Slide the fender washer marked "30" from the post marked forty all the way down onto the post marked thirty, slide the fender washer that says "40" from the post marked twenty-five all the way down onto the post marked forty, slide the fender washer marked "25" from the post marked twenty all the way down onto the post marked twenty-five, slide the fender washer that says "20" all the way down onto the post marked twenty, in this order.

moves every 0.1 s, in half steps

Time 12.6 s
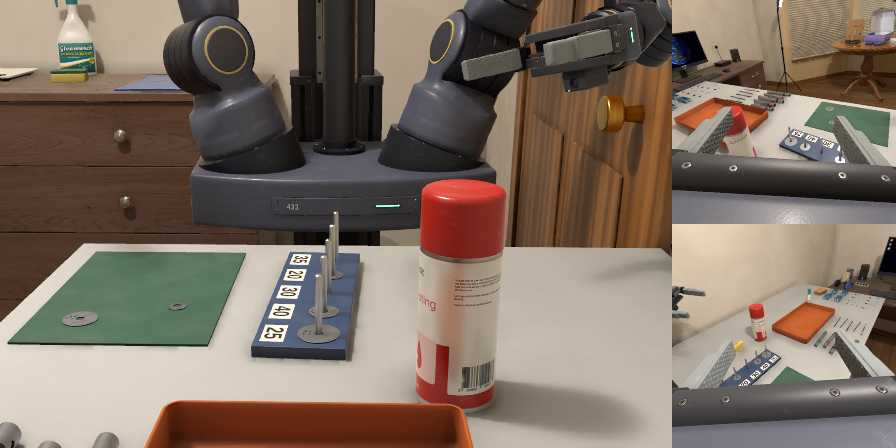C518 R429496472557519420419494442110e446445564 L540521444415512448451521584110e585456526

R499498502 L499498502500500500460
L497502501499502497460
L491506499500504493460
R501500503 L481514497501508484500
L471522493501512477460
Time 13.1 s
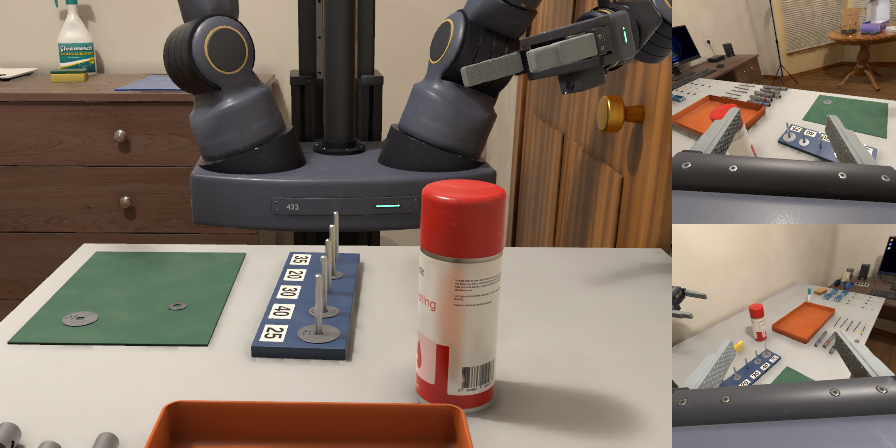C518 R429496472557519420419494441110e446445564 L537523443415519451456525586086e585456525

L465528492502516471460
L463530491501518468460
L461532490503518466500
L461532490503518466500
L462532493503518466500
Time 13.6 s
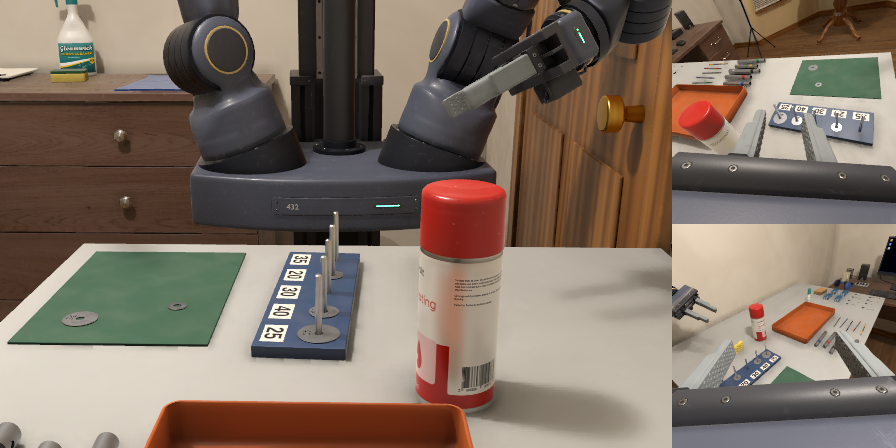C518 R429496472557519420419494442110e446445564 L527532440417544466479532592039e580456520

L465530492500518467500
L466530490500518467500
L464530489501518468500
L466530490501516468500
L466530490501518465500
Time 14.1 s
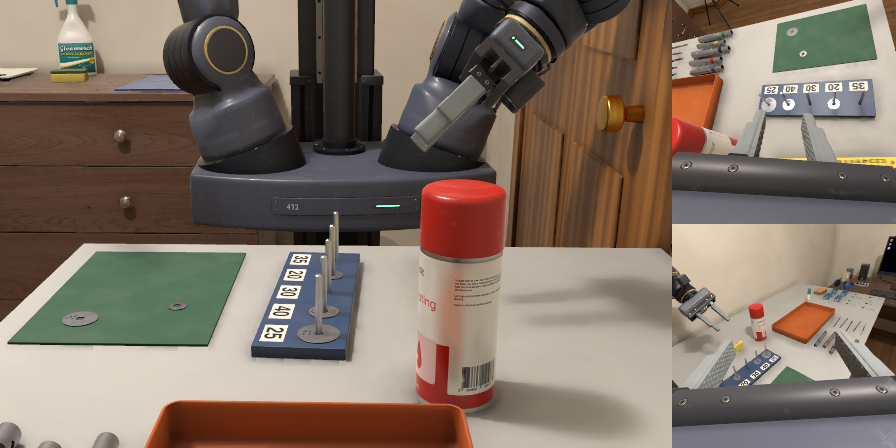C518 R429496472557519420419494442110e446445564 L518540437429567479504534594039e571456513

L466530490501518465500
L466530490503518466500
L467530489501518468500
L469528490501518468500
L469528490500518467500
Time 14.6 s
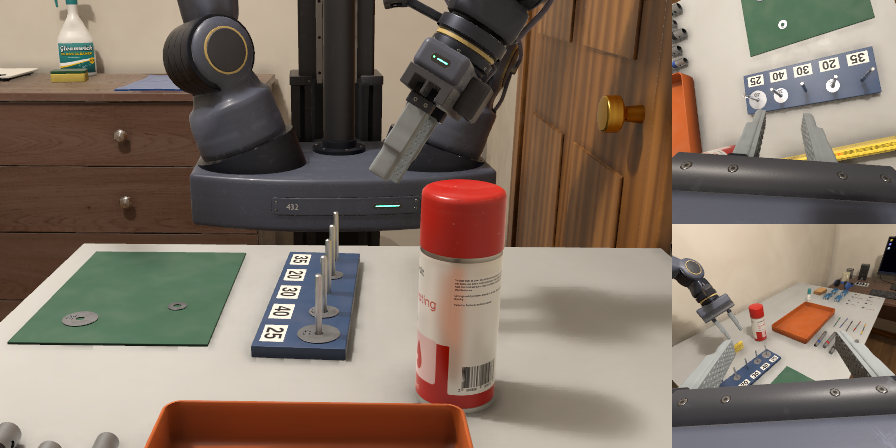C518 R429496472557519420419494442110e446445564 L509548434450586491530527591039e557458505

L469528490500518467500
L469528490503518466500
L470528488503518466500
L470526488500518467500
L471526489500516467500
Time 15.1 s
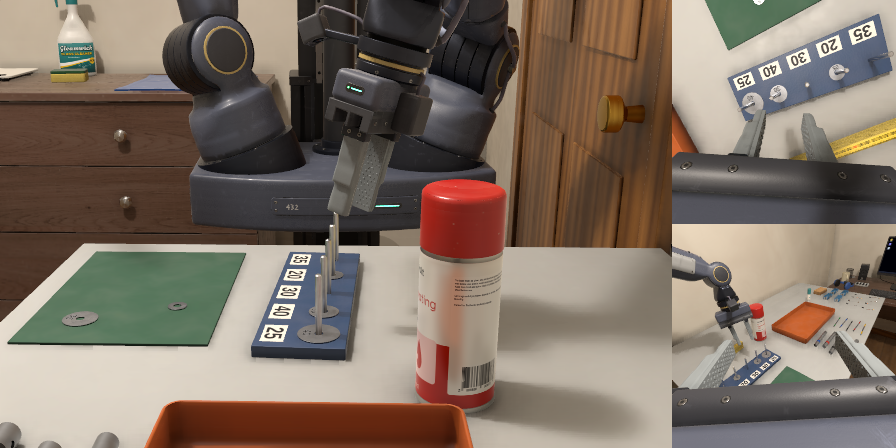C518 R429496472557519420419494442110e446445564 L501556430477597497551514585039e538464499

L470524488501518468500
L471524489502516471500
L478520491502514475500
L487512494500510481500
L492506497499506490500
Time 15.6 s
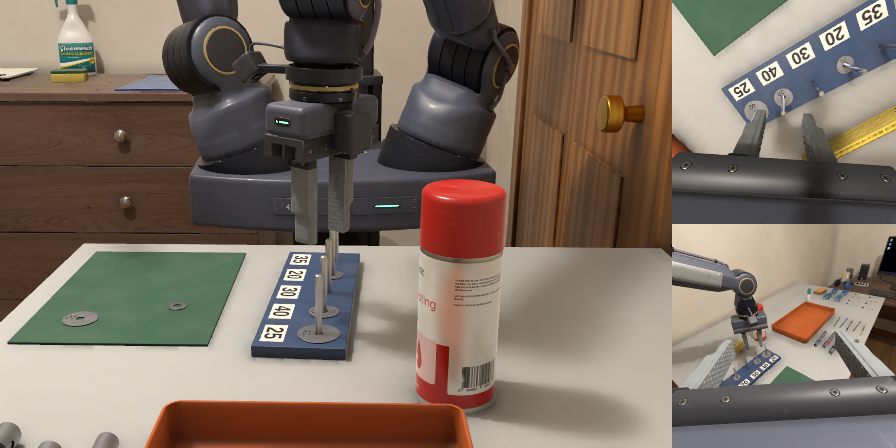C518 R429496472557519420419494442110e446445564 L495561427500600500562500578039e523473495

hold
hold
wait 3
L503496502
hold
hold
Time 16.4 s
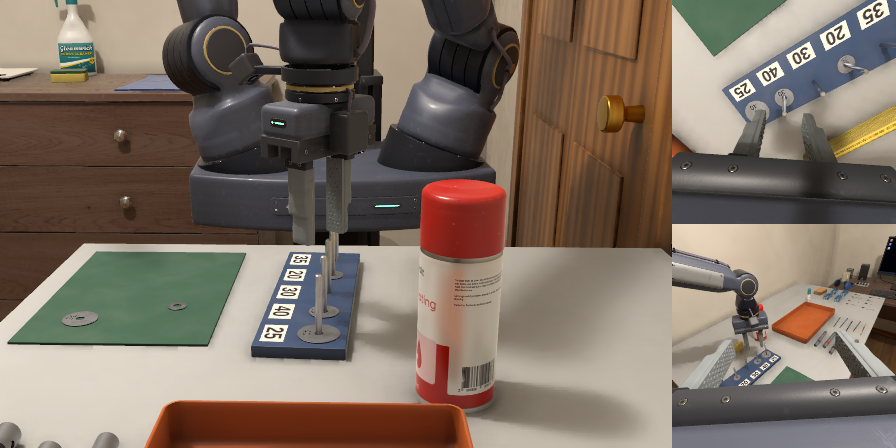C518 R429496472557519420419494441110e446445564 L495561427500600500563500578039e522473495

hold
L502510504
L502524504500502500500
L503544502500504500500
L503556502500506500500
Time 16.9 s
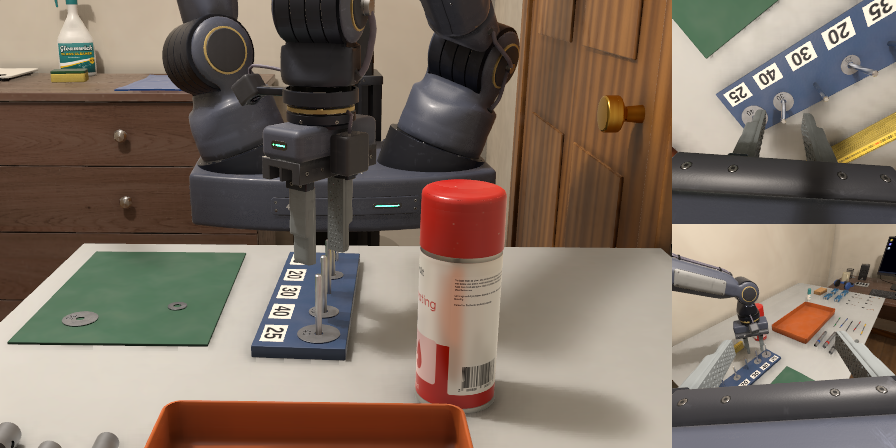C518 R429496472557519420419494441110e446445564 L495566427500600500564500577039e521475494

L503558502
L502550501
L501544503
L501534503
L503524502
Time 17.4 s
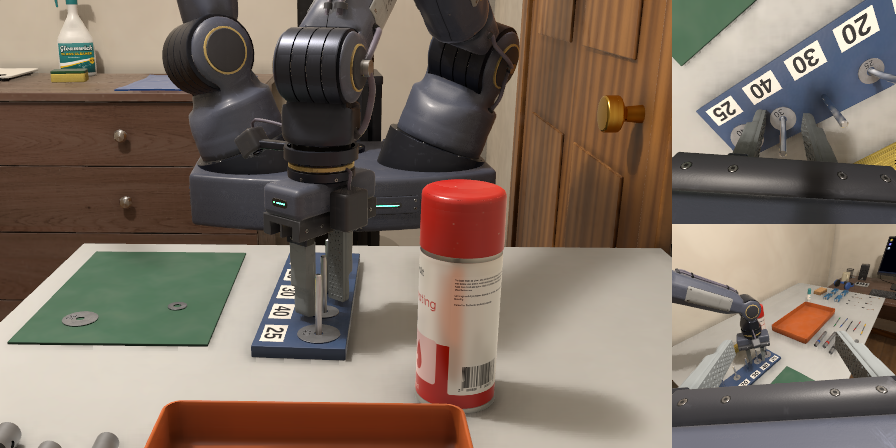C518 R429496472557519420419494441110e446445564 L495580428500600500565500576039e520480490

L503512502
L502504501
hold
hold
L502502501500500500493
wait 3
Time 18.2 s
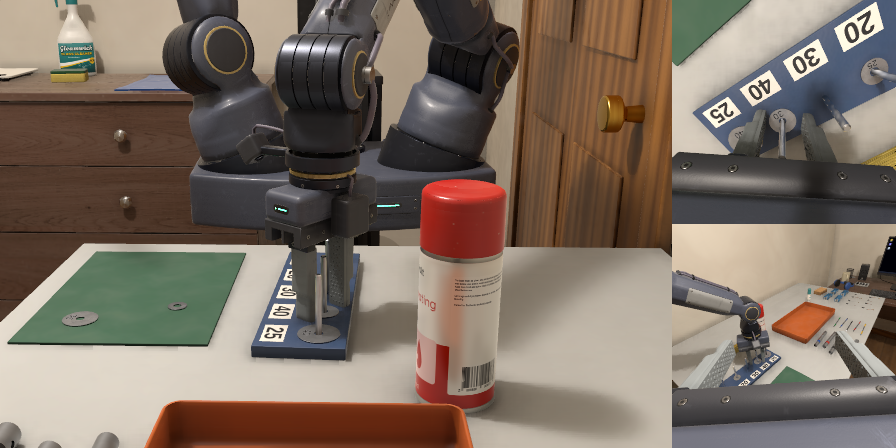C518 R429496472557519420419494441110e446445564 L495580427500600500565500576034e520481490

L502502501500500500493
L502500501500500500493
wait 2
L501500503500500500493
L500496500500500500504
L500492500
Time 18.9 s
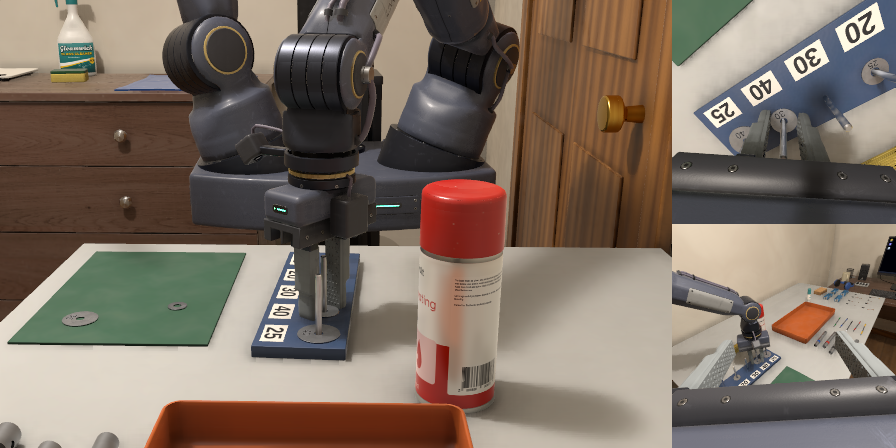C518 R429496472557519420419494441110e446445564 L495580427500600500565500576029e520481489

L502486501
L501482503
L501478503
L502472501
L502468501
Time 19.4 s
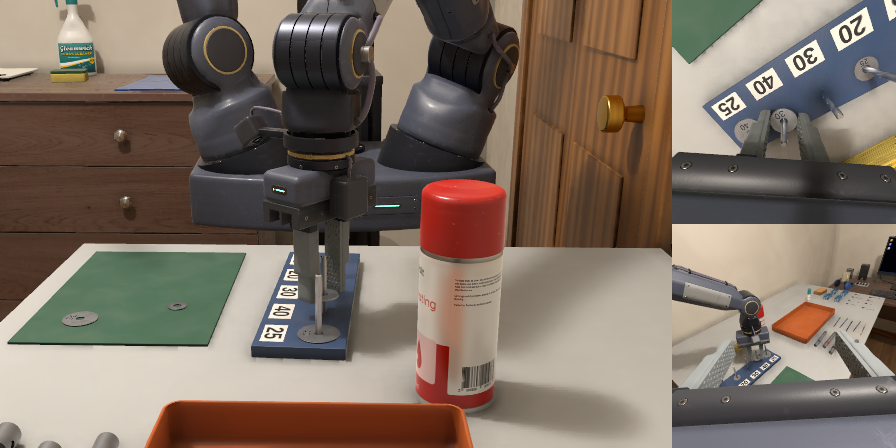C518 R429496472557519420419494441110e446445564 L495575427500600500565500576029e520479491

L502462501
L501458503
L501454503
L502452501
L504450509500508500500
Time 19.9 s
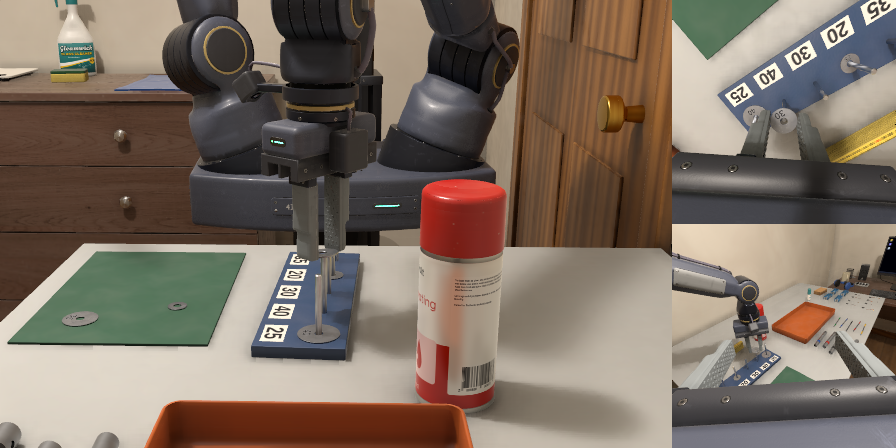C518 R429496472557519420419494441110e446445564 L495565427500600500565500576029e522474494

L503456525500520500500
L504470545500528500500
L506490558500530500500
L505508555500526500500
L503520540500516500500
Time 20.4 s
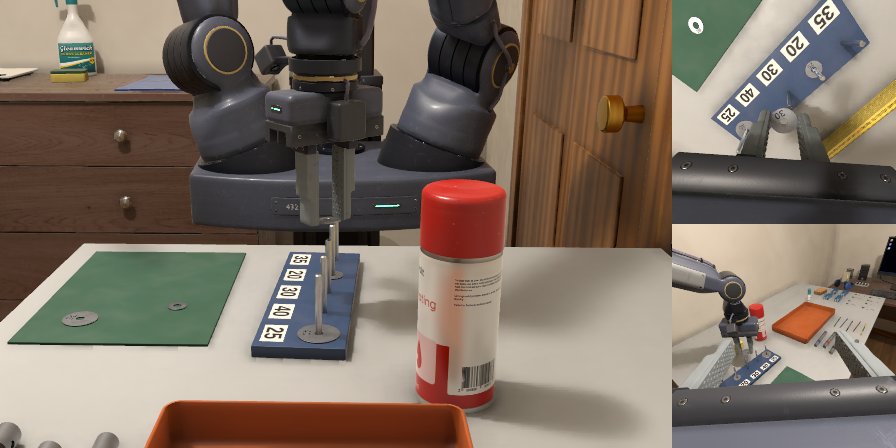C518 R429496472557519420419494441110e446445564 L496560439500600500581500559029e526466501

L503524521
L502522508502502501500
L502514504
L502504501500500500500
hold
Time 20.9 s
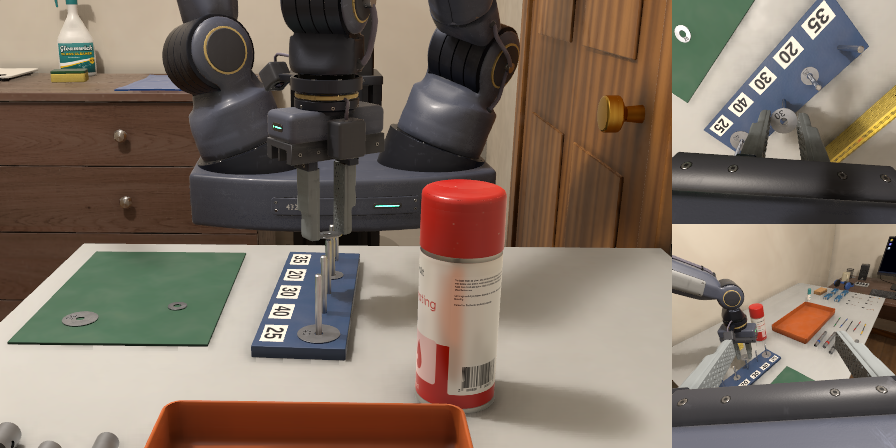C518 R429496472557519420419494441110e446445564 L496564440500600500582500558029e526466501

hold
hold
L503502502
L503504502
L502508501
L502512501
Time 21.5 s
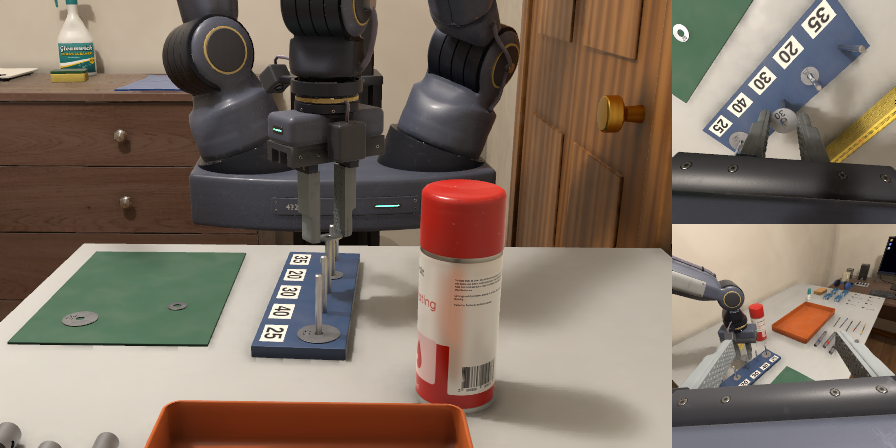C518 R429496472557519420419494441110e446445564 L496565440500600500582500558029e525466500

L502522501
L501530503
L501540503
L501544503
L502542501
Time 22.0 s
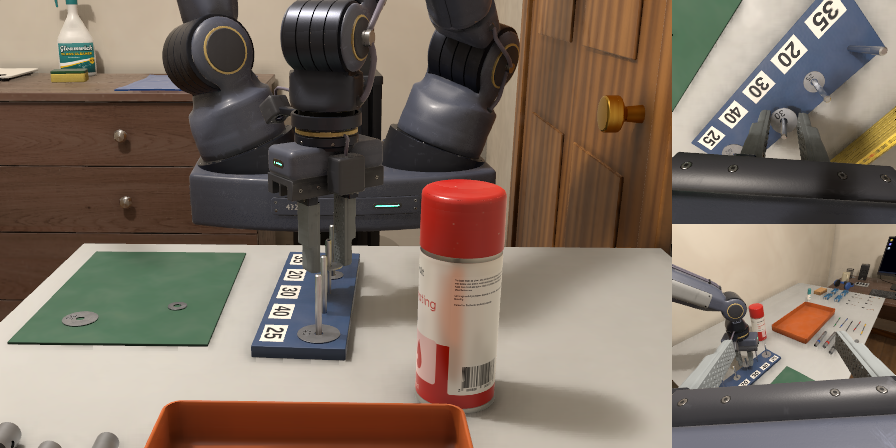C518 R429496472557519420419494441110e446445564 L496574440500600500582500558029e523470497

L502536501
L502526501
L501514503
L501506503
hold
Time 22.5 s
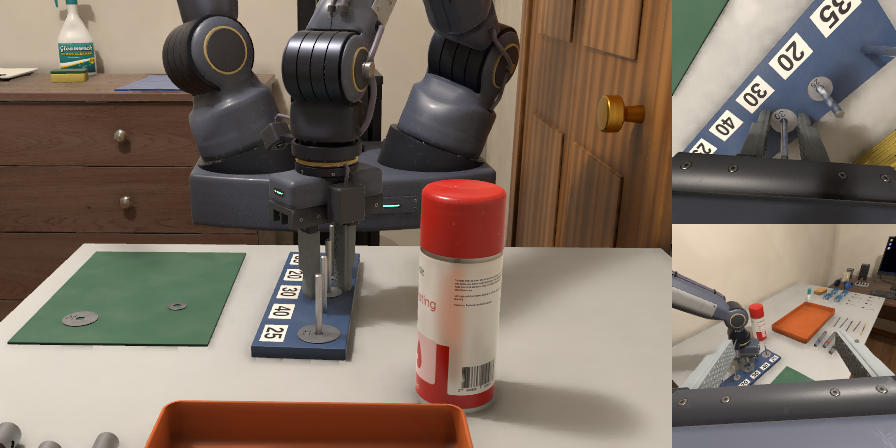C518 R429496472557519420419494441110e446445564 L496580440500600500582500558029e522473495

hold
L502500501500500500519
hold
hold
hold
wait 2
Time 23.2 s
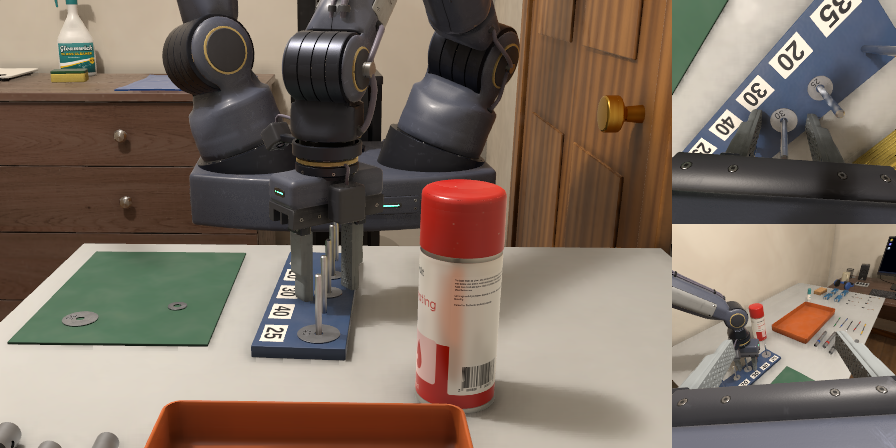C518 R429496472557519420419494441110e446445564 L496580440500600500582500558048e522473495

L501492503
L501476503
L501446503
L502416501
L500412481500502500500
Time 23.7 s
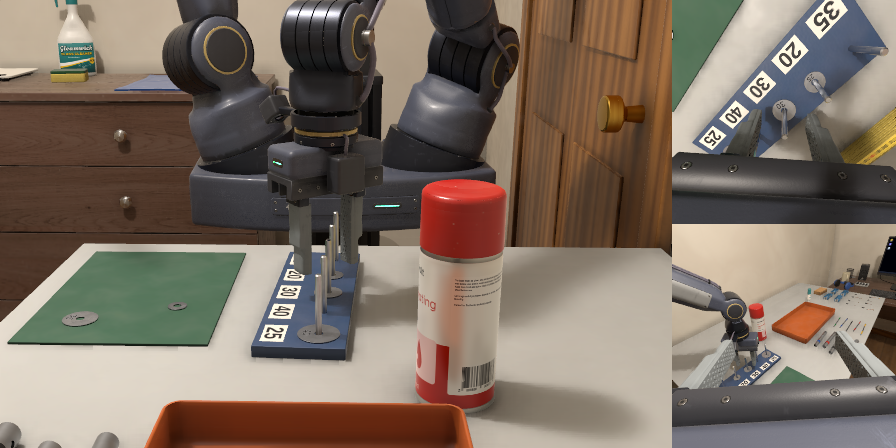C518 R429496472557519420419494441110e446445564 L496571440500600500582500558048e524468499

L499434445500506500500
L495466414500508500500
L496490398500508500500
L496504410500506500500
L497506437500504500500
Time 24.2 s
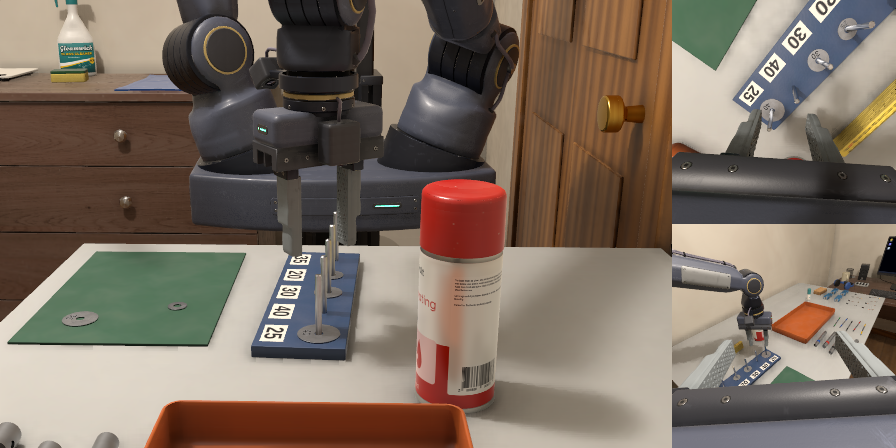C518 R429497472557519420419494442110e446445564 L495562422500600500585500553048e524480488

L499504464
L500500486
hold
hold
hold
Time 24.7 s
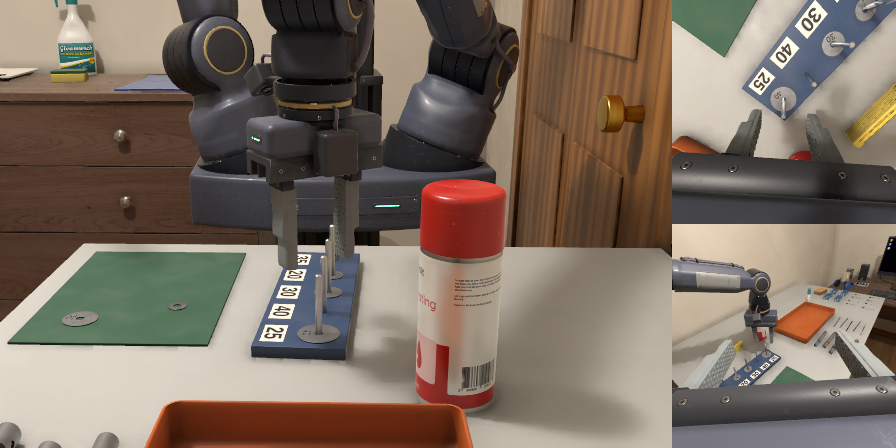C518 R429496472557519420419494442110e446445564 L494562415500600500585500552048e523485485

L502516501
L502536501
L502556501
L502564501
L502560501
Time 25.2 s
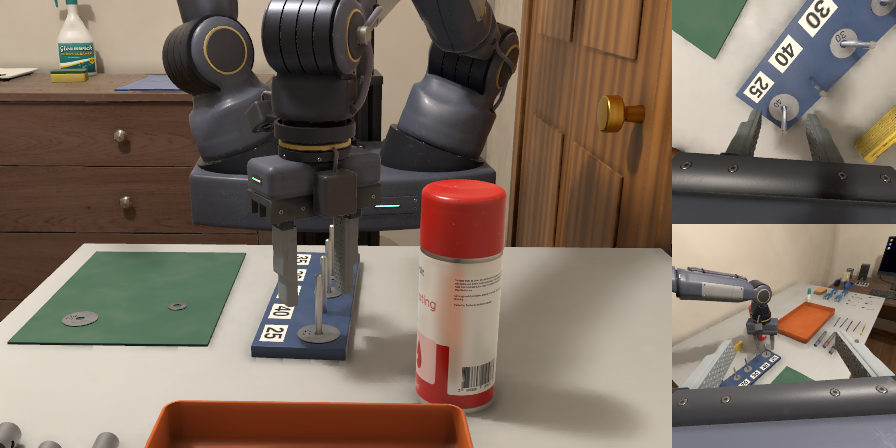C518 R429496472557519420419494441110e446445564 L494573415500600500585500552048e522489483

L502548501
L501530503
L501516503
L501504503
hold
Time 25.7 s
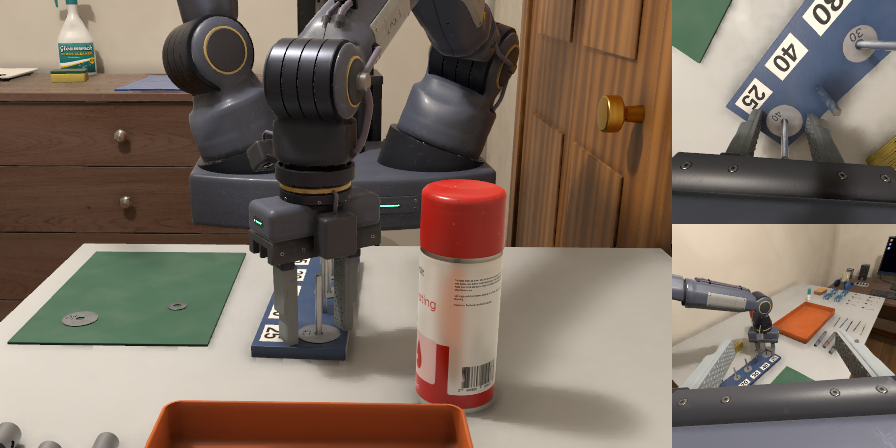C518 R429496472557519420419494441110e446445564 L494580415500600500585500552048e521492482

hold
L502502501500502500493
hold
L503502502500500500500
hold
hold
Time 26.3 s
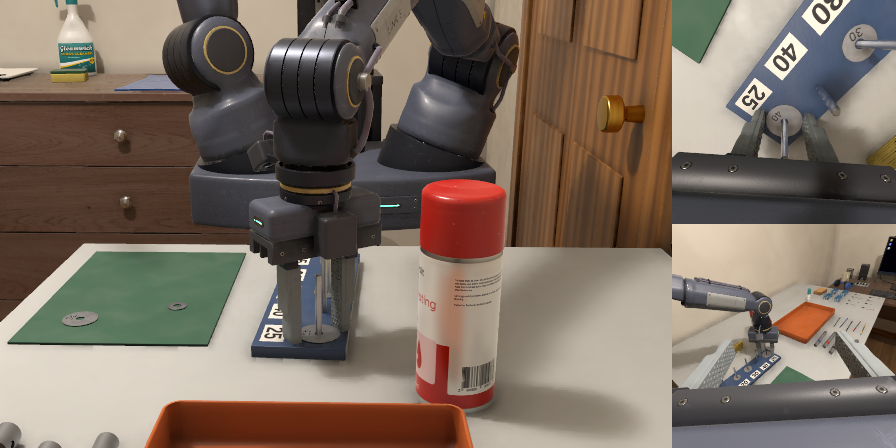C518 R429496472557519420419494442110e446445564 L494580415500600500586500552041e522492482

L501502503500500500493
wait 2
L501500503
L501496503500500500493
L502492504500500500504
L501486503
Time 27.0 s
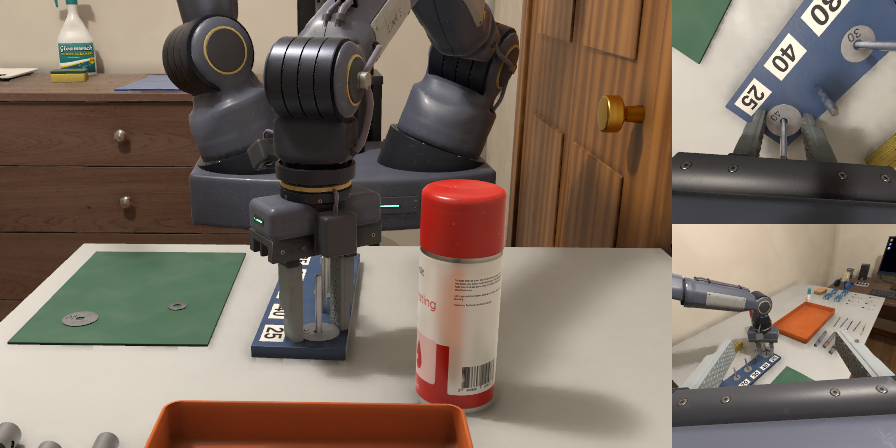C518 R429496472557519420419494441110e446445564 L494580415500600500585500552038e522491482

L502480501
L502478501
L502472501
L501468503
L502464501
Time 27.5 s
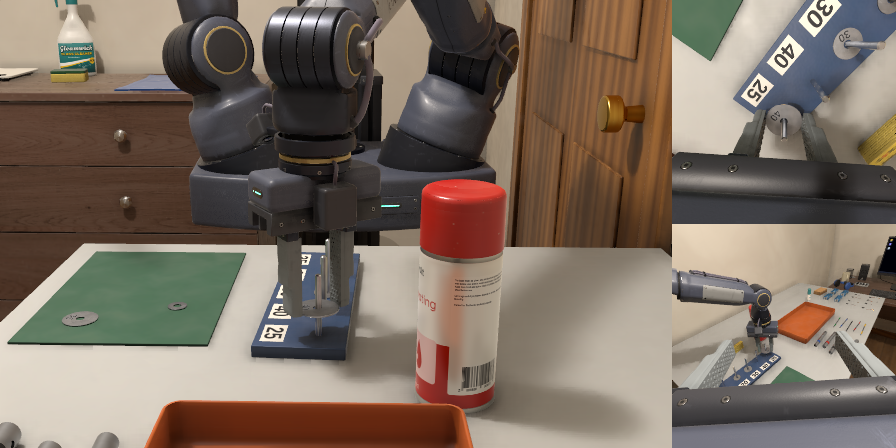C518 R429496472557519420419494441110e446445564 L494573415500600500586500552038e522489483

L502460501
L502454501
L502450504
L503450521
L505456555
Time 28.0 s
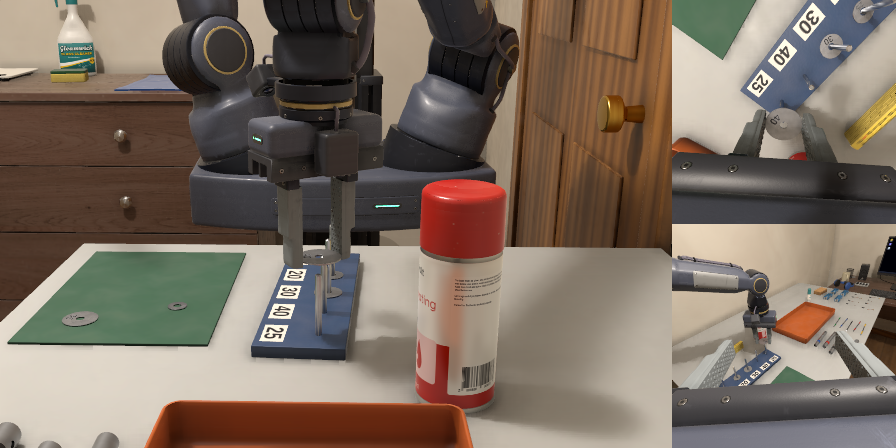C518 R429497472557519420419494441110e446445564 L494562417500600500585500552038e523483486

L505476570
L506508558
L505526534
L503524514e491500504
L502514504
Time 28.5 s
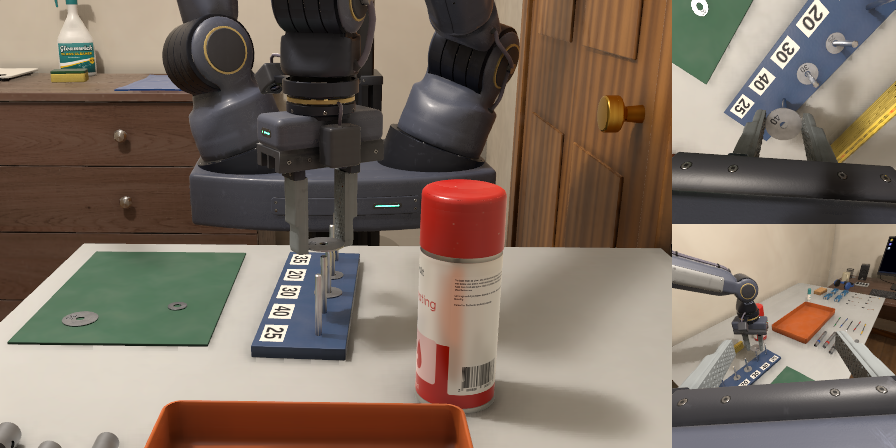C518 R429496472557519420419494441110e446445564 L495564427500600500585500552038e524474493

hold
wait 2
L501500503
L500504504
L500506504
L500506504
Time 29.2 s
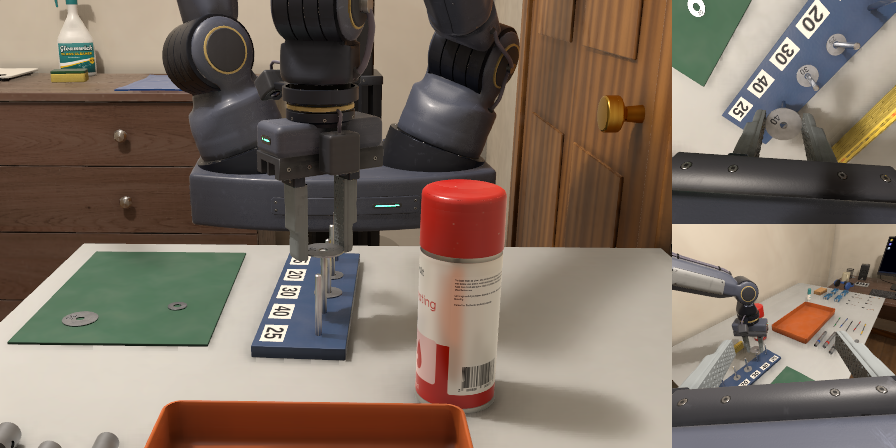C518 R429496472557519420419494441110e446445564 L495565428500600500586500552038e523474493

L501508503
L501512503
L503522502
L503530502
L502538501
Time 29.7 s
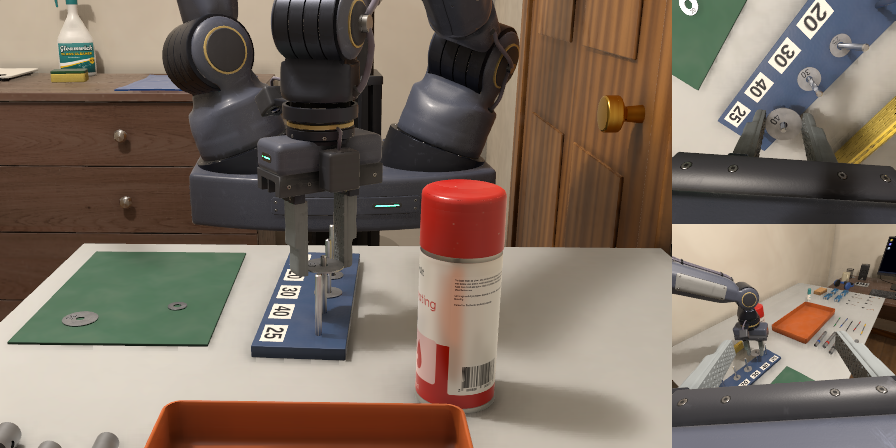C518 R429496472557519420419494441110e446445564 L495570428500600500586500552038e523476492

L501542503
L502540501
L503534502
L502524501
L501514503
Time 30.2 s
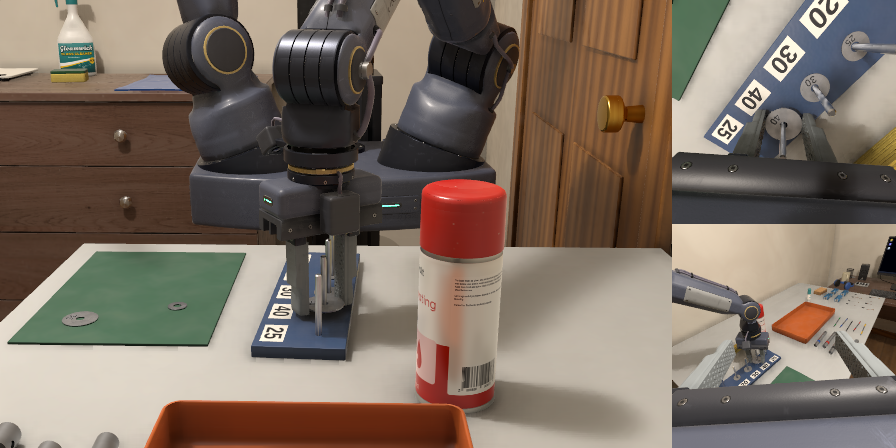C518 R429496472557519420419494441110e446445564 L495579428500600500585500552038e521480489

L501504503
hold
hold
L502502501500500500510
L502502501500500500507
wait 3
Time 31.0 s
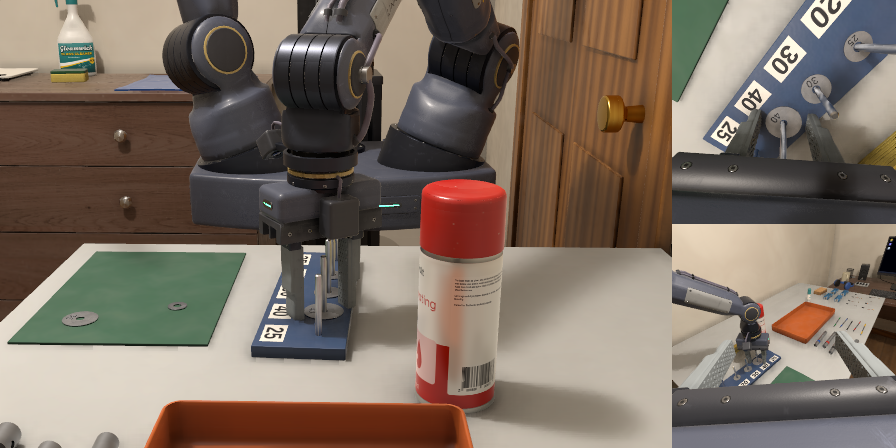C518 R429497472557519420419494441110e446445564 L495580428500600500586500552048e521480489

hold
L502492504
L502476504
L502446501
L500418500
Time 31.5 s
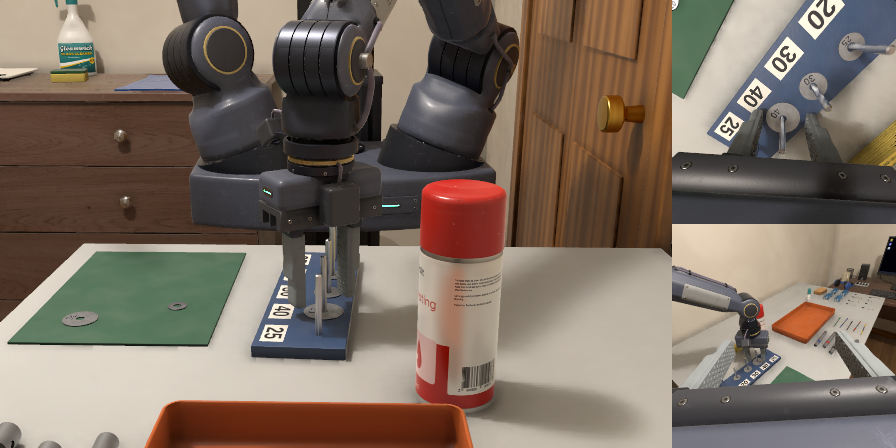C518 R429497472557519420419494441110e446445564 L495577428500600500586500552045e522478490

L503412521
L506432558
L508462588
L510490601
L509502591
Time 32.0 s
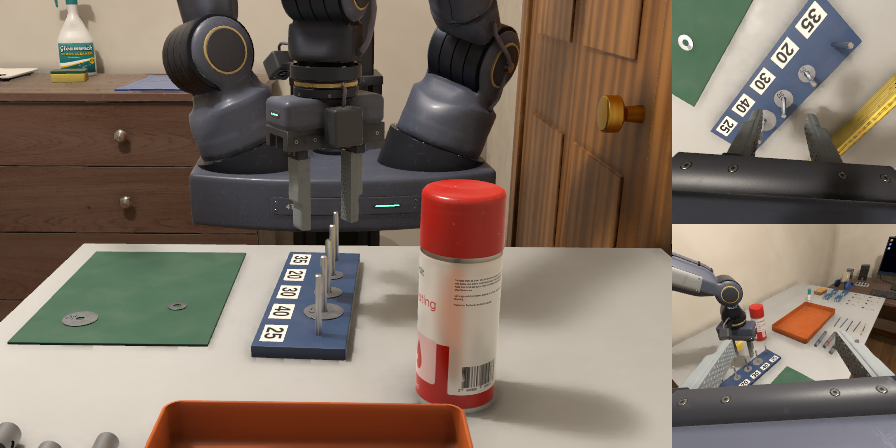C518 R429496472557519420419494441110e446445564 L496562443500600500586500552045e527463504

L507504568
L506502539
hold
L501498506
hold
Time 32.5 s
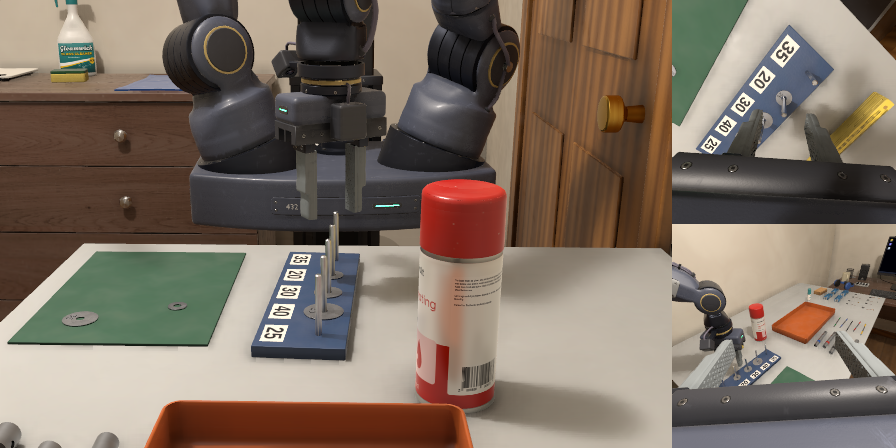C518 R429496472557519420419494441110e446445564 L497562453500600500585500552045e528459509

hold
L502518501500500500488
L502538501
L502556501
L501562503
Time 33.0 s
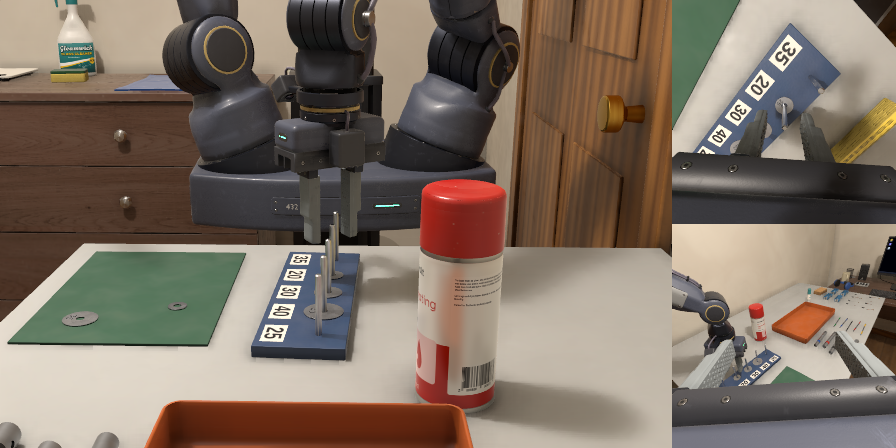C518 R429496472557519420419494441110e446445564 L497569453500600500586500552036e526462506

L502560504
L502550504
L502532501
L502516501
hold
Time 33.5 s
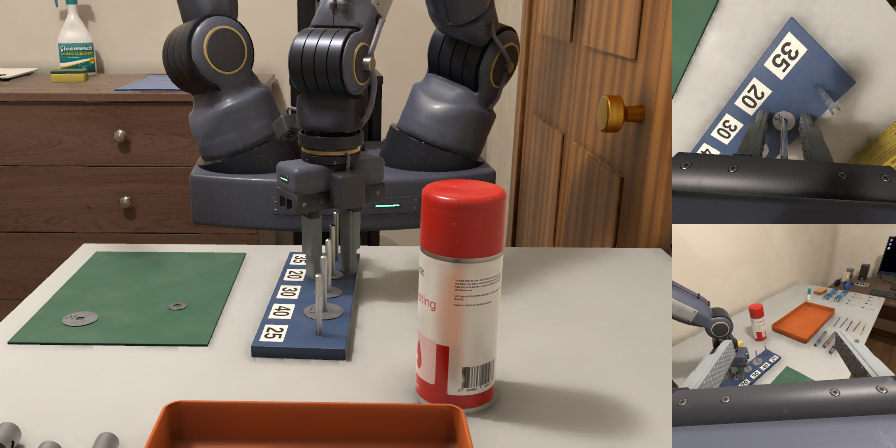C518 R429496472557519420419494441110e446445564 L497580453500600500586500552033e523466501

hold
hold
L501502503500500500493
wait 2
L502502504500500500493
hold
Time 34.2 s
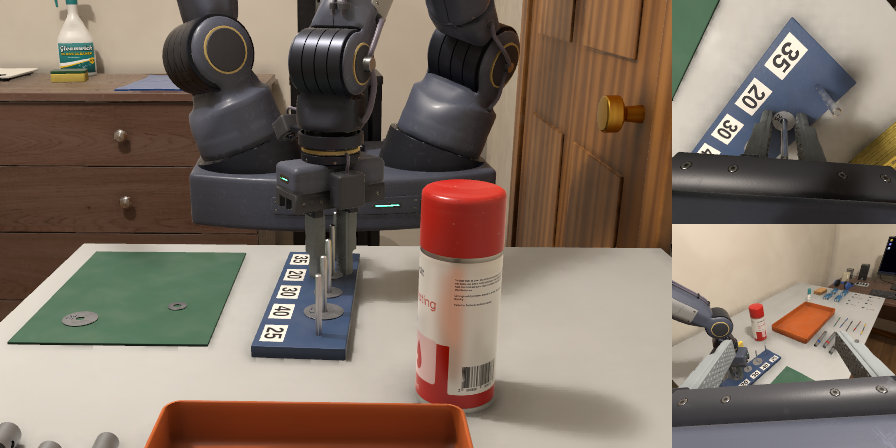C518 R429496472557519420419494441110e446445564 L497580453500600500586500552024e523466501

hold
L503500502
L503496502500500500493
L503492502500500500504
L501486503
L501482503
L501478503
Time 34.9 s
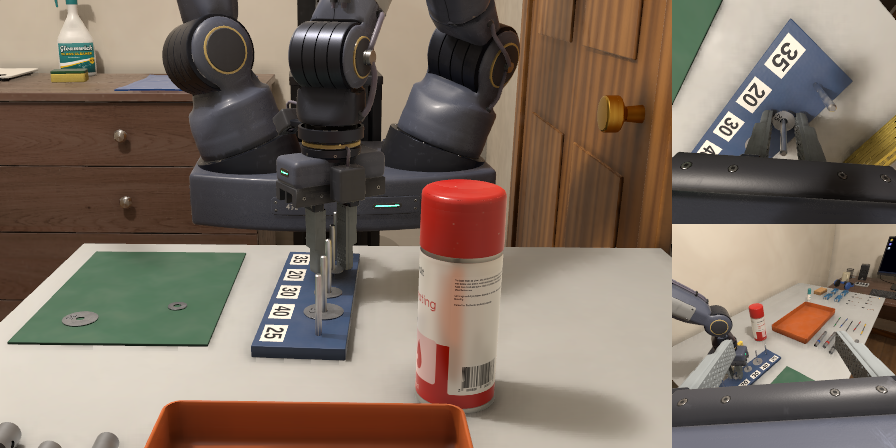C518 R429496472557519420419494441110e446445564 L497578453500600500586500552024e524465503

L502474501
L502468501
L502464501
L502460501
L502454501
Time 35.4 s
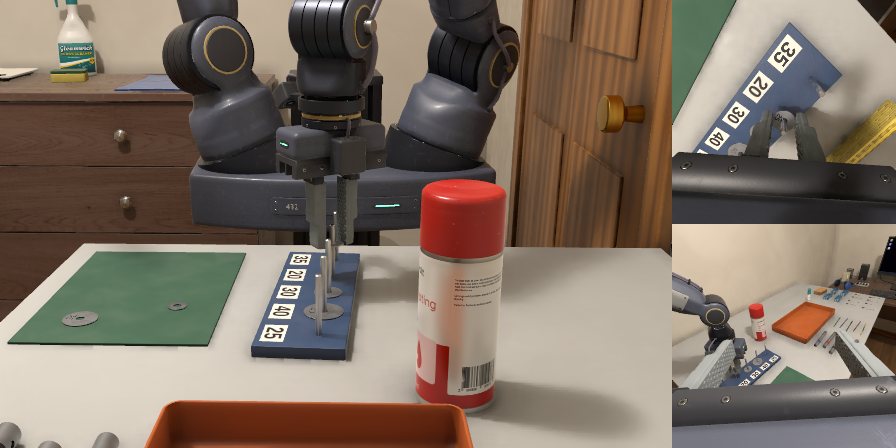C518 R429496472557519420419494441110e446445564 L497570453500600500586500552024e526462506

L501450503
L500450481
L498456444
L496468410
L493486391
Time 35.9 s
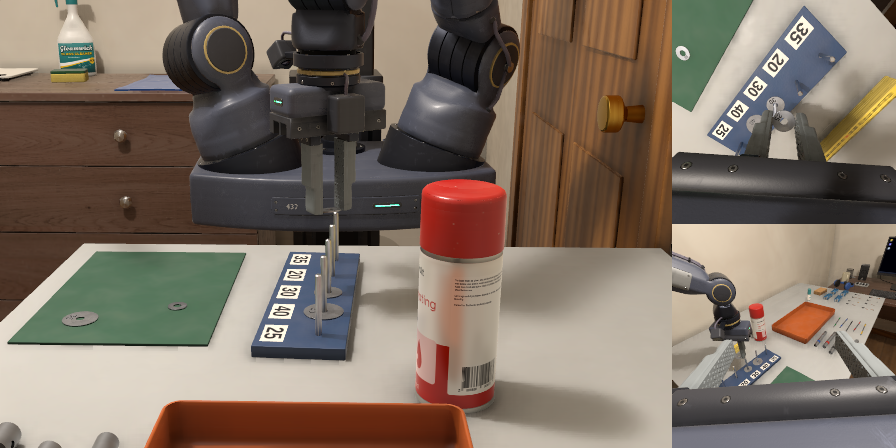C518 R429496472557519420419494442110e446445564 L496559443500600500586500552024e527463504

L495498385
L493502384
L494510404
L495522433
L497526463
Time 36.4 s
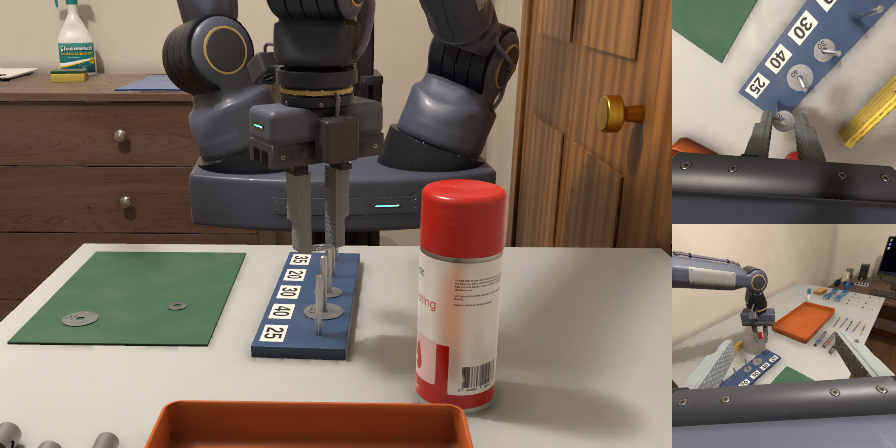C518 R429496472557519420419494442110e446445564 L495561417500600501586499552024e523483486

L499522487
L501512498
hold
L503500502
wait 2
L501500503
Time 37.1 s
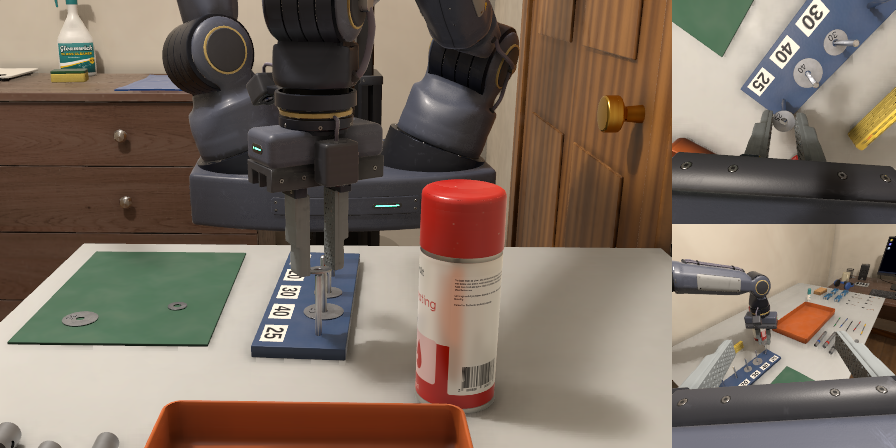C518 R429496472557519420419494441110e446445564 L494565415500600500586500552024e523485485

L501502503
L501508503
L502514501
L502522501
L502530501
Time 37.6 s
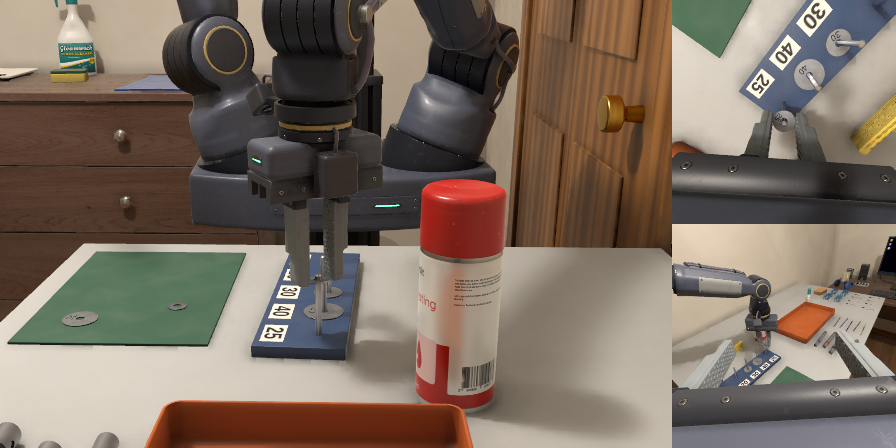C518 R429496472557519420419494441110e446445564 L494567415500600500586500552024e522486484

L503540502
L503544502
L501542503
L501536503
L502526501
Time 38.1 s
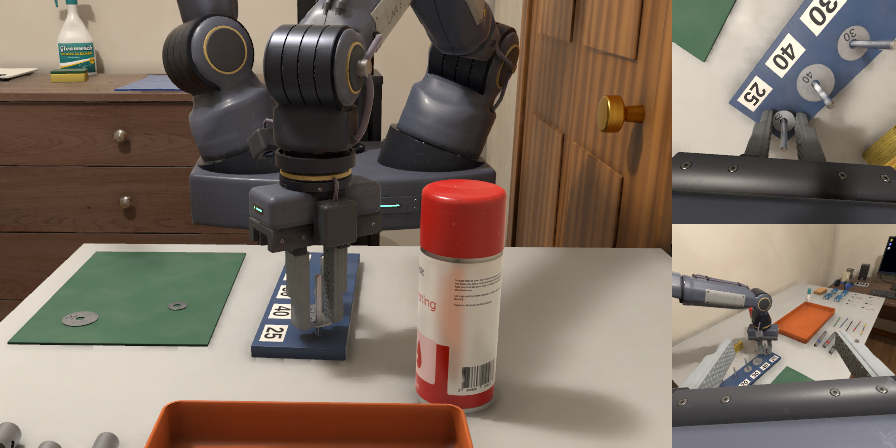C518 R429496472557519420419494441110e446445564 L494579415500600500586500552024e521491482

L502514501
L502504501
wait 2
L501500503500500500510
L501500503500500500507
hold
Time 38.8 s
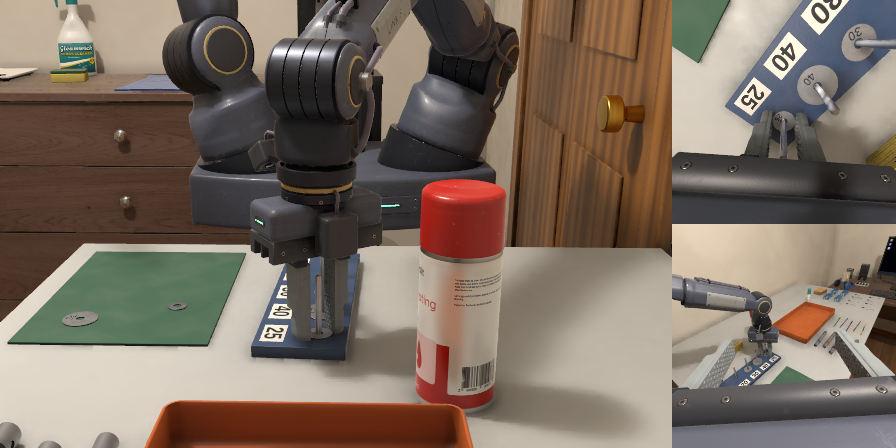C518 R429496472557519420419494441110e446445564 L494580415500600500586500552024e521491482

hold
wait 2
L499492502
L499476502
L502446501
L503416502
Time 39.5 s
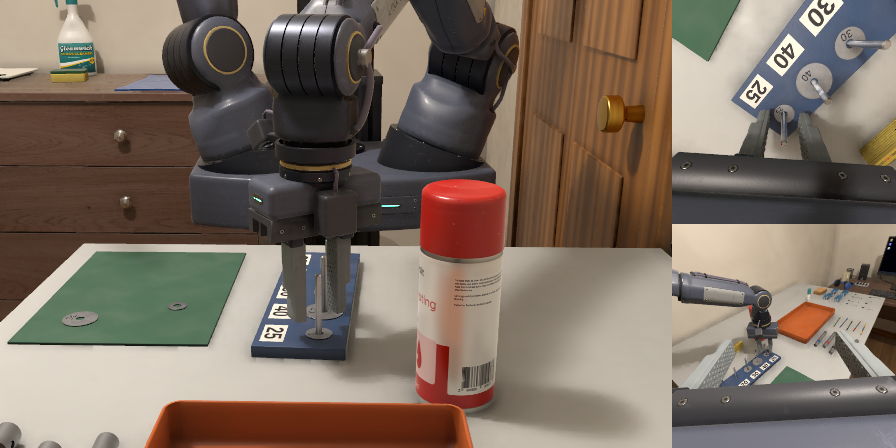C518 R429496472557519420419494441110e446445564 L494573415500600500586500552031e522489483

L486416510
L461442525
L435478539
L423508546
L418526550
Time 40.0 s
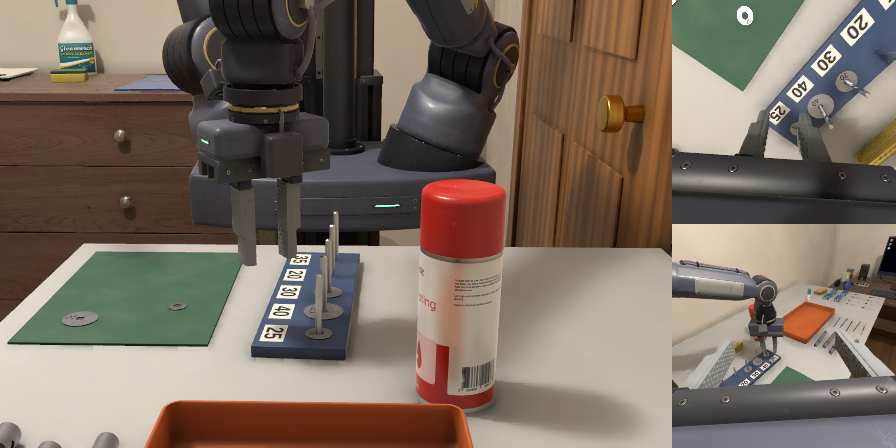C518 R429496472557519420419494441110e446445564 L480565423500600500586500552031e517484488

L418530550
L421528547
L423528546
L435524539
L450516530
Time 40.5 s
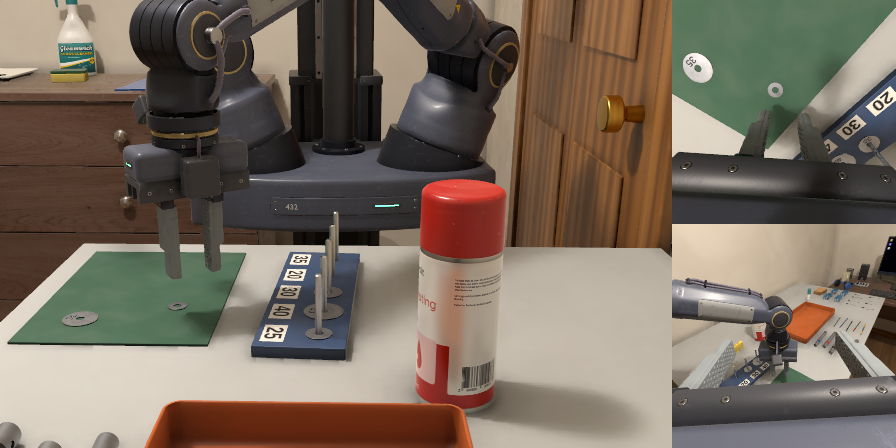C518 R429496472557519420419494442110e446445564 L461573434500600500586500552031e505488493

L466510521
L480506513
L489504510
hold
hold
hold
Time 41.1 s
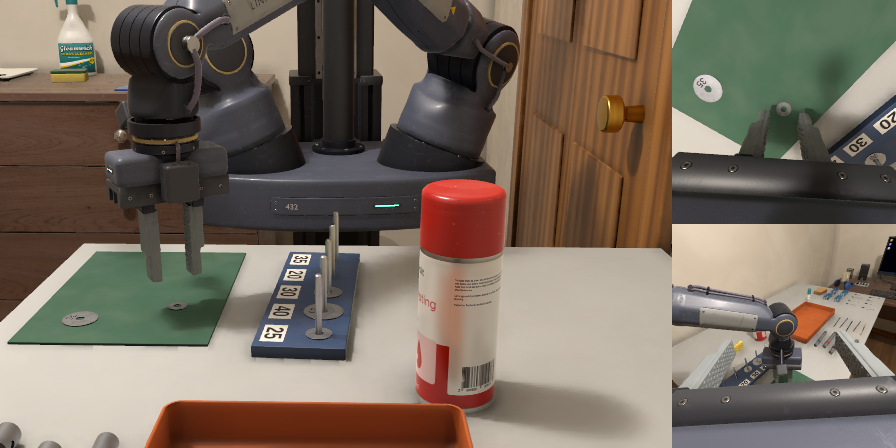C518 R429496472557519420419494441110e446445564 L457574436500600500586500552031e502489495

L501512503
L501528503
L501540503
L502536501
L503526502
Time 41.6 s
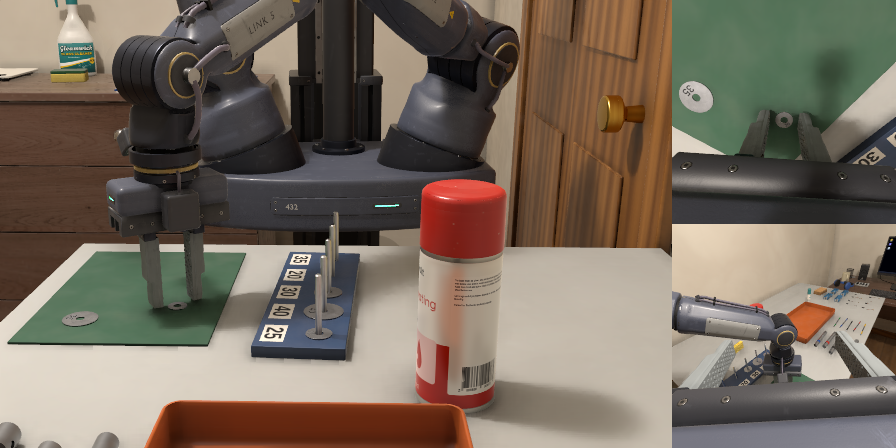C518 R429496472557519420419494441110e446445564 L457582436500600500586500552031e501493493

L502512501
hold
L501502503
hold
hold
L502502501500500500497
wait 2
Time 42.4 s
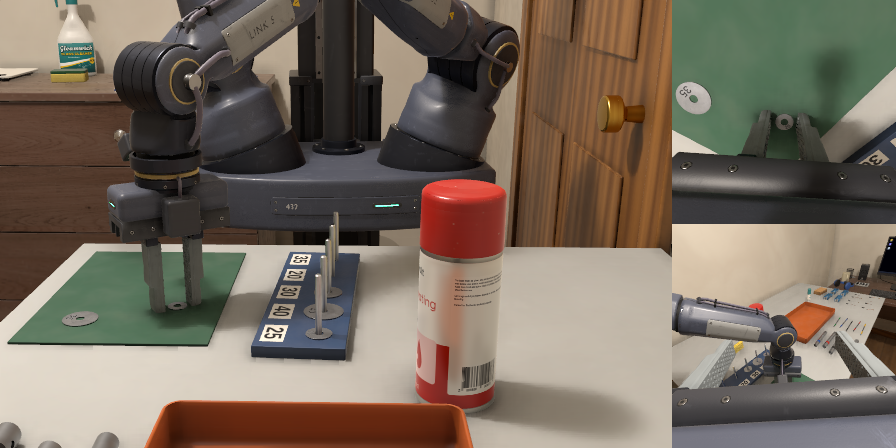C518 R428496472557519420419494441110e446445564 L457583436500600500586500552027e501493493

L502502504500500500497
hold
L502502504500500500497
hold
L501502503500500500497
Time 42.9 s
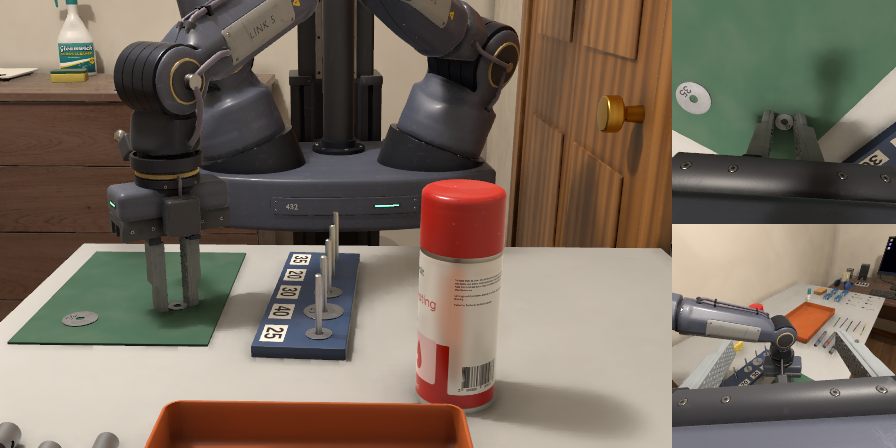C518 R429496472557519420419494441110e446445564 L457583436500600500586500552021e501493493

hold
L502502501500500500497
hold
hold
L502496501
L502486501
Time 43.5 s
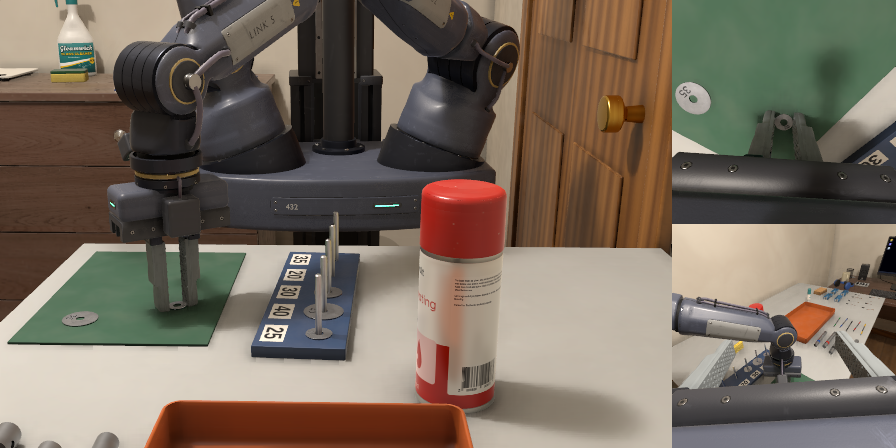C518 R429496472557519420419494441110e446445564 L457583436500600500586500552019e501493493

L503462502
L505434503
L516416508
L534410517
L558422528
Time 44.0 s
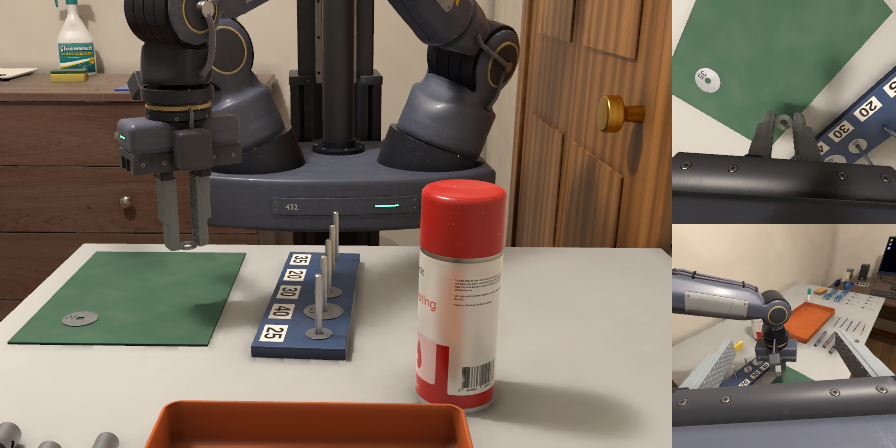C518 R429496472557519420419494441110e446445564 L461564438500600500586500552019e505483497

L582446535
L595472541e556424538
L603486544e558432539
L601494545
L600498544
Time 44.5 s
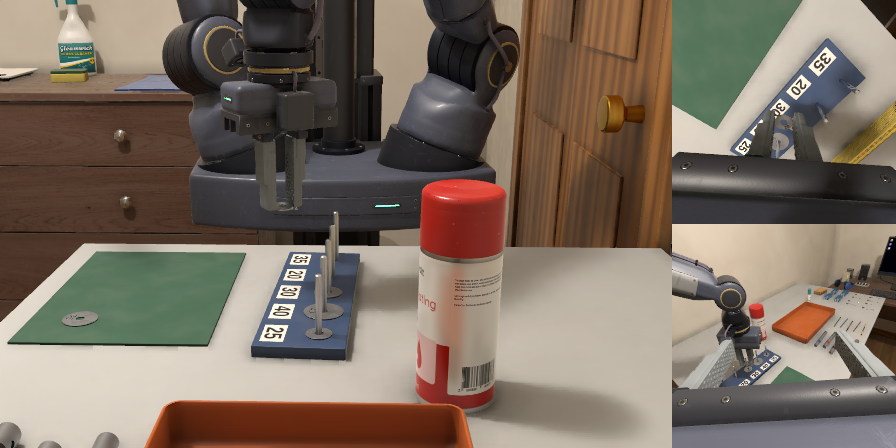C518 R429496472557519420419494441110e446445564 L486559449500600500586501552019e521463506

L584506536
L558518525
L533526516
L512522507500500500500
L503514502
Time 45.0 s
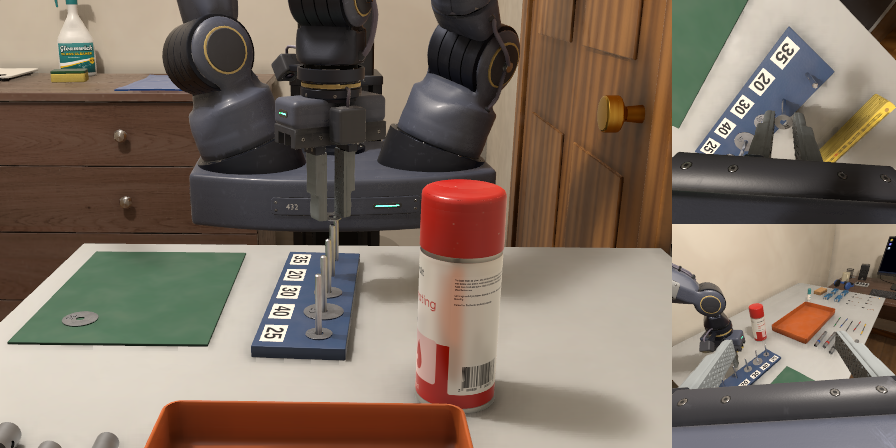C518 R429496472557519420419494441110e446445564 L497564453500600500586500552019e528459509

hold
hold
hold
L501500503500500500495
L501504503
L501508503
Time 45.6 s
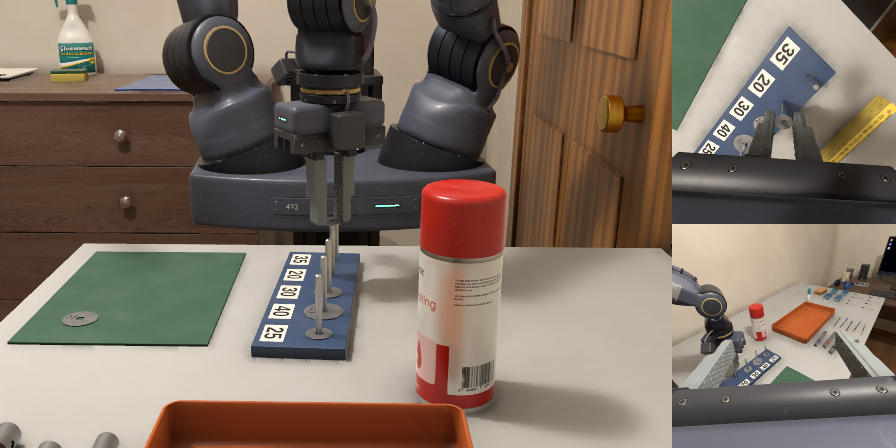C518 R429496472557519420419494441110e446445564 L497565453500600500586500552019e527460508

L502512504
L503522502
L502532501
L502542501
L502544501
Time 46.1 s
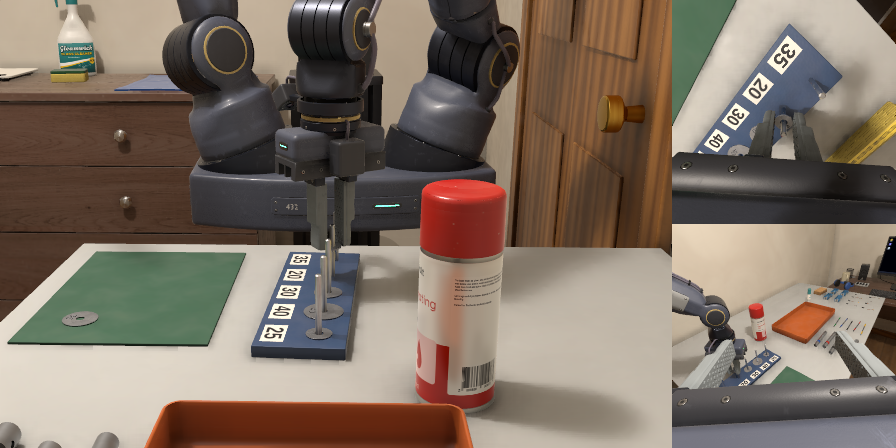C518 R429496472557519420419494442110e446445564 L497573453500600500586500552019e525462505

L501544503
L501538503
L501524503
L502514501
hold
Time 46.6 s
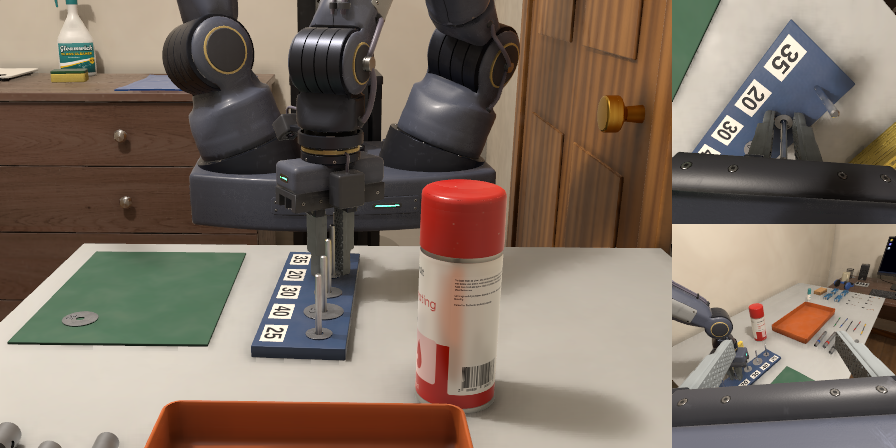C518 R429496472557519420419494441110e446445564 L497580453500600500586500552019e523466502

hold
hold
L503500502500500500513
hold
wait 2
L499502502
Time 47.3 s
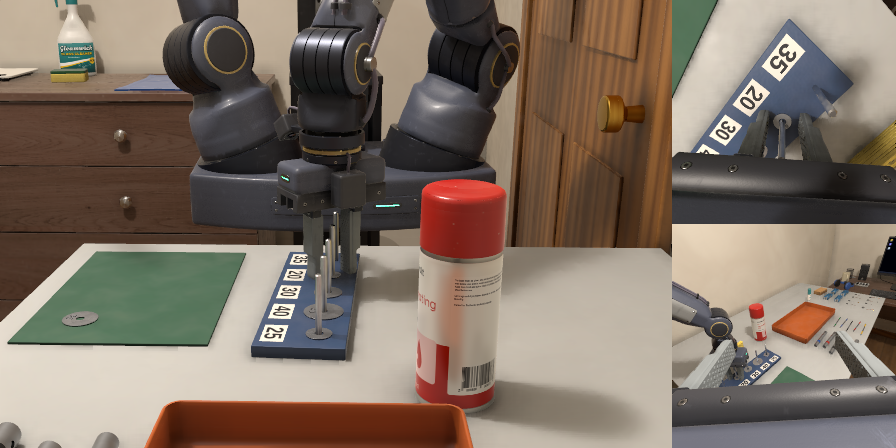C518 R429496472557519420419494441110e446445564 L497580453500600500586500552032e523466502

hold
L499494502
L499480502
L501454503
L504430505
L510414518
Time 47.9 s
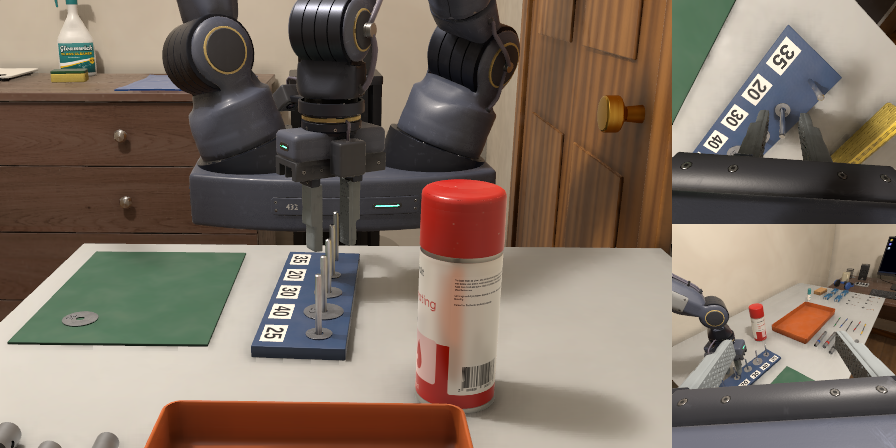C518 R429496472557519420419494441110e446445564 L497570454500600500586500552032e526462506

L521414537
L531422553
L532432561
L530446557
L523464543
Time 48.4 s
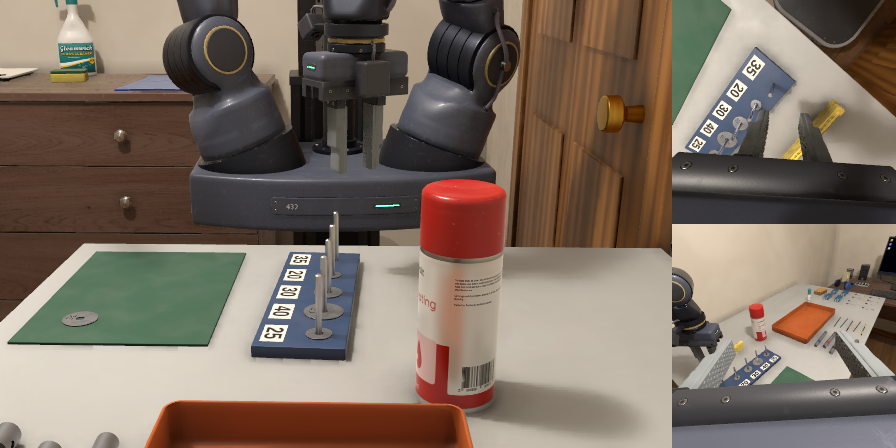C518 R429496472557519420419494441110e446445564 L504552467500600500586501552032e537450521

L514482523
L505492510
hold
hold
hold
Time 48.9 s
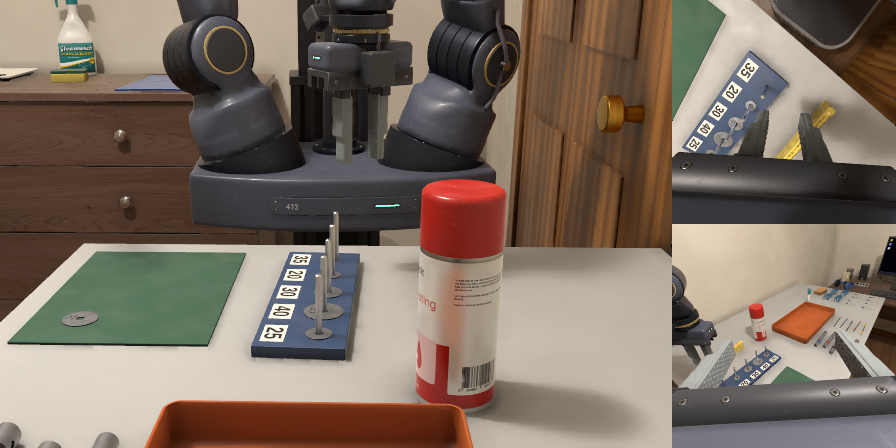C518 R429496472557519420419494441110e446445564 L505551469500600500586500552032e540449524

hold
hold
hold
hold
hold
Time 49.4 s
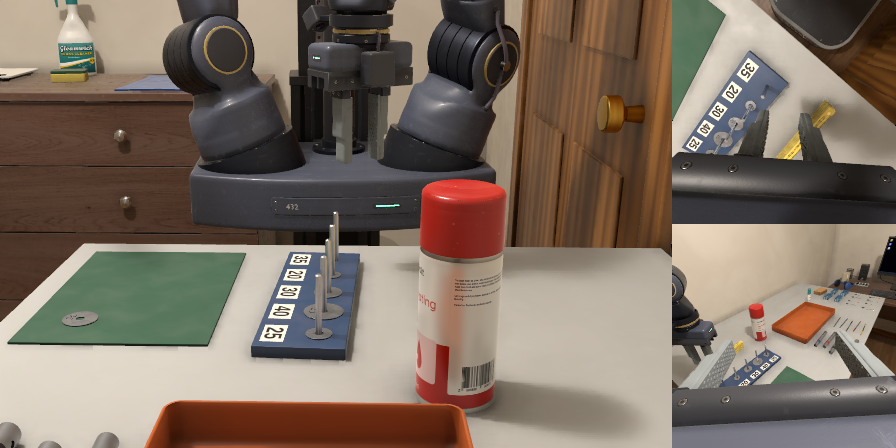C518 R429496472557519420419494441110e446445564 L505551469500600500586500552032e540449524

done
